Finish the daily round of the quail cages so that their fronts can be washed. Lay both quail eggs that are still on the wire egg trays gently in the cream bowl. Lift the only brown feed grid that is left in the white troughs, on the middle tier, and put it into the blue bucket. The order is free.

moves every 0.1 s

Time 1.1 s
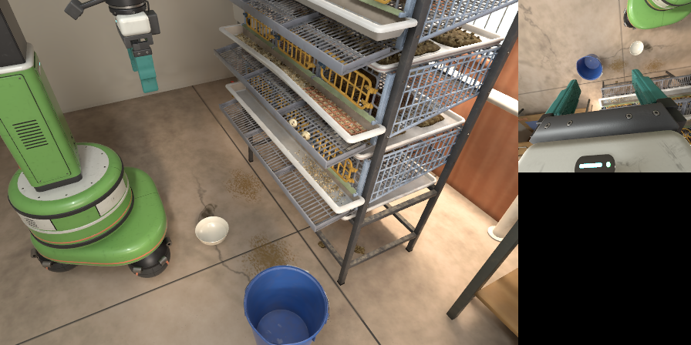C541 R444581412500600500456500590094e488534485

hold
R499500501501497505500
R497500502503493512500
R495500502505489520500
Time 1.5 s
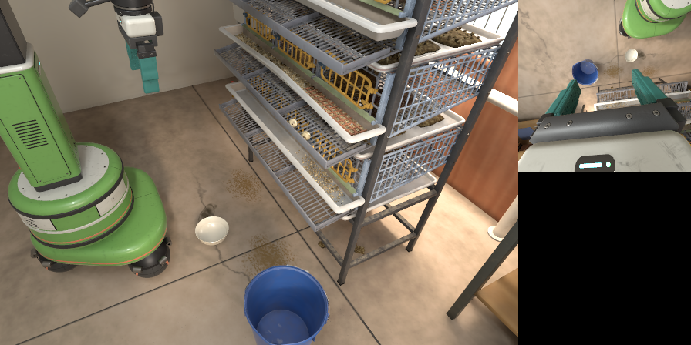C541 R443581412489599503451492587094e489536485

R493499502507487525500
R494498503508487528500
R494497504509487530500
R493497503511488530500
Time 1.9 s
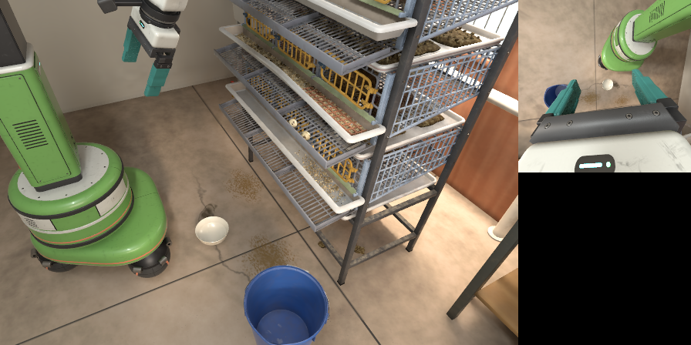C541 R440580414449586508445460573094e493546489

R493496503512490530500
R494495503513492530500
R495494503514494530500
R495493502515495530500
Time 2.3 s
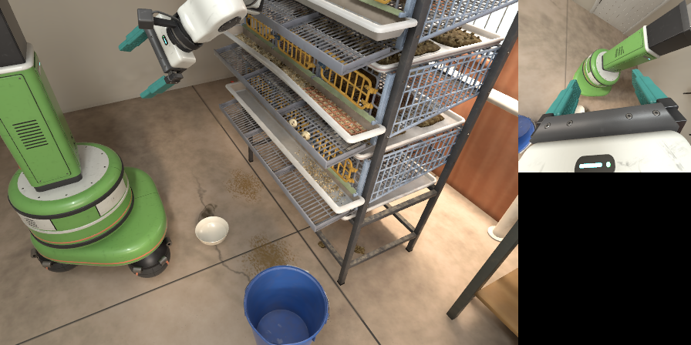C541 R438578415417554515463426556094e493560490

R496493502515497531500
R498493502515499531500
R498493502515501530500
R499492502515502530500
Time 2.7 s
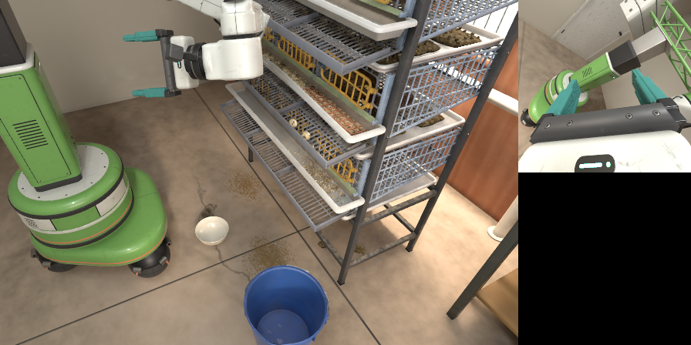C541 R437575416403509521499407537094e490574488

R500492502515503530500
R501492501515505530500
R502492501515505530500
R503493501515506530500
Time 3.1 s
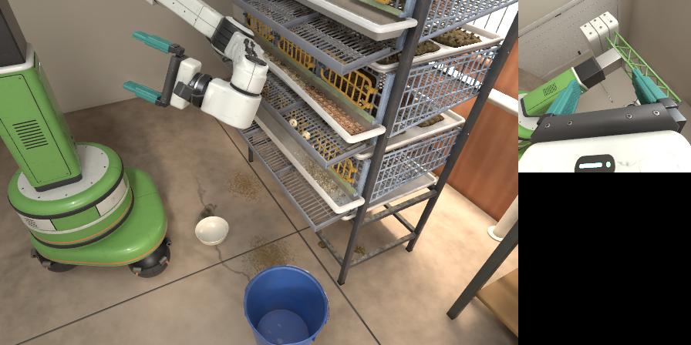C541 R437572416410463524541410515094e483588486

R505493500515506530500
R506495501514506530500
R510496503513507531500
R515499506511508531500
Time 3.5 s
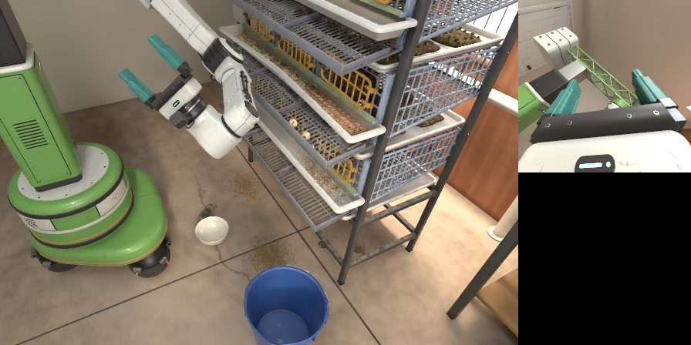C541 R441570417438424520576436493094e475603488

R519502509508509531500
R524506513505510532500
R529509516503512532500
R533512520500512532500e475528512
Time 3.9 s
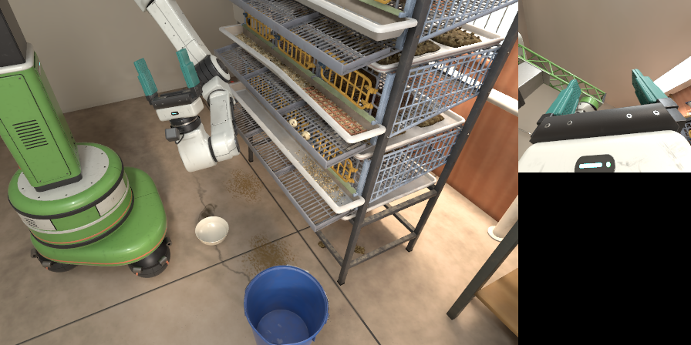C541 R452573423481404520594477476094e465618493

R537515523496512532500
R540518526493512531500
R543521528491512530500
R544523529489512530500
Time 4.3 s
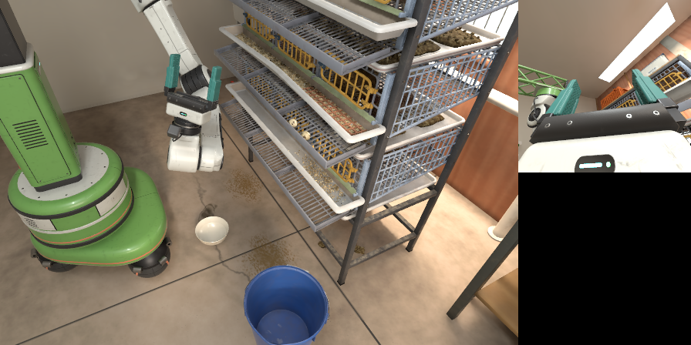C541 R469581433528408528591515460094e454628499

R545525530486512529500e470521513
R545527531483511528500
R545529532480510526500
R544529531478509524500
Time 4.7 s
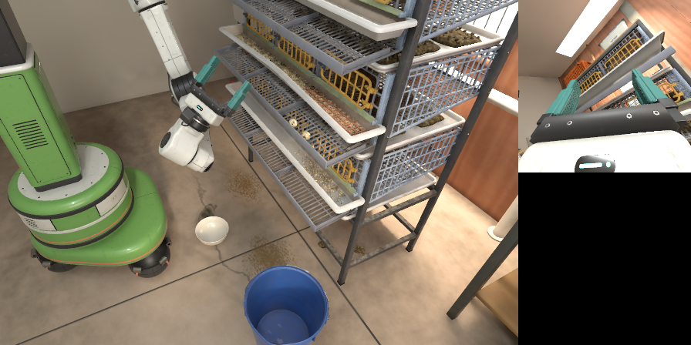C541 R488593446565435540572535441094e443635504

R543530530476508523500
R542531530474507522500
R541532530472505520500
R540532529471504519500
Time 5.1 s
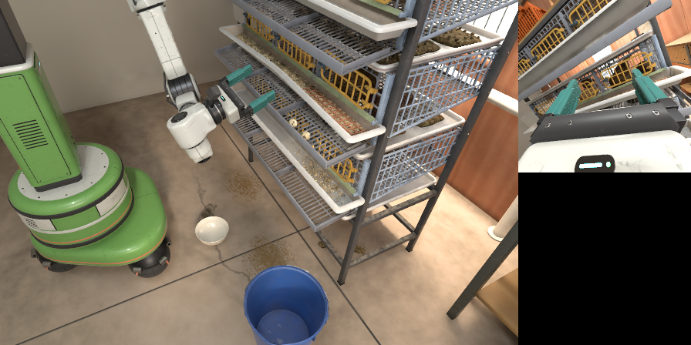C541 R506606459583476551556529422094e439638507

R539532527471504519500
R538531526472504519500
R538530526472504518500
R533526523475503516500
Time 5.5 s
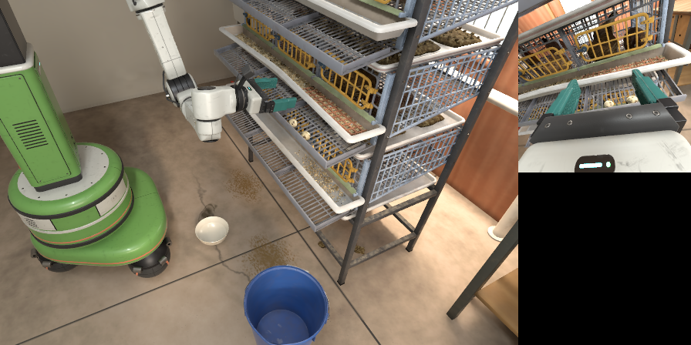C541 R522620470586519547546509412094e437639510

R526520517480503513500e504501508
R516512510487502508500
R507504505
hold
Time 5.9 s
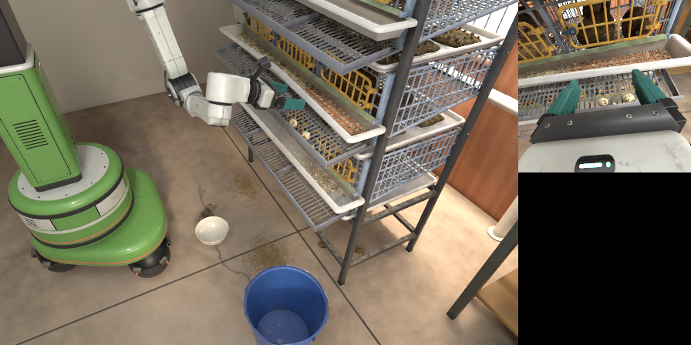C541 R527625473585534541544500410094e438640513

hold
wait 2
R500499502500500500460
R502499514500500500460
R503500528500501500460
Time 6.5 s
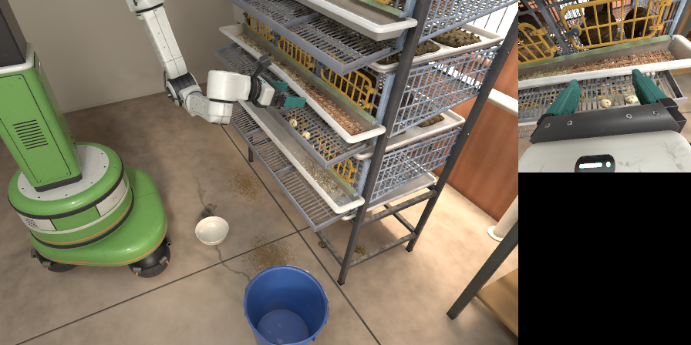C541 R528624477585534541544500410094e437640514

R504500542
R505499550500501500460
R506499552500501500460
R508500548501501500464
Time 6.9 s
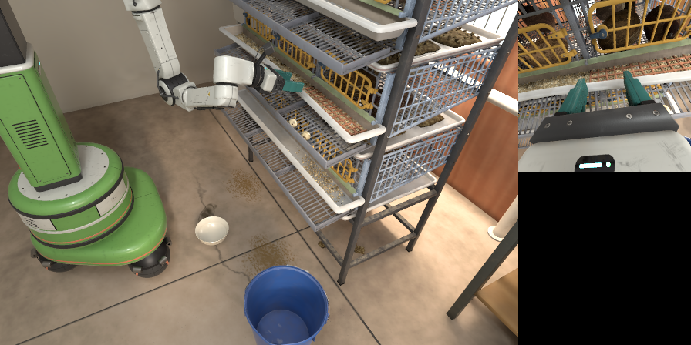C541 R530624497585535539542500409061e428644522

R512503537500500501500
R517506526499500502500
R520509516499500503500
R521510512498500504500
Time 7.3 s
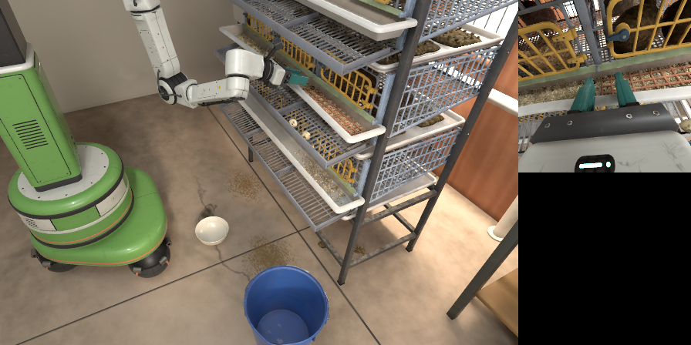C541 R538627507584538539542500409038e427644525

R516509507497500506500
R509507504496500508500
R505507502496500509500
R505506502496500509500
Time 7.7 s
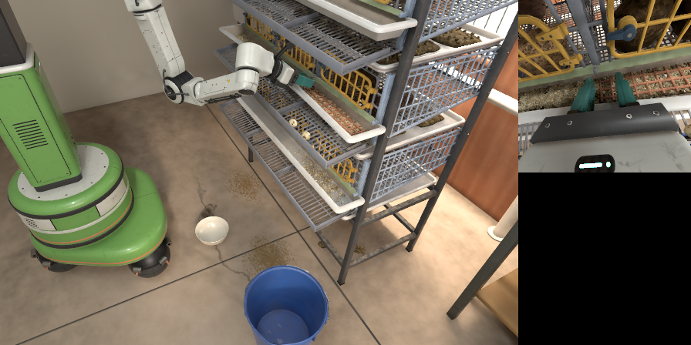C541 R542631509579549537542500409038e432643524

R504506502496500509500
R504504502496500508500
R502502501
hold
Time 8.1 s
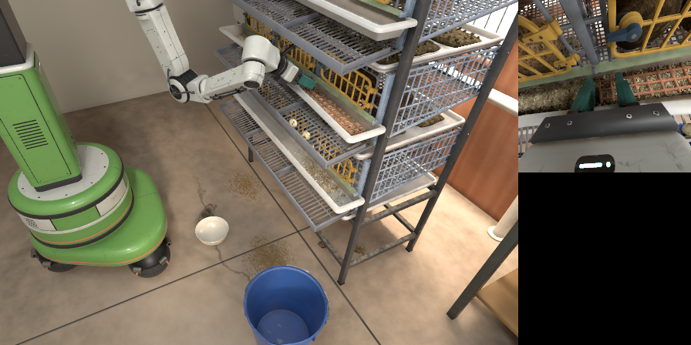C541 R543632510574557534542500409038e437642523

hold
R500500500
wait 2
R501503501499500502500
R502506502498500504500
R503508502498500505500
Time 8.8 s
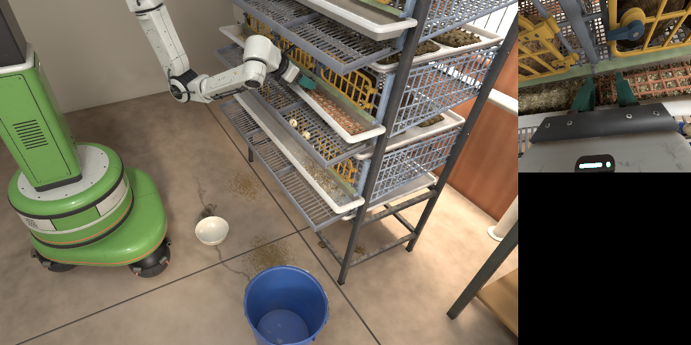C541 R544634510573560533542500409038e438642523

R503508502498500504500
R503507502498500503500
R504506503499500503500
R504506502499500503500
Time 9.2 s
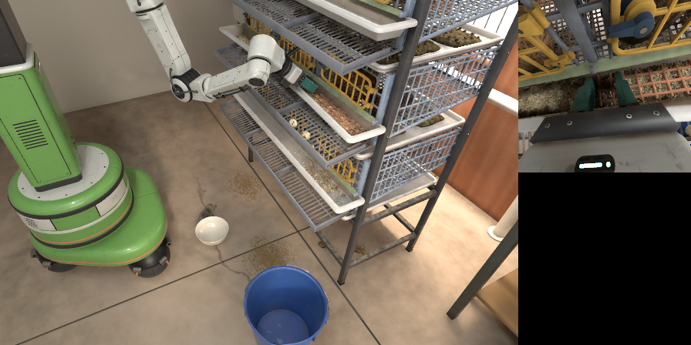C541 R545637511570564532542500409038e439641523

R504506502
R503505502
R501503501500500501500
hold
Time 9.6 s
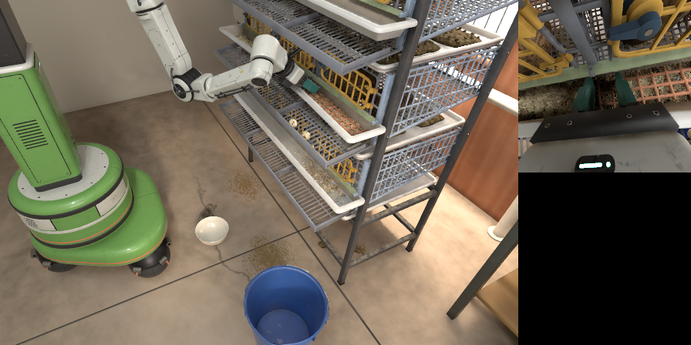C541 R546638512569565531542500409038e440641523

R500502501500500501462
hold
hold
hold
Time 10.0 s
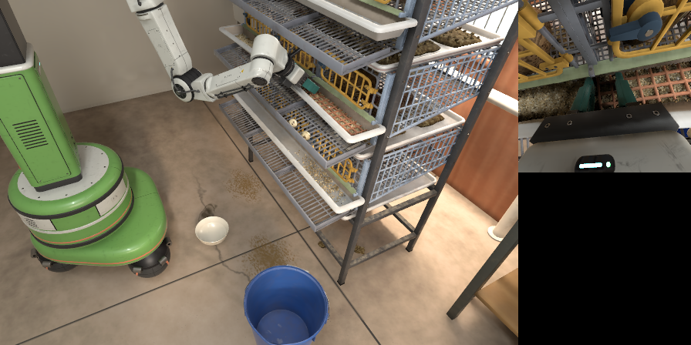C541 R546638512569566531542500409038e440641523

hold
hold
hold
hold
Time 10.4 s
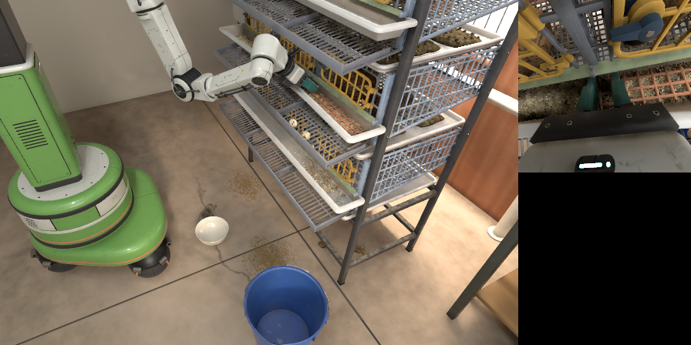C541 R546638512569566531542500409027e440641523

hold
hold
R499501500500501500500
R499500499498501499500
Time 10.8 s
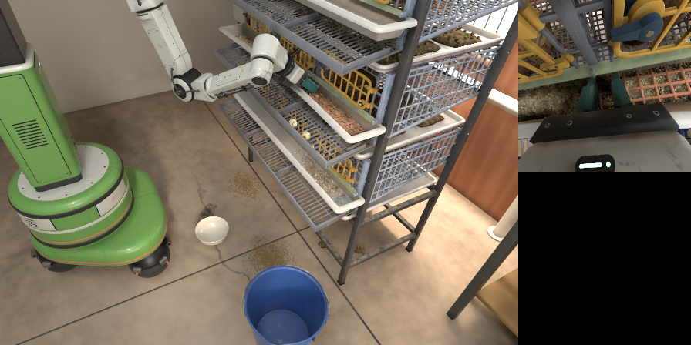C541 R546638512569566531542500409027e440641523

R499499499497501498500
R499498499497501498500
R499498500497501498500
R499497500497501497500
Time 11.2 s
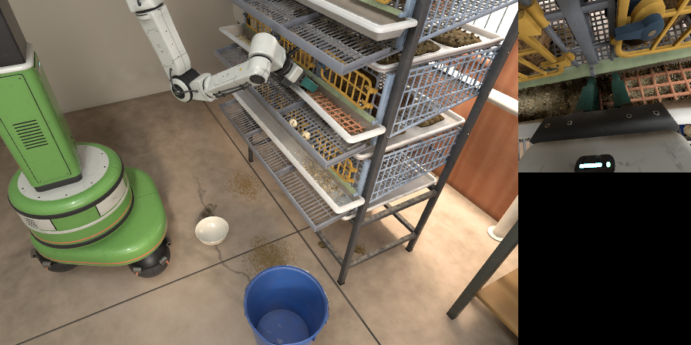C541 R546637512571565527540495409027e438641524

R499498498497501497500
R500498496496501498500
R501498496496501498500
R502498495496501497500
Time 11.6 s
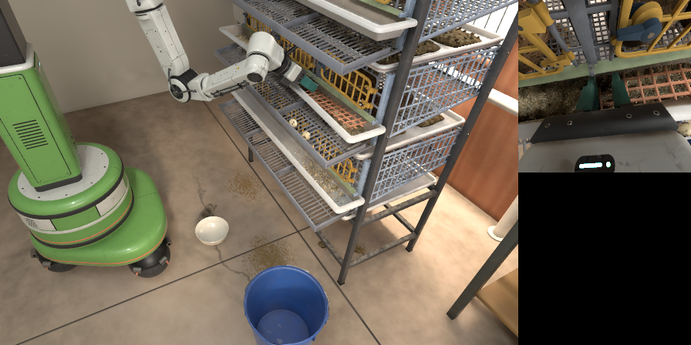C541 R546636510573564523539489408027e437642524

R505498487497501497500
R508498478498501498500
R511498472499501498500
R513498469500500497500
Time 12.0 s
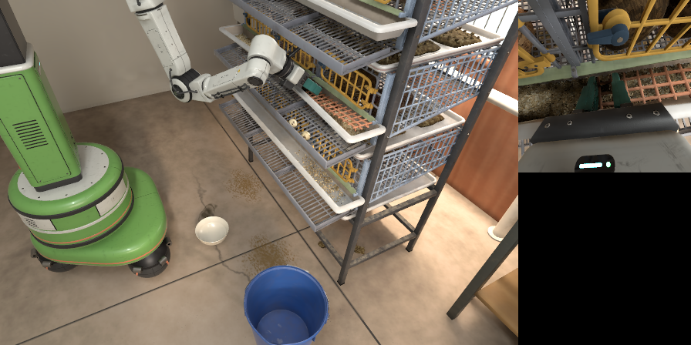C541 R549636503576562520537485408027e440641522

R513496468501500496500
R512495470502500495500
R509493474503499492500
R507492478504499490500
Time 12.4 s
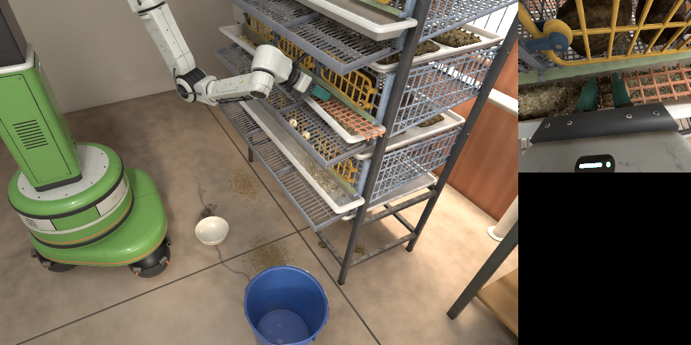C541 R554634490580555523537484408027e445638518

R506492481504499490500
R505491483504498490500
R502489487506497489500
R500488492508496487500
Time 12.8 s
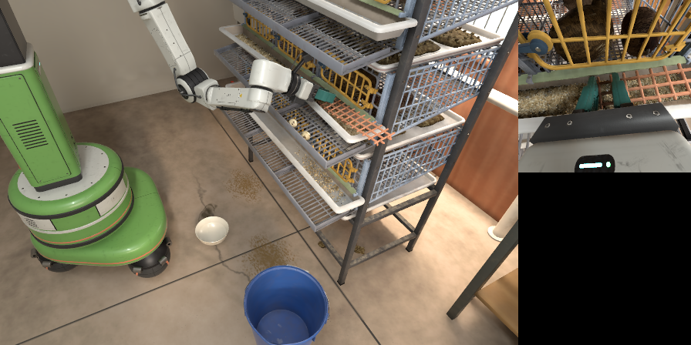C541 R556630483587541529537485408027e446637516

R498488494509496486500
R497487494509497486500
R496484493508497488500
R493482491508497490500
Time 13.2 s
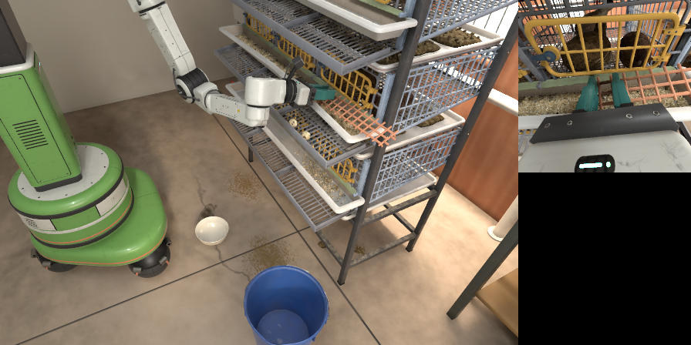C541 R555625481591520537540489409027e446637515

R485481487507497493500
R475482482505498497500e501498494
R464487476501499500500
R456493472498499502500
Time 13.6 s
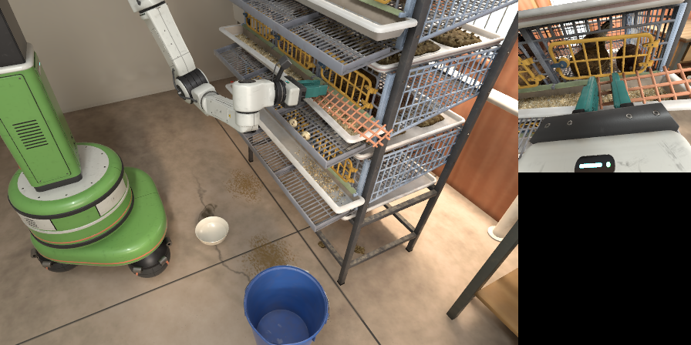C541 R545618473591512541542493409027e445637513

R451497469497499502500
R452497471497498502500
R459498476497498502500
R470499482497499501500
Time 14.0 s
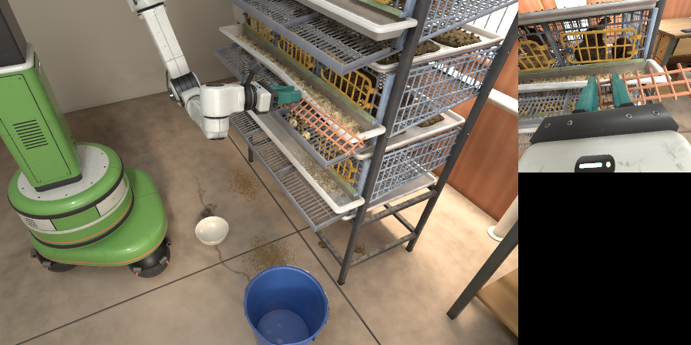C541 R526616462590516541543491410027e441637507

R484499490
hold
hold
hold
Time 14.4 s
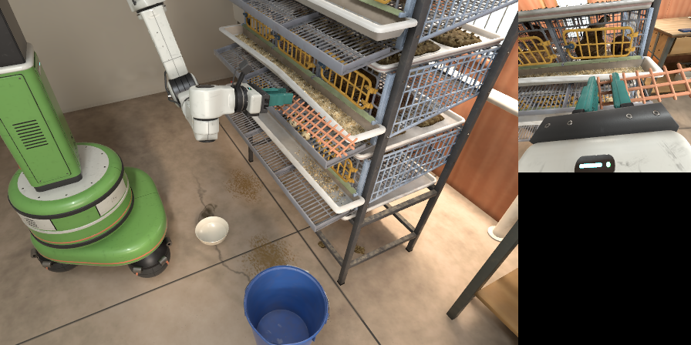C541 R521616459589517541543490411027e440637506

R501504494504503500500
R501509488508506499500
R502512484510509499500
R502514483510510499500
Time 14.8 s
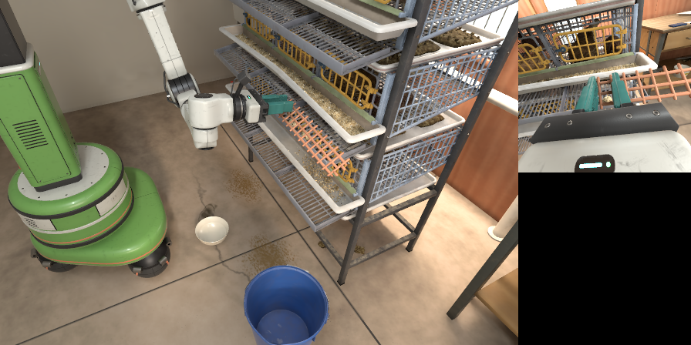C541 R522620454593512535535499406027e439638507

R503515481512511498500
R503516479513512497500
R503517478514513498500
R502518477514513498500
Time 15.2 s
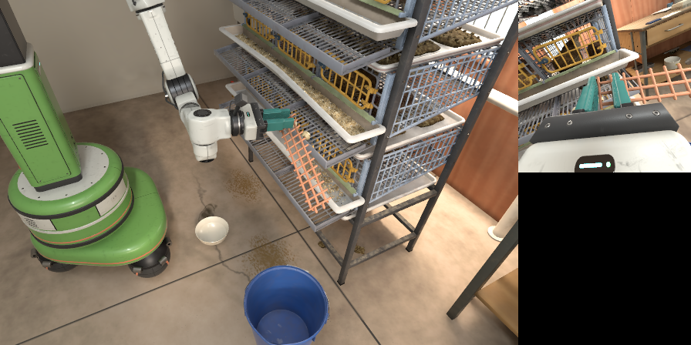C541 R523627445598504520519517403027e437639509

R502518477514513498500
R502518477514513498500
R502518477514513498500
R501518477514513498500
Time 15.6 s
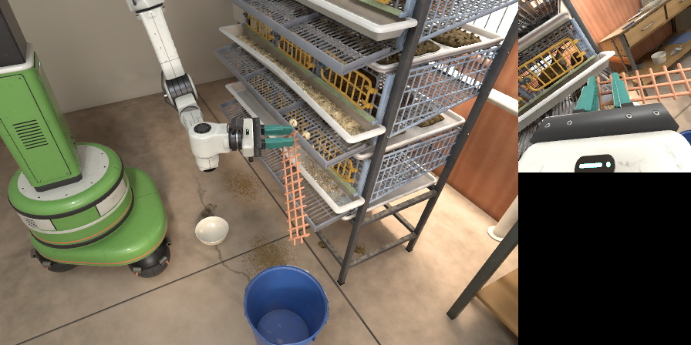C541 R524635435600498502502537407027e436640511

R502518478514513498500
R501518477514513498500e504500505
R501519477514513499500
R501519478514513499500
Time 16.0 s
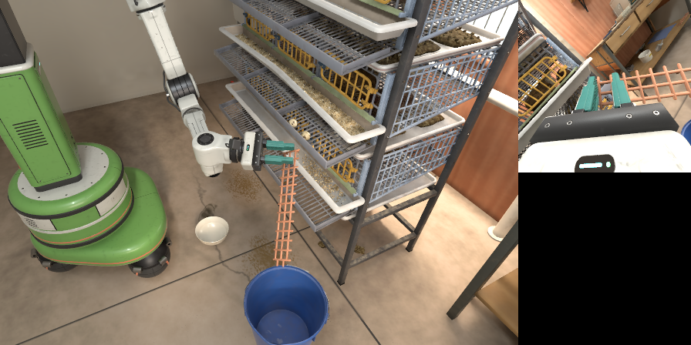C541 R524643426598497483487555418027e437640513

R501519477514513498500
R501519477514513498500
R501519477514513498500
R501519477514513498500
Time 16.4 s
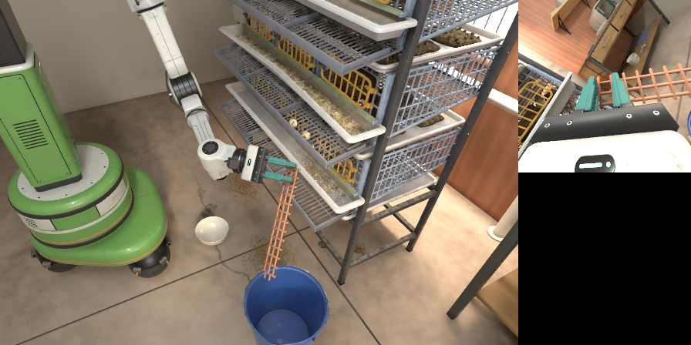C541 R525651416594499465476571434027e439639513

R501519478514513498500
R500520478514513499500
R500519478514513499500
R499520477515513498500
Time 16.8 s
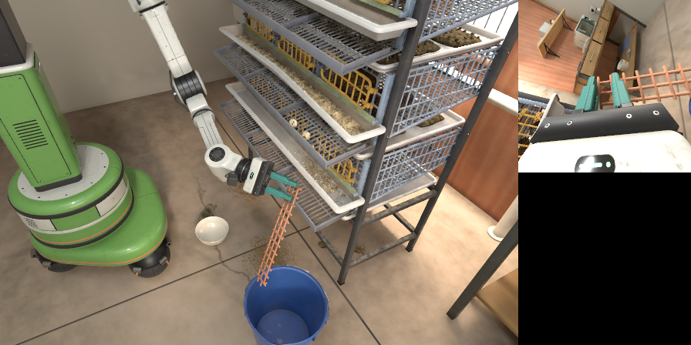C541 R525659407586506449467583455027e443638512

R500520477514513498500
R500520478514513498500
R500520478514513498500
R499521478515513499500
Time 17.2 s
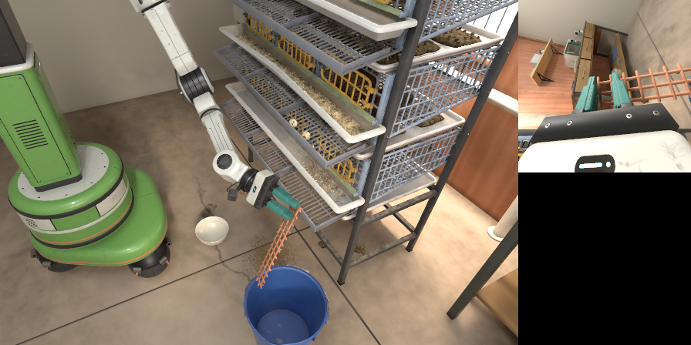C541 R525668397575515436465591480027e450634508

R500521479515512499500
R499520480514512498500
R499518482512511499500
R500515485511510499500
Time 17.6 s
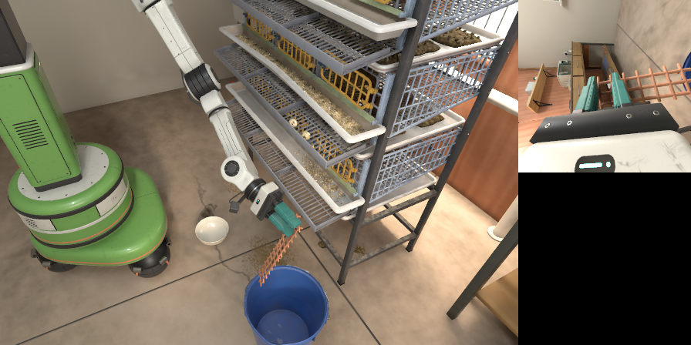C541 R524676389565526428466594504027e456628502

R500514486509508499500
R500512489508507499500
R500507493505505500500
hold
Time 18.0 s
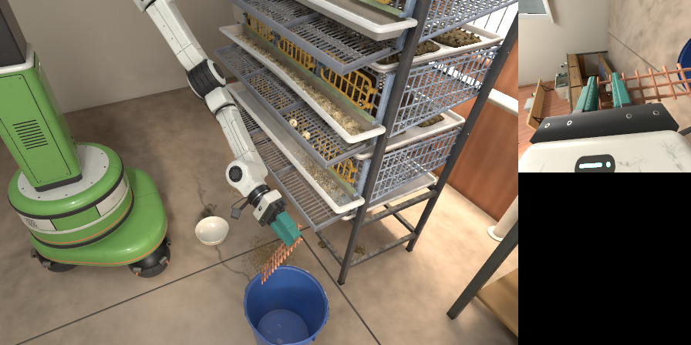C541 R525680386559532426468593515027e461622496

hold
hold
R500501500
R500503500e500504500
R500507500e500509500
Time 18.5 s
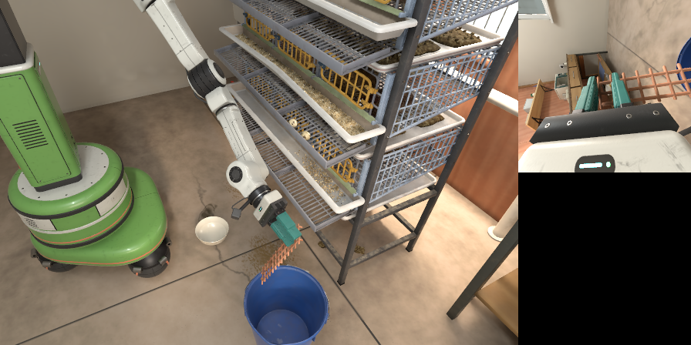C541 R525681385558532426467593515027e461622496

R500512500e500513501
R500515500e500516500
R500519500e500519500
R499523500e500520498
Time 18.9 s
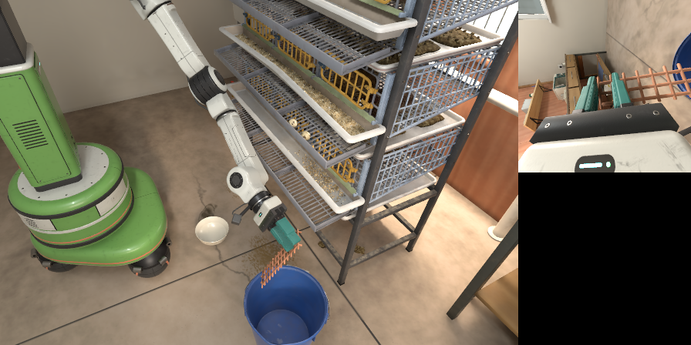C541 R524687386558532426467593515027e461629496

R500525500e502518495
R500524500e501518496
R500522500501500500500e501519498
R500520500e500520500
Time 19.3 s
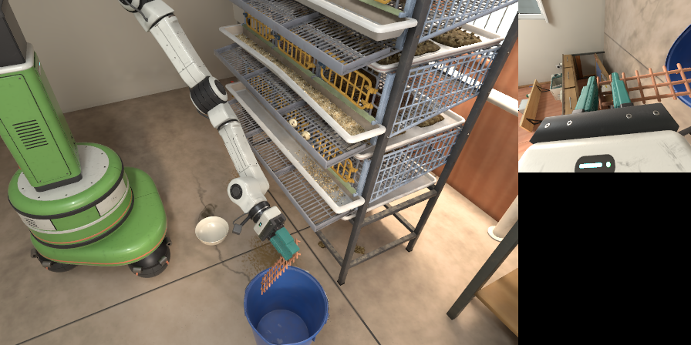C541 R524697386559533426467593515027e461637495

R500520500e500520499
R500519499e500520500
R500520499e500521500
R501521500e500521500
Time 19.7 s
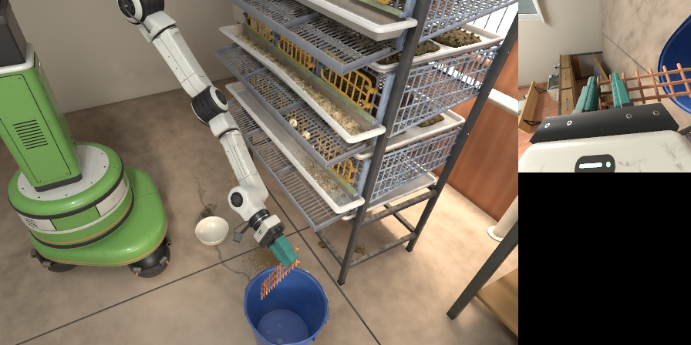C541 R525706385559533426467593516027e462645494

R500521500e500522500
R500521500e500522500
R500521500e500522500
R500522500e500521499
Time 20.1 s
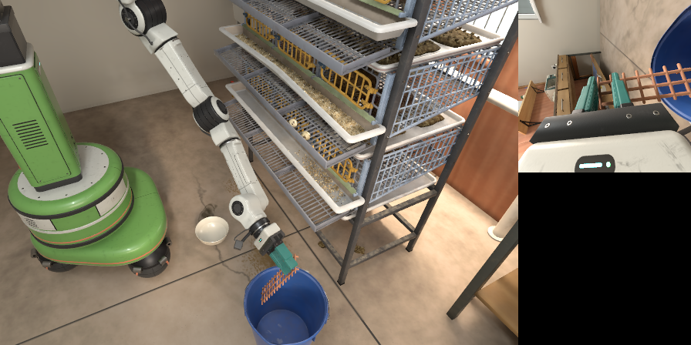C541 R525715385559533426467593516027e462654494

R500521500e500521500
R500520500e500522501
R500521500e500521500
R500521500e500521500
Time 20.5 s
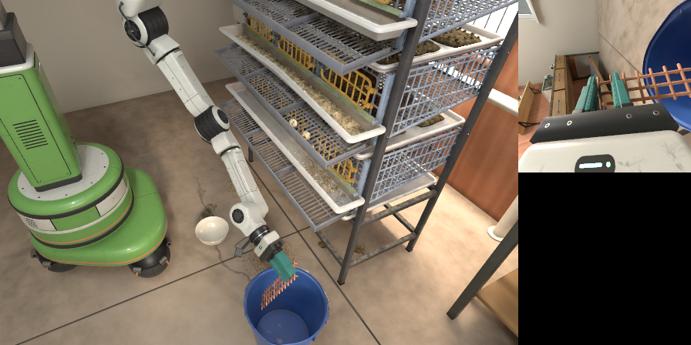C541 R525724386559533426467593516027e462663494

R500520500e500521501
R500521500e500521500
R500521500e500522500
R499521500e500522500
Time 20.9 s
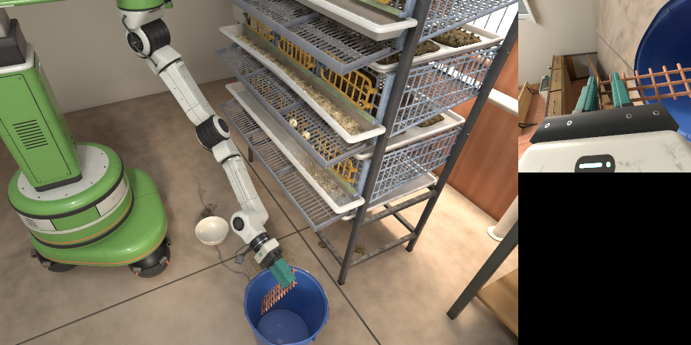C541 R525733385559533426467593516027e462672494

R500521500e500521500
R500521500e500521500
R500520500e500522501
R500521500e500522500
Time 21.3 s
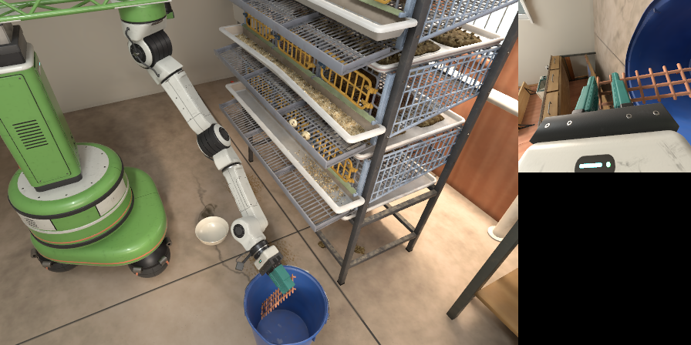C541 R524742385559533426467593516027e462681495

R500521500e500522500
R500521500e500521500
R500521500e500521500
R500521500e500521500
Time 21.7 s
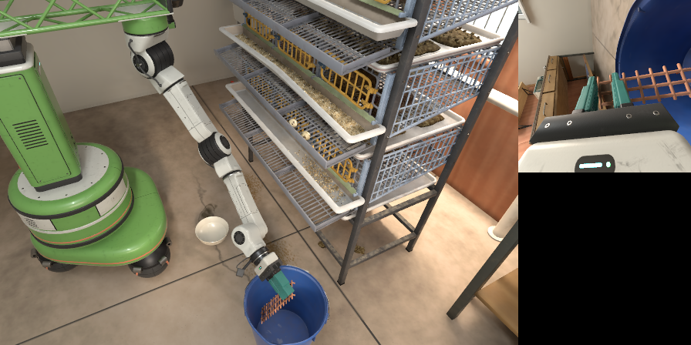C541 R525751386559533426467593516027e462690495

R500520500e500522501
R500517500e499524503
R500513500e498524505
R500509500e499517504
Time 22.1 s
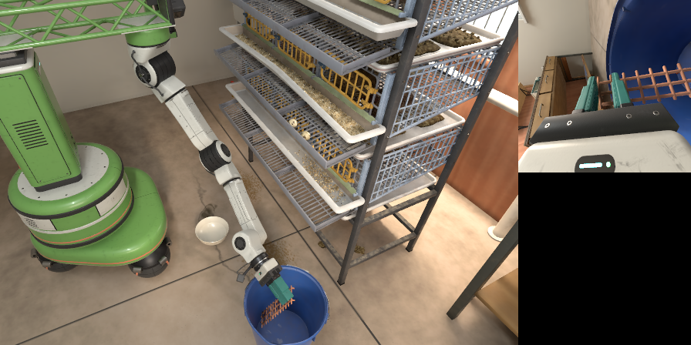C541 R525758385559533426467593516027e461700496

R500505500e500507501
hold
hold
hold
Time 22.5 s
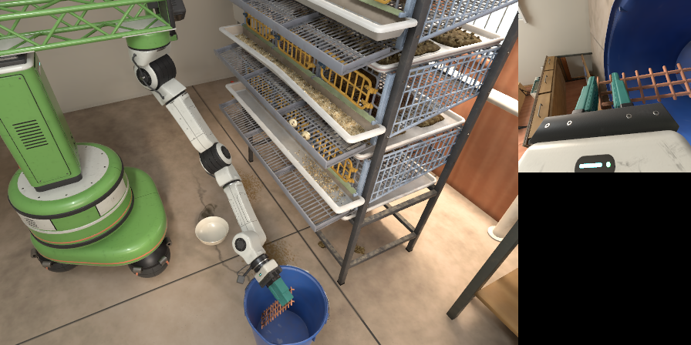C541 R525759385559533426467593516027e461702496

hold
R499508501
R499515501499499500500
R500515500
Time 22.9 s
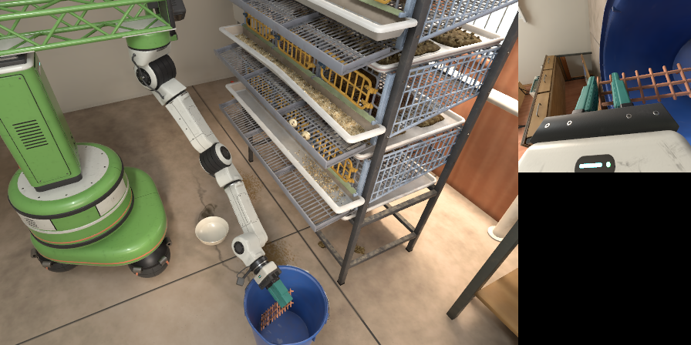C541 R524763386559532426468593514027e462700493

R501510499500500500516
hold
hold
hold
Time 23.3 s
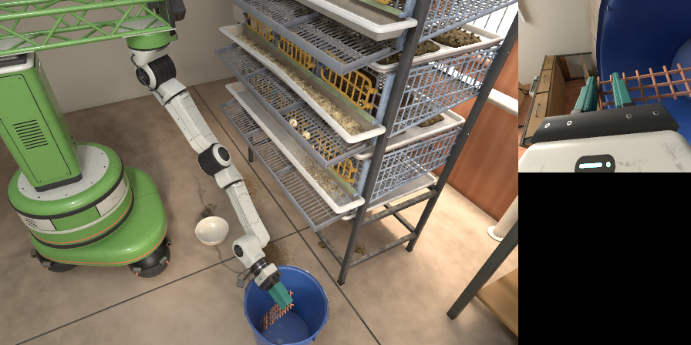C541 R525765385559532426468593515034e461697489

hold
hold
hold
hold
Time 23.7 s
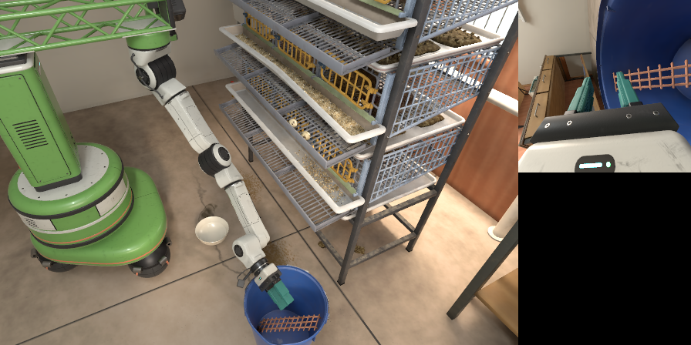C541 R525765385559532426467593515043e461697489

R502492498498495499500
R505484497496490499500
R507477497495485498500
R509471498494482497500
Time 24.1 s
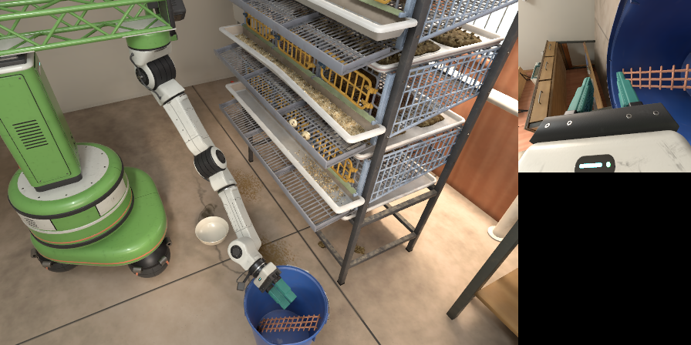C541 R527758384570527434468595504043e457700488

R508468501494481497500
R507465504493481497500
R506463508493481497500
R504459510493481496500
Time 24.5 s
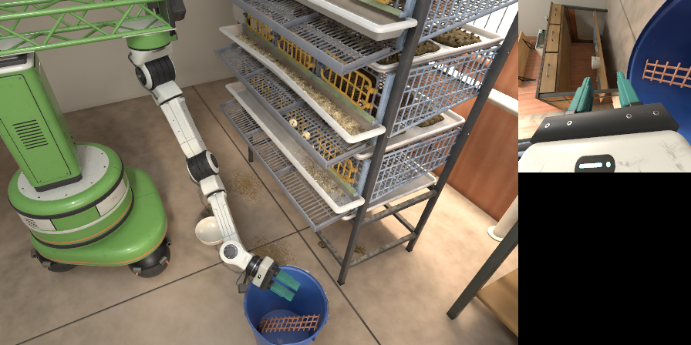C541 R530743386586519453472595487043e451702485

R502457514493481496500
R501454516492481495500
R500451520491481495500e497500498
R498448523491481494500
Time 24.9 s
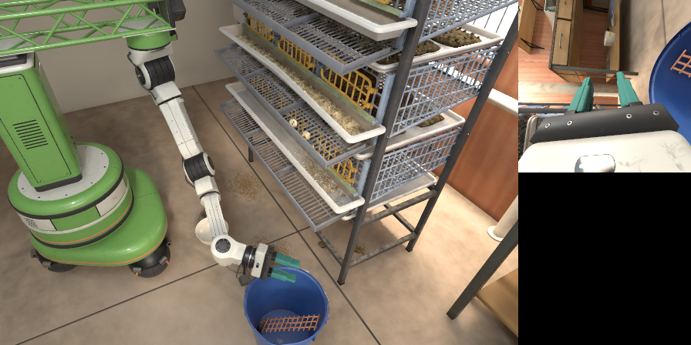C541 R530724393597510476483594471043e447703484

R497446526492482494500
R496445527492482494500
R496444529491482494500
R495444529491482493500
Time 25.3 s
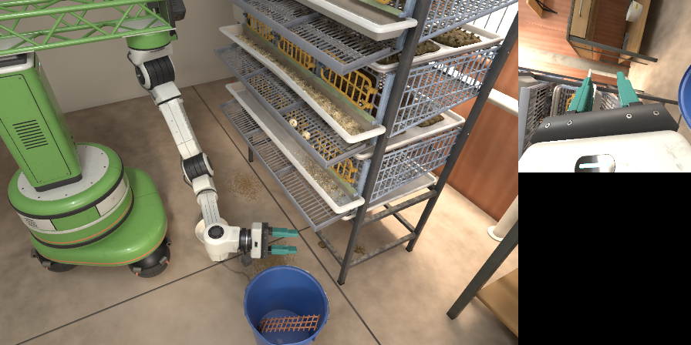C541 R529702405600501500499591458043e446703484

R494444529491482493500
R494444529491482494500e507490491
R494446529490482495500
R494448529489483496500
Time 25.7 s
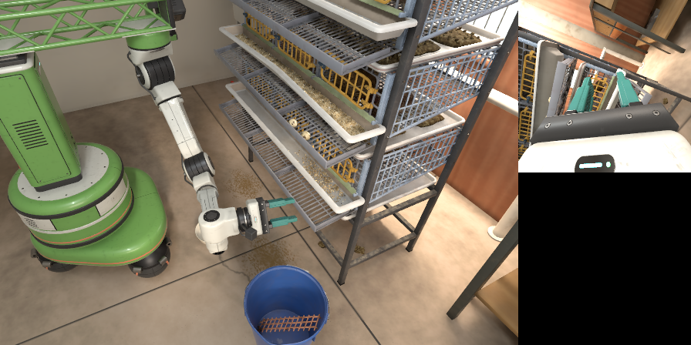C541 R527680417597496525517584448043e448700481

R494452529488483497500
R495456529487484499500
R495462527486486500500
R495467525484487502500
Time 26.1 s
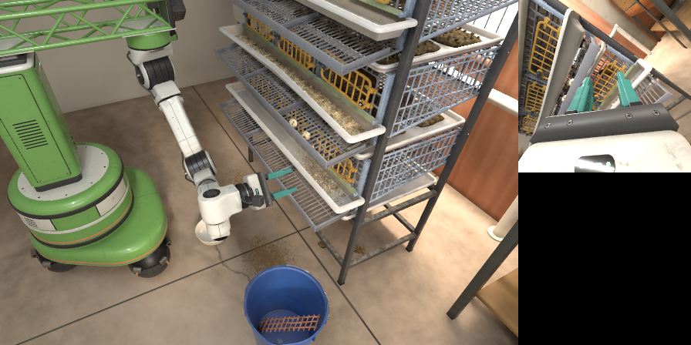C541 R525665428590501543528574439043e450695476

R496474523483489504500e498486484
R497480521483490505500e492488482
R498487519483492506500e488489482
R499490517483493507500e487489483
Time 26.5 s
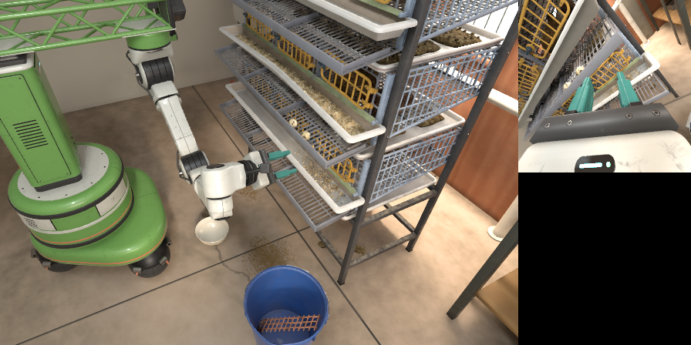C541 R524656437582523553532558425043e448690469

R499492516483494507500e487488483
R499493516483494507500e487487482
R498492515482494507500e487484481
R498493515482495507500e487482481
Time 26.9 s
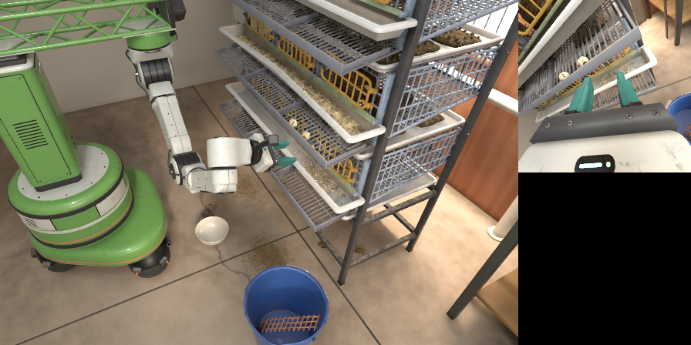C541 R524653444574544551533541415043e442684462

R498493515482495507500e486479481
R499493514483494508500e487476480
R498492513483494508500e488472480
R498492514482495507500e488470480
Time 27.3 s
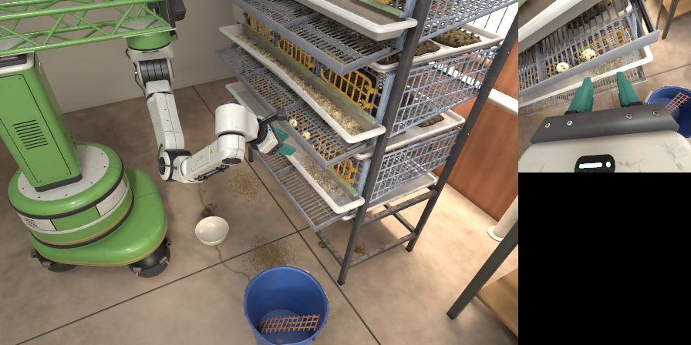C541 R523650450564564542537522410043e437674454

R498491514482495507500e488467481
R500492514483495507500e490464482
R508490517484495507500e497457484
R517490521486495506500e510459490
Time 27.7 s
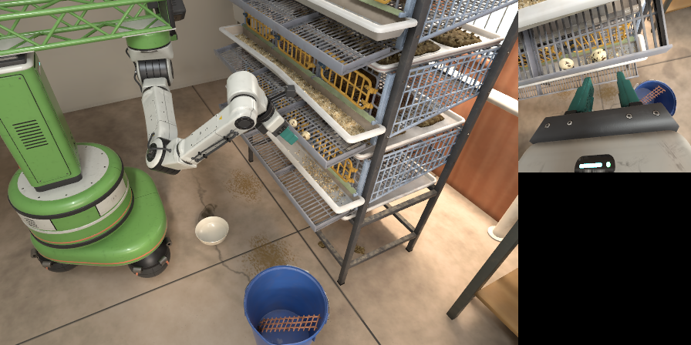C541 R525647457554579528542504409043e433659446

R524491519491497504500
R525493515
R516496508499500500500
R506498503
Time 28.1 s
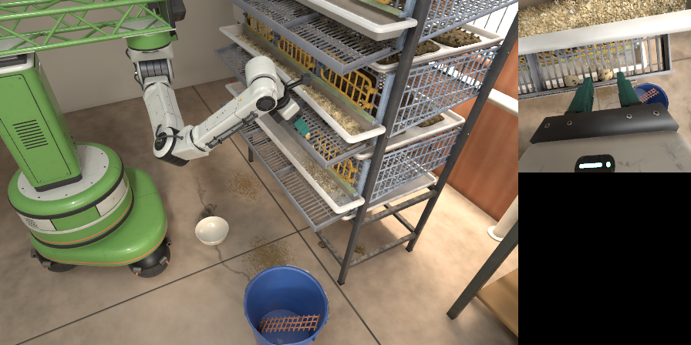C541 R533645462551582525543500410043e440650446

hold
hold
hold
R505508502
R510515505500499500500
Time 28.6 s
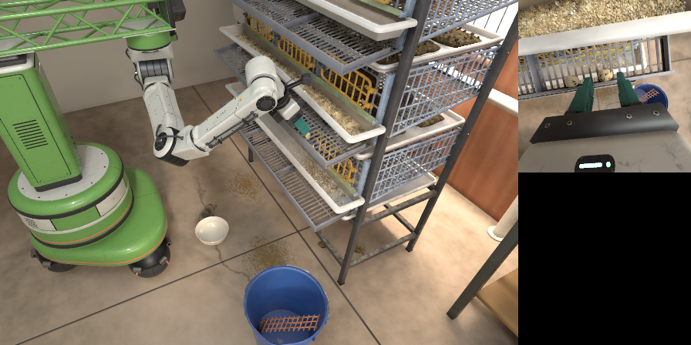C541 R534645462552582525543500410043e441651446

R511518506
R509515504
R508513503
R506509503
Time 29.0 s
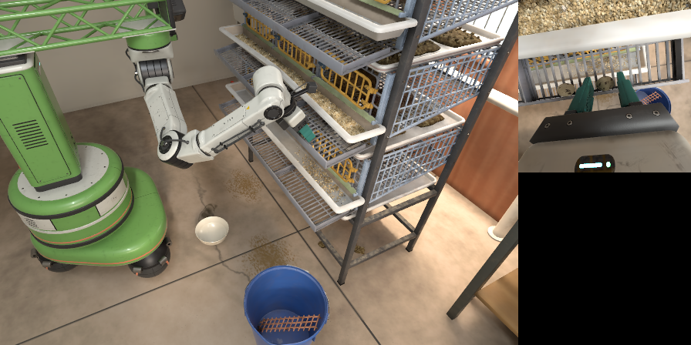C541 R538652464551582525544500410043e443654448

R503505502
hold
hold
R500499500500500500497
R500499500500500500496
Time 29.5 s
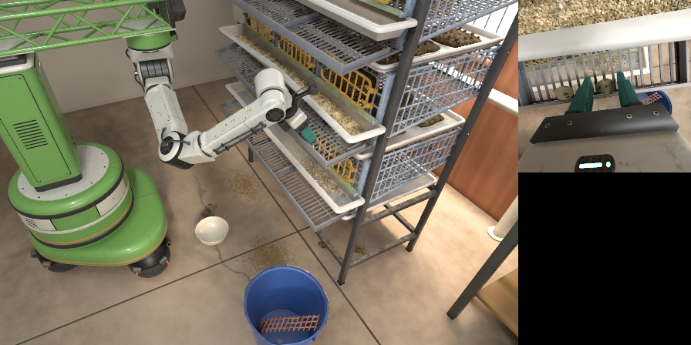C541 R539653465551582525544500410043e443655448

hold
R500500500
R500500500500500500497
hold
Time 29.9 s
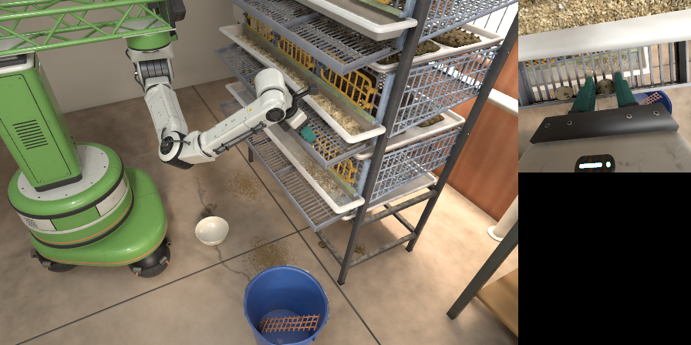C541 R539653465551582525544500410036e443655448

R500500500500500500497
hold
R500500500500500500497
hold
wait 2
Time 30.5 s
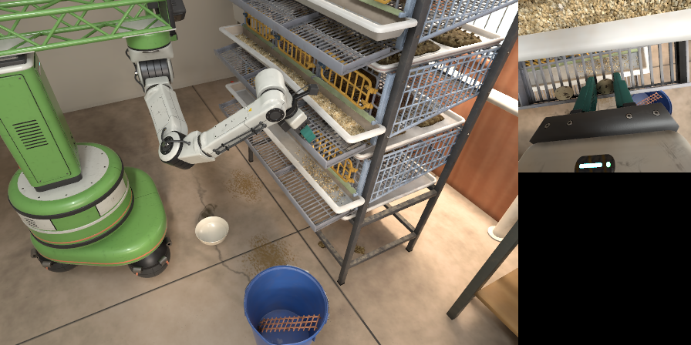C541 R539654465551582525544500410032e443655448

R498489500
R494479498
R480479490
R465489483500499500500
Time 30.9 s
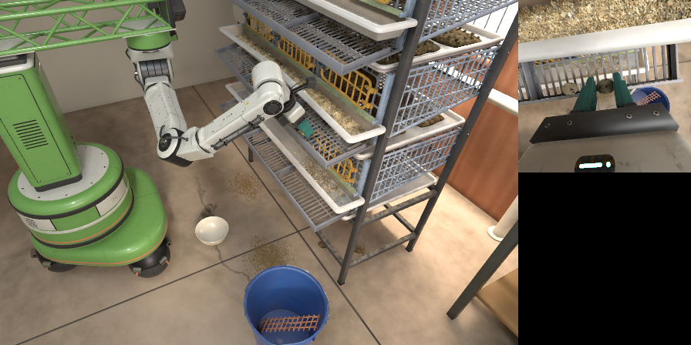C541 R536648463551582525544500410032e442652447

R455504483500496500500e460508490
R454518490499492500500e457515493
R461533501498488501500
R470544511498484501500e472530504
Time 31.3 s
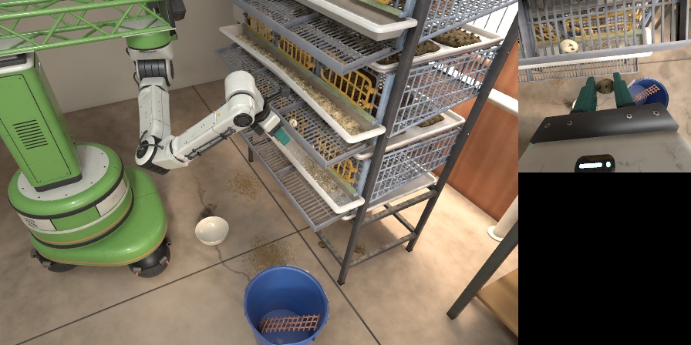C541 R518654459549582529553498415032e425658444

R476549516498483501500e473527505
R478550517498483500500e476528508
R478550518498483500500
R478550517497482501500
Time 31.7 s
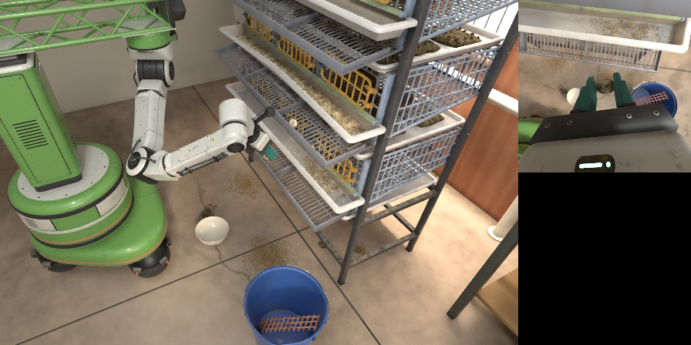C541 R508675466541583537572496431032e415671448

R477550517497483501500
R477550517498483501500e479523512
R477550516498483501500e477517510
R477549515497483501500e480516511
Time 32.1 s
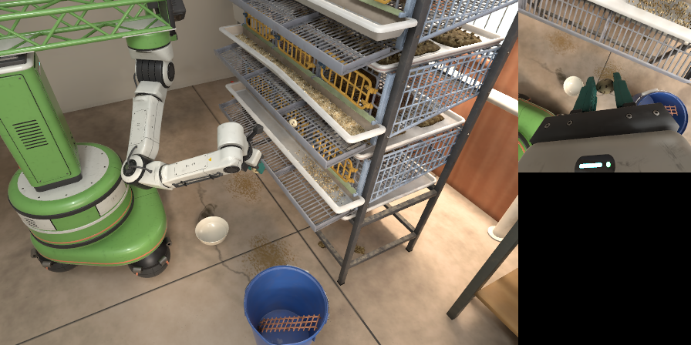C541 R499696473530585543587494451032e407681453

R478549516497483500500
R478550516497483500500
R477550516498483501500
R477549516497483501500
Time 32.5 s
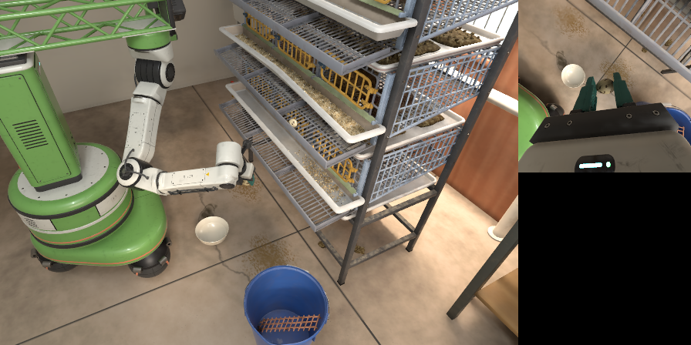C541 R489717480519587545596492474032e399690460

R477549515497483501500
R477549515497483501500e488514515
R477550515497483501500e489513515
R478550515497483500500e490511513
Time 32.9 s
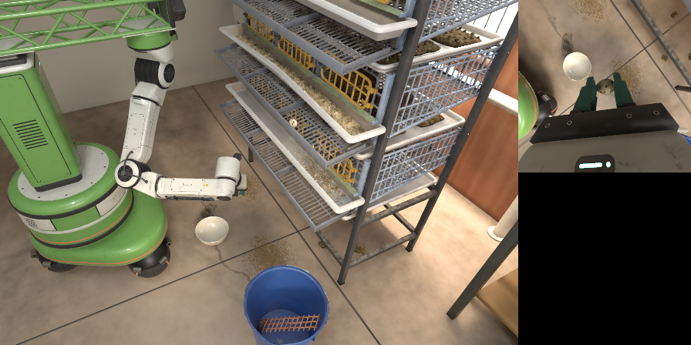C541 R480738487507589545600493499032e394696467

R478549514497483500500e491508511
R477549515497483501500e493507510
R477549515497483501500e495506508
R478550514497483501500e496506507
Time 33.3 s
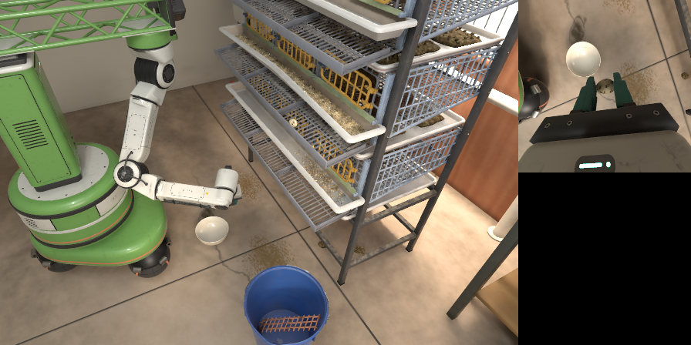C541 R470759493496591541597494524032e390699471

R478549514498483500500e498506507
R478549514498483500500e500506507
R478549514497483500500e502506506
R478549514497483500500e504507506
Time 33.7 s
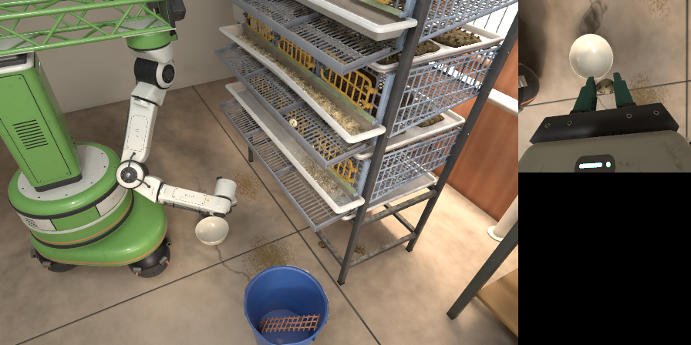C541 R461780499486592536588495547032e390702474

R478549514497483500500e506508507
R478549514497483501500e509509508
R479548514497484501500e511509510
R479546513497484500500e511510511
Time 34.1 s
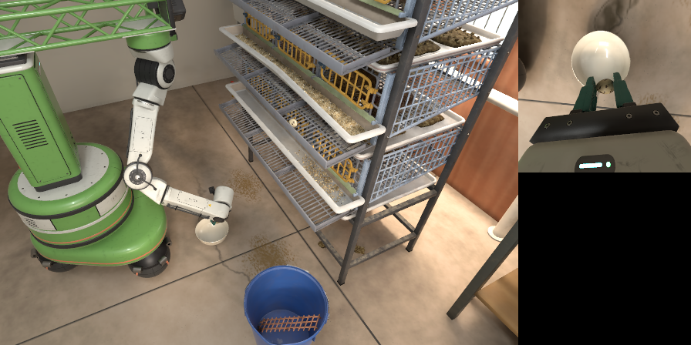C541 R452801505477593528574498567032e394706478

R483539511498487500500e510509510
R487529508498490500500e508507508
R493515504
hold
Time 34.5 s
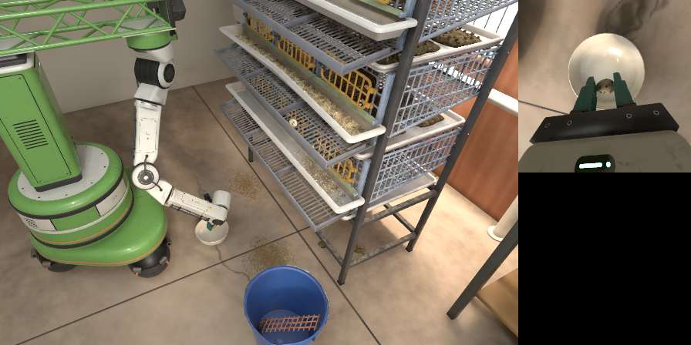C541 R446814509473594522563500578032e398709481

R500500499500500500500
hold
hold
hold
R498510503
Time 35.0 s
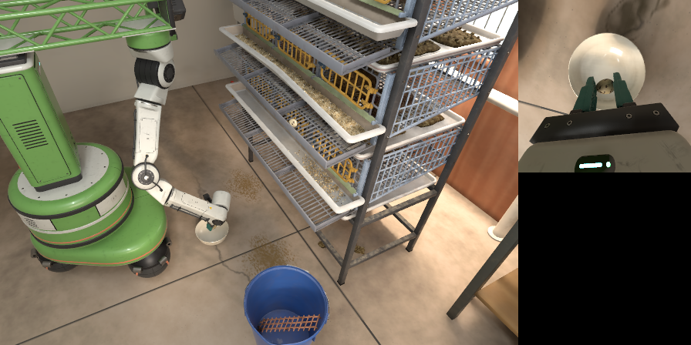C541 R446814508473594522563500578032e398709481

R495520505
R493526507500499500500e505510513
R493526507e505510515
R495522506e505508513
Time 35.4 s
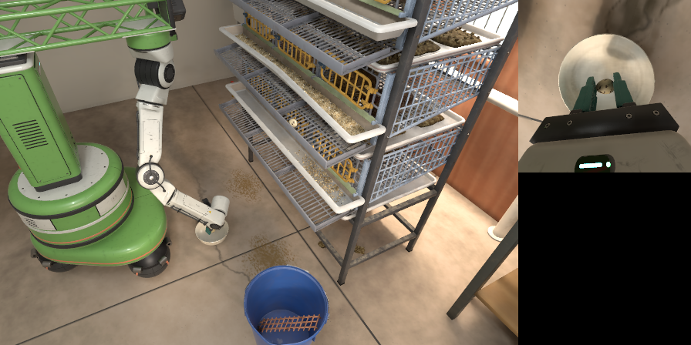C541 R444824511473594522562500578032e400712486

R497517503e505506510
R498513501e505505508
R499511500
R500507501
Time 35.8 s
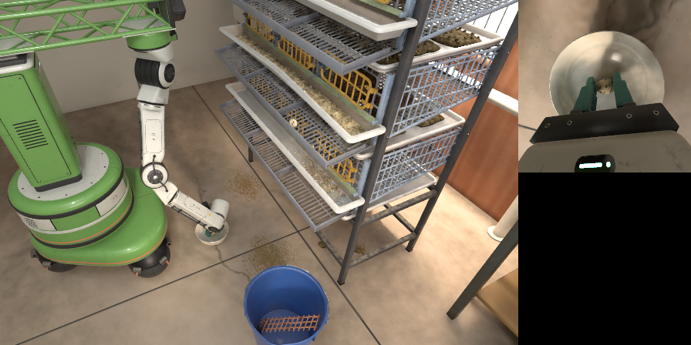C541 R443831512473594522562500578032e403715489

R500505500
hold
R500501500500500499510
hold
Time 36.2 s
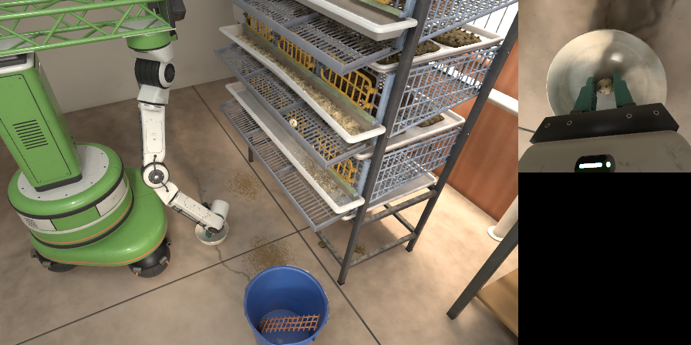C541 R443832512474594521562499578032e403715490

hold
hold
hold
hold
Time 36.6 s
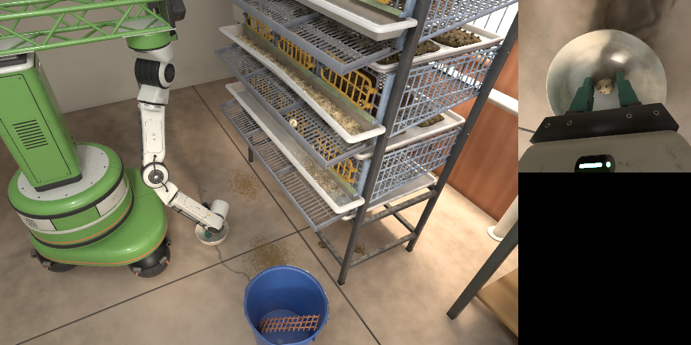C541 R443832512474594521562499578042e403715490

hold
hold
hold
R503488498
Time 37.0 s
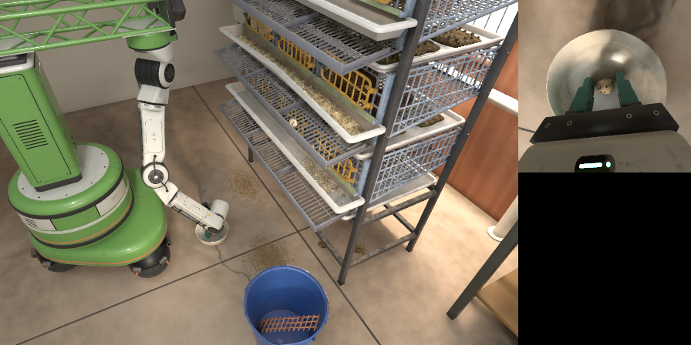C541 R443831512474594521562499578042e403715490

R506475495e492491486
R509464492e488488481
R511458492500501500503e488486480
R513452491500503500500e489485479
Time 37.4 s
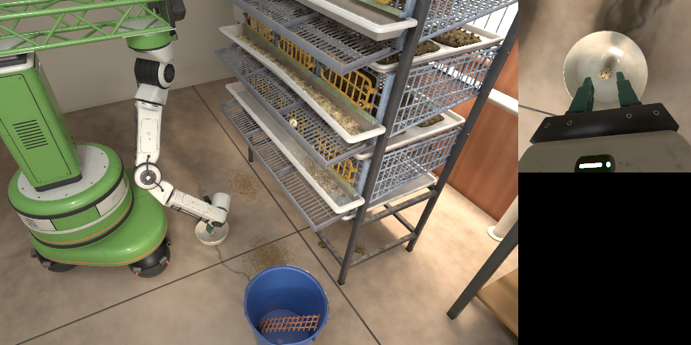C541 R447816509474594521563500578042e399710483

R515448491501506501500e489484480
R517447490502510501500e489486484
R519448491503514500500e488488488
R520448491503517500500e488490491
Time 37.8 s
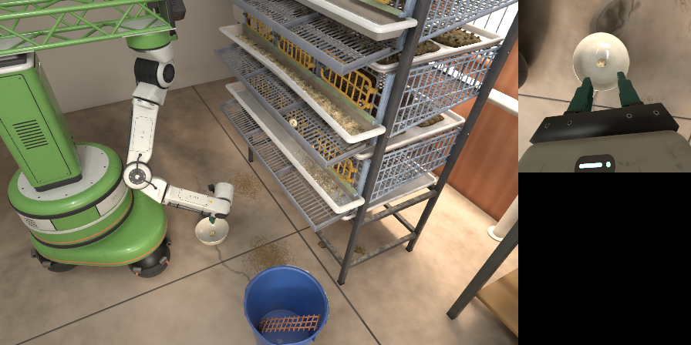C541 R454794505478594527574498567045e394704476

R521448491503518500500e490492493
R522448491503518500500e491494495
R521448490503519500500e493495496
R521448490504519500500e495495496
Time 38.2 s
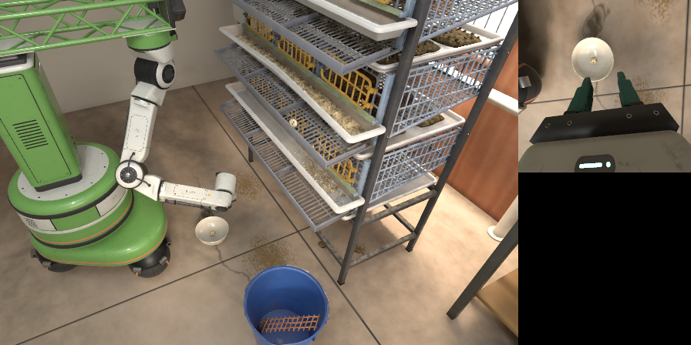C541 R463772501487592536589495545045e390701473

R522448491504519499500e498496496
R522448491503519499500e500497497
R522447490503519500500e503498497
R522448490504519500500e506491488
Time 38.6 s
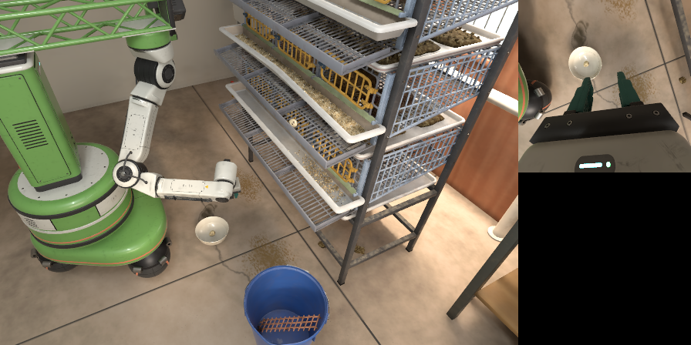C541 R471750497498591542598493519045e389700472

R522448490504519500500e507484481
R522447490503519499500e508485483
R522447490503519499500e510490488
R522448490503519499500e512492490
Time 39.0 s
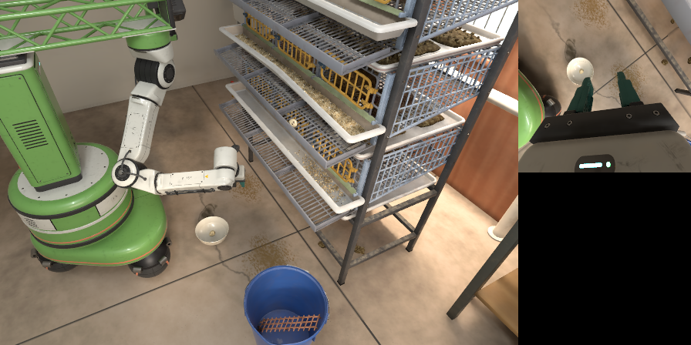C541 R480729492510589545599493492045e393694465

R522448489504518500500e514490488
R523447489504519499500
R523447489503519499500
R522447489503519499500
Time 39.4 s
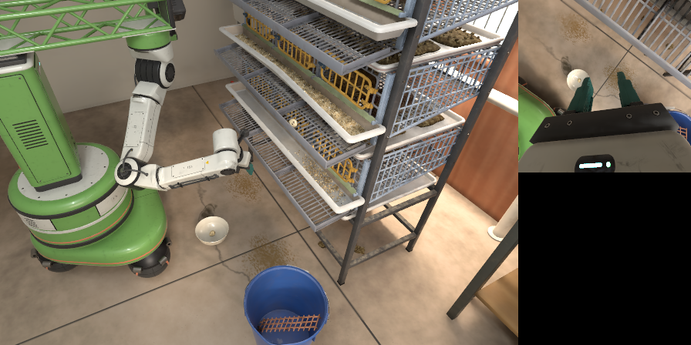C541 R489707488523587544594493466045e399688459

R522448489504519500500
R522448489504519499500
R523447488503519499500
R523447488503519499500
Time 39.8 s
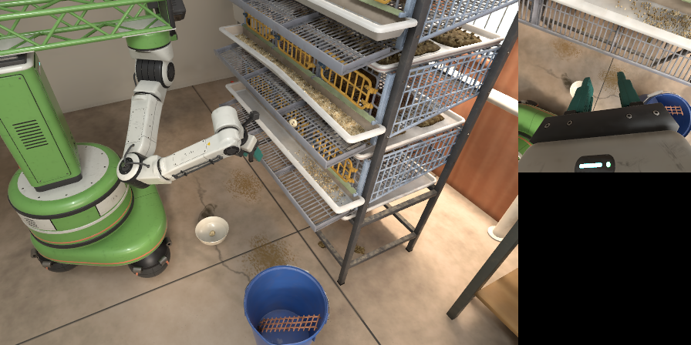C541 R498685483534585540581495442045e406678452

R522447488503519499500
R521448488503519499500
R521448488503518499500
R522448488503518499500
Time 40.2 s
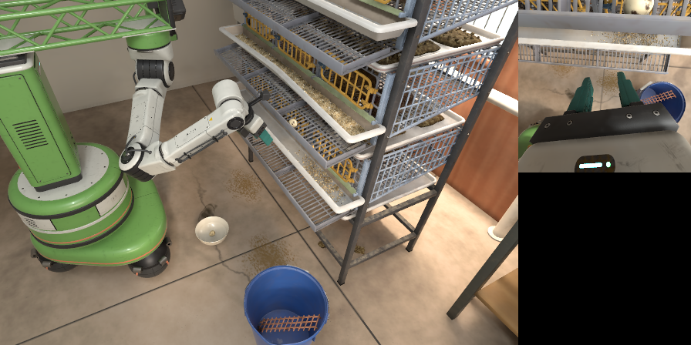C541 R507664478545583533563497422045e413664445

R523449489503518499500e522464491
R528454495503516499500
R534462502502512499500
R533475508501507500500
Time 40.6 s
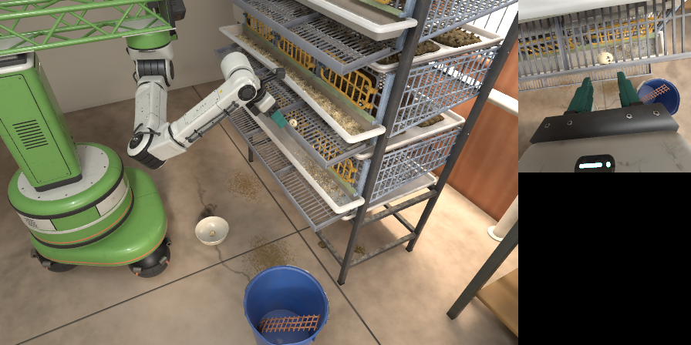C541 R519646476551582526545500411045e424649442

R527487510
R515495507500501499500
hold
hold
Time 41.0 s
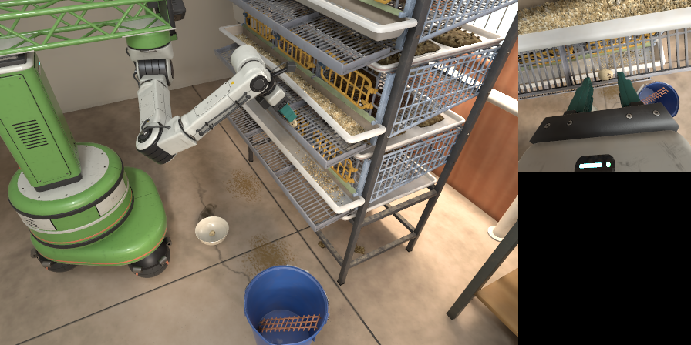C541 R525644479552582525544500410045e431644443

R500500500
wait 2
R506508502
R511516504500500501500
R512519505
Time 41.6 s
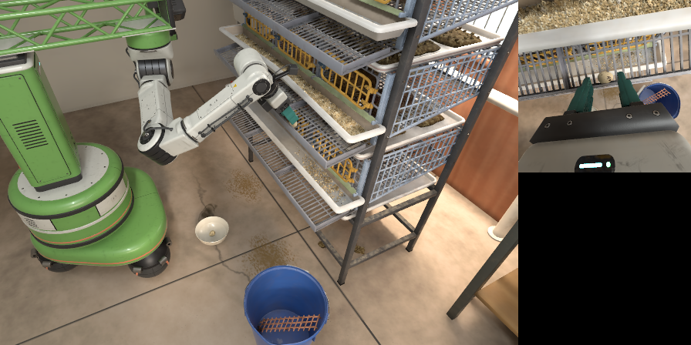C541 R527647480552582525544500410045e432646443

R510516504
R508513504
R507511504
hold
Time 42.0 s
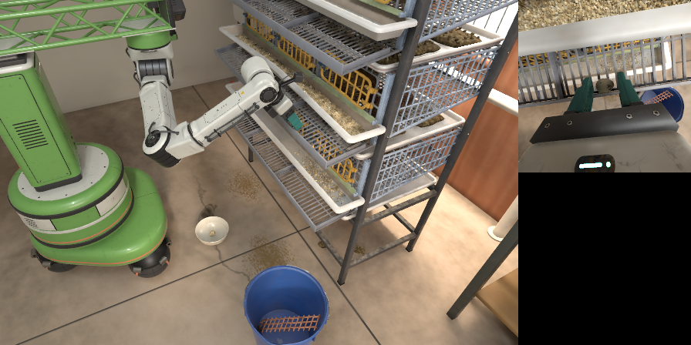C541 R531653481551582525544500410045e434649444

hold
hold
R500500500500500500497
R500500500500500500496
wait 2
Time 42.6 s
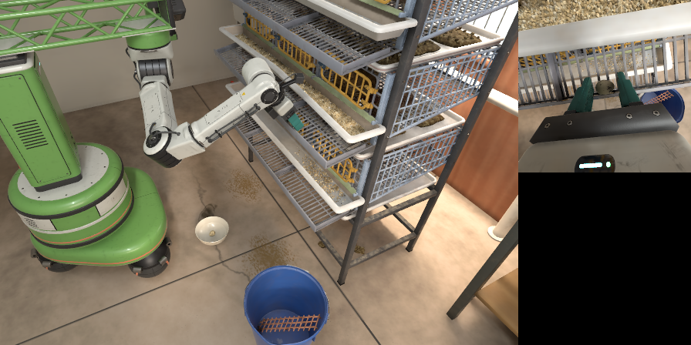C541 R531654481551582525544500410041e435649444

hold
R500500500500500500497
hold
R500499500500500500497
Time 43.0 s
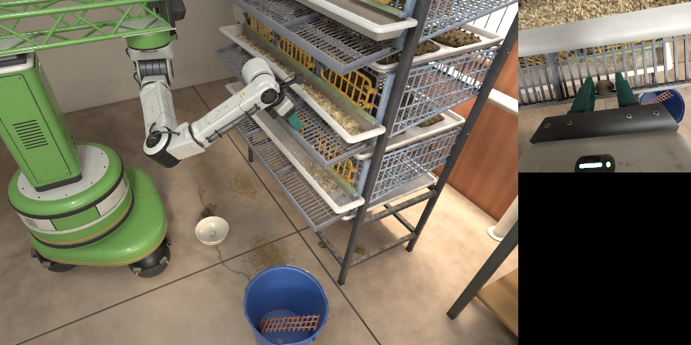C541 R531654481551582525544500410035e435649444

hold
R500499500500500500497
R500500500
R500500500500500500497
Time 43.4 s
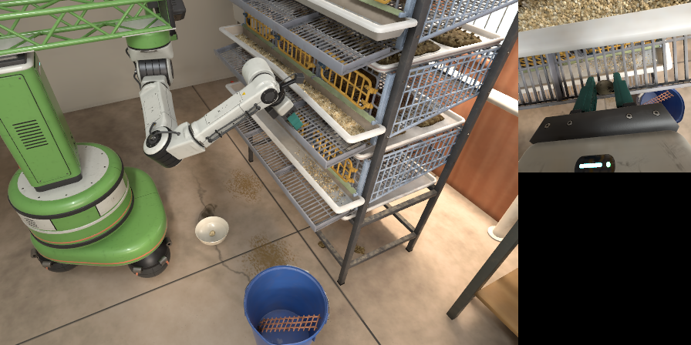C541 R531653481551582525544500410031e435649444

hold
hold
R500500500500500500496
R500500500500500500509
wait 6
R498489499
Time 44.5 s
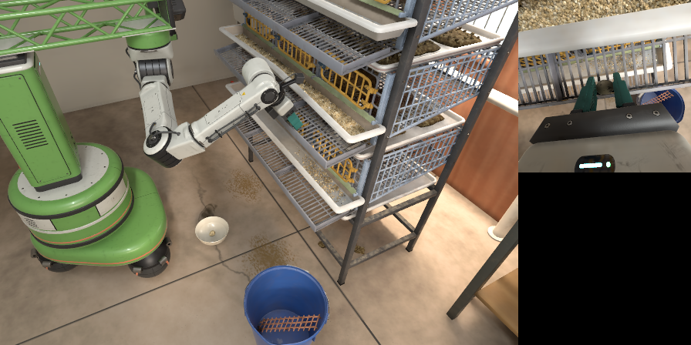C541 R531653481551582525544500410031e435649444

R494479497
R479479490
R465490484
R456505483499496500500
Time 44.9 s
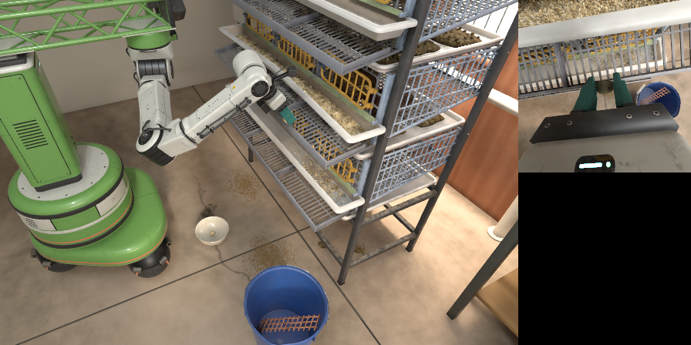C541 R523647478551582525544500410031e429646442

R456520488499491500500
R464536498498486501500
R473547506498483501500
R479553510497482501500
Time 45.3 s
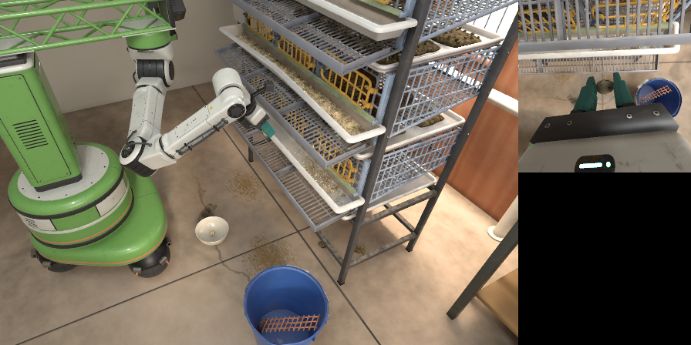C541 R508660476546583531559498419031e415659444

R481554511497482501500
R481553511497481501500
R481553511497481501500
R481553511497482500500e485534518
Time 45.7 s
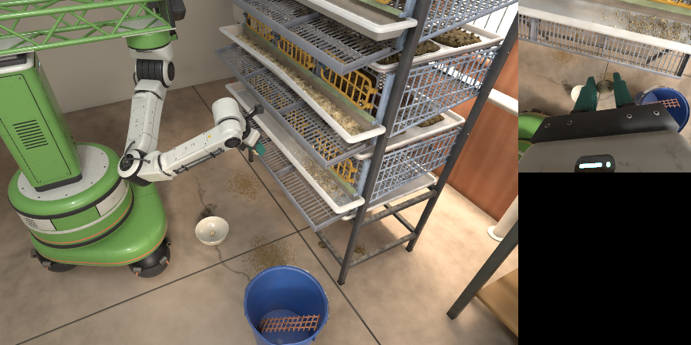C541 R500683480536585539578495438031e408674450

R481553511498482501500e485533519
R480553510498482501500
R480553509497482501500
R481553510497482500500
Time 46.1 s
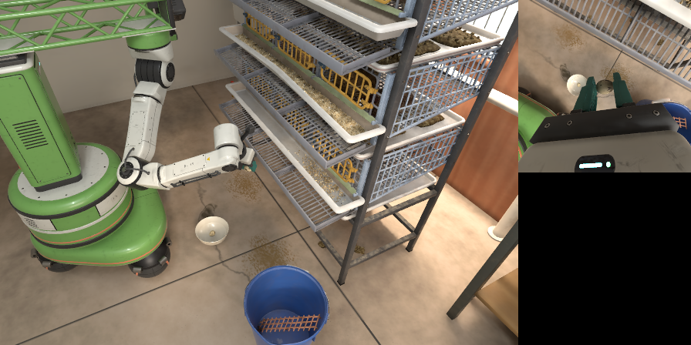C541 R492705485525586544592493461031e401687458

R481552510497482501500
R480552510497482501500
R480553509497482501500
R481553509497482500500e490513513
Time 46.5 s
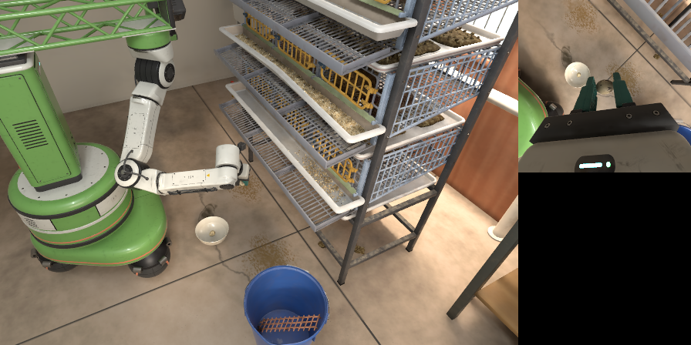C541 R484728489513588546599493486031e396693464

R481552509497481500500e492511512
R481552509497481500500e494509510
R480553508496482501500e496506507
R481553509497482501500e498506507
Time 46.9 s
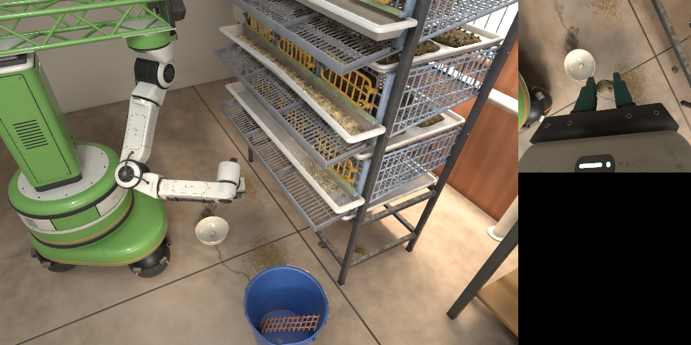C541 R476750493500590543599493513031e393697468

R481552509497482500500e500506506
R481552508497482500500e502506505
R481552508497482500500e504506505
R481552508497482500500e507506506
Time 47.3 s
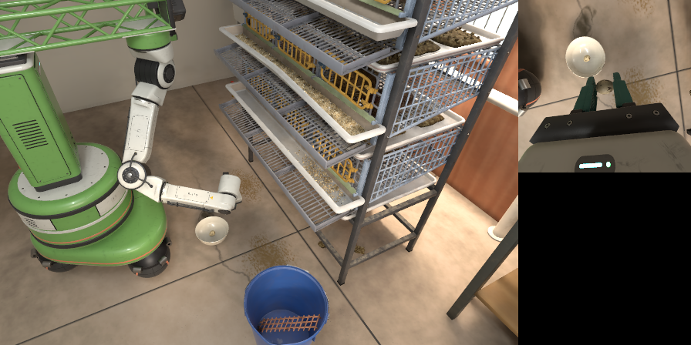C541 R468772497489592538592495539031e394700471

R481553508497482500500e509507506
R481553508497482500500e511509507
R481552508497482500500e513510509
R482551507496482500500e514511510
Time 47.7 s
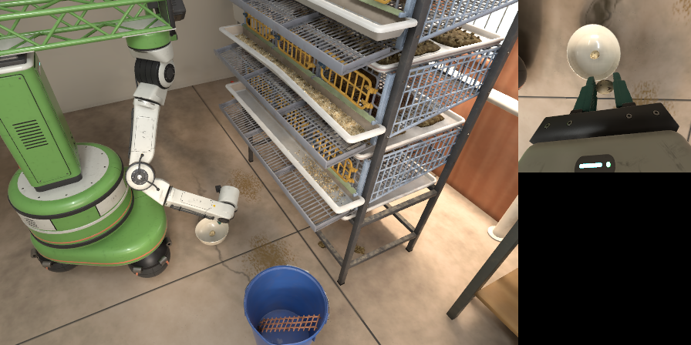C541 R460795500479593531578497562031e398703474

R483549507497483500500e516511511
R486541506497486500500e514510511
R489531505498489500500e511508509
R494517502e506505505
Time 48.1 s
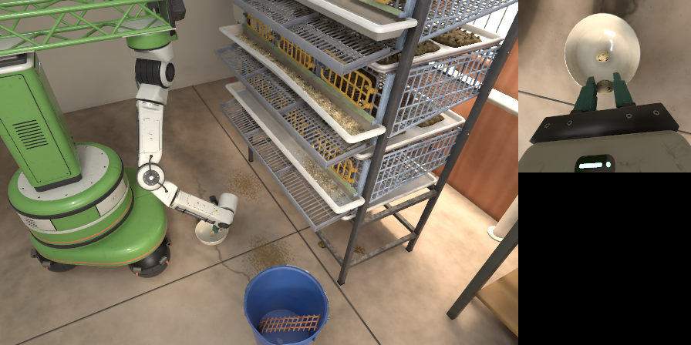C541 R454813503473594522564500577031e404708478

hold
hold
hold
hold
R497510503
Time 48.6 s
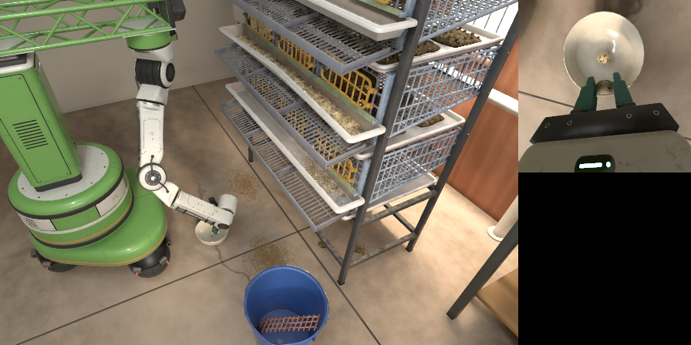C541 R453814503473594522563500578031e404708479

R494520506
R492526508e505510515
R492526507e505510516
R494522505499500500500e505509514
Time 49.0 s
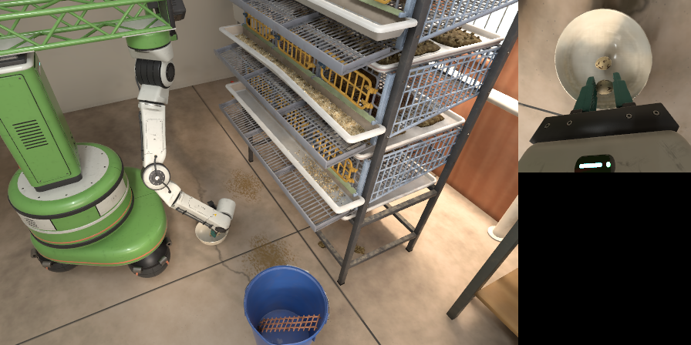C541 R450824506473594522563500578031e406712484

R497517503
R499514502
R499511500
R499508500
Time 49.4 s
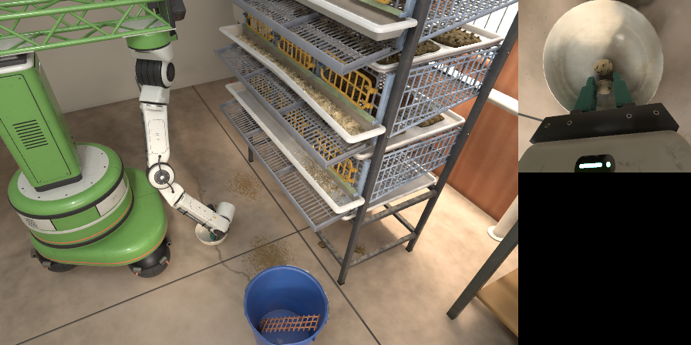C541 R449830507473594521563501578031e409714488

R499505500
R500502500
R500500500500500500510
R500500500
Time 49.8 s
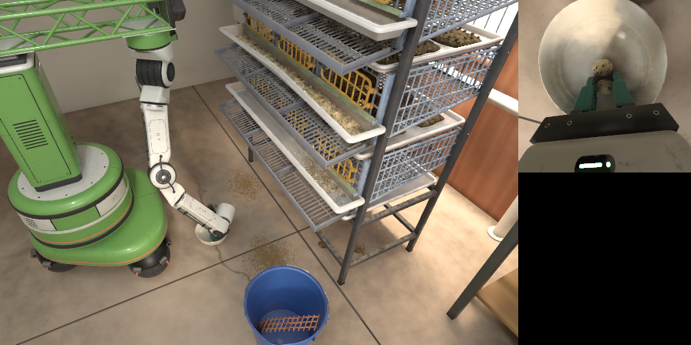C541 R449832507473594521563501578031e410714488

hold
hold
hold
hold
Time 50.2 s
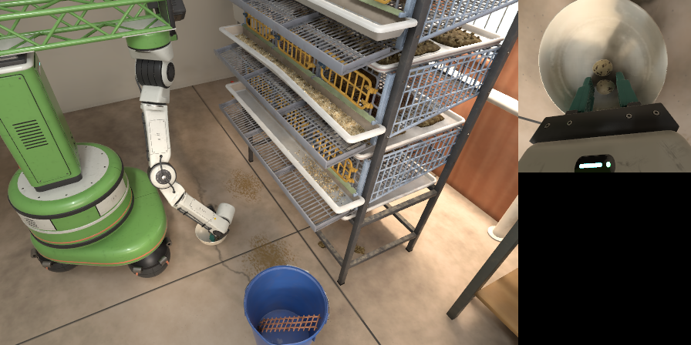C541 R449832507473594521563501578041e410714488

R502490498
R505480496
R507472494e488490485
R508467495e488490484
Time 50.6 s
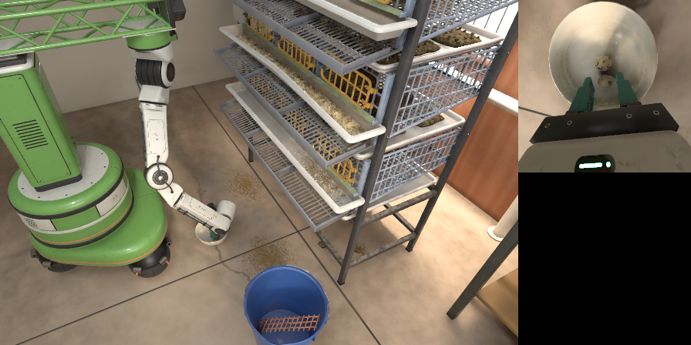C541 R451825505473594521563501578041e407712484

R509461493e489487481
R509457492500500500540e490484479
R508456494500500500540e490484480
R506457496501500500540e491485482
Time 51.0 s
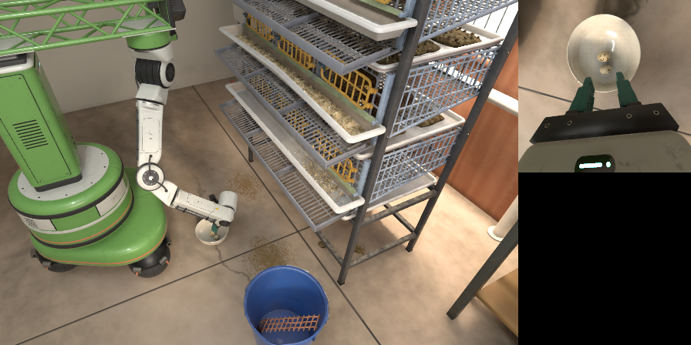C541 R454808502474594521563501578041e403706476

R503465498501500500540e493488485
R501474499500500501540e495491490
R500486501500500501535
R500495500
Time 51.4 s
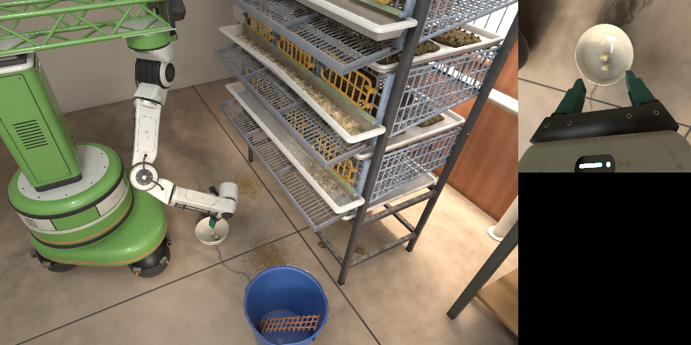C541 R455796502473594521562501578077e400702471

hold
hold
hold
hold
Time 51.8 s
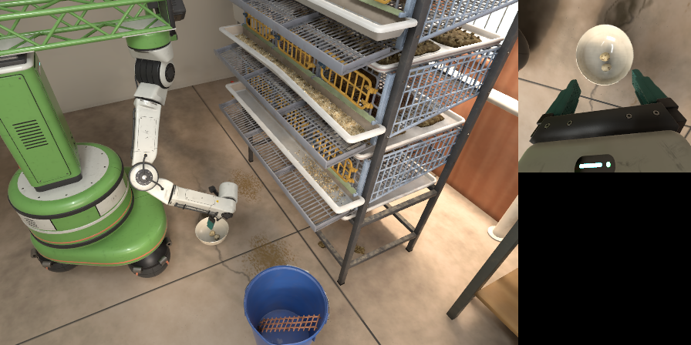C541 R455796502473594521562501578094e400702471

hold
hold
hold
hold
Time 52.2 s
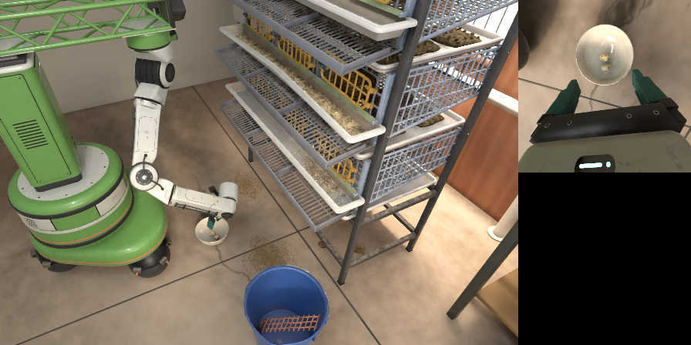C541 R455796502473594521562501578094e400702471

hold
hold
hold
hold
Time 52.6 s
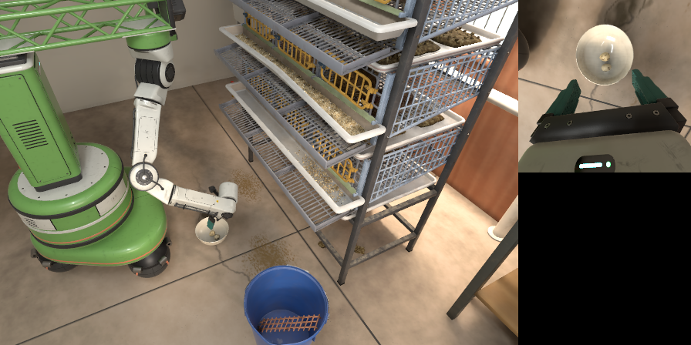C541 R455796502473594521562501578094e400702471

done
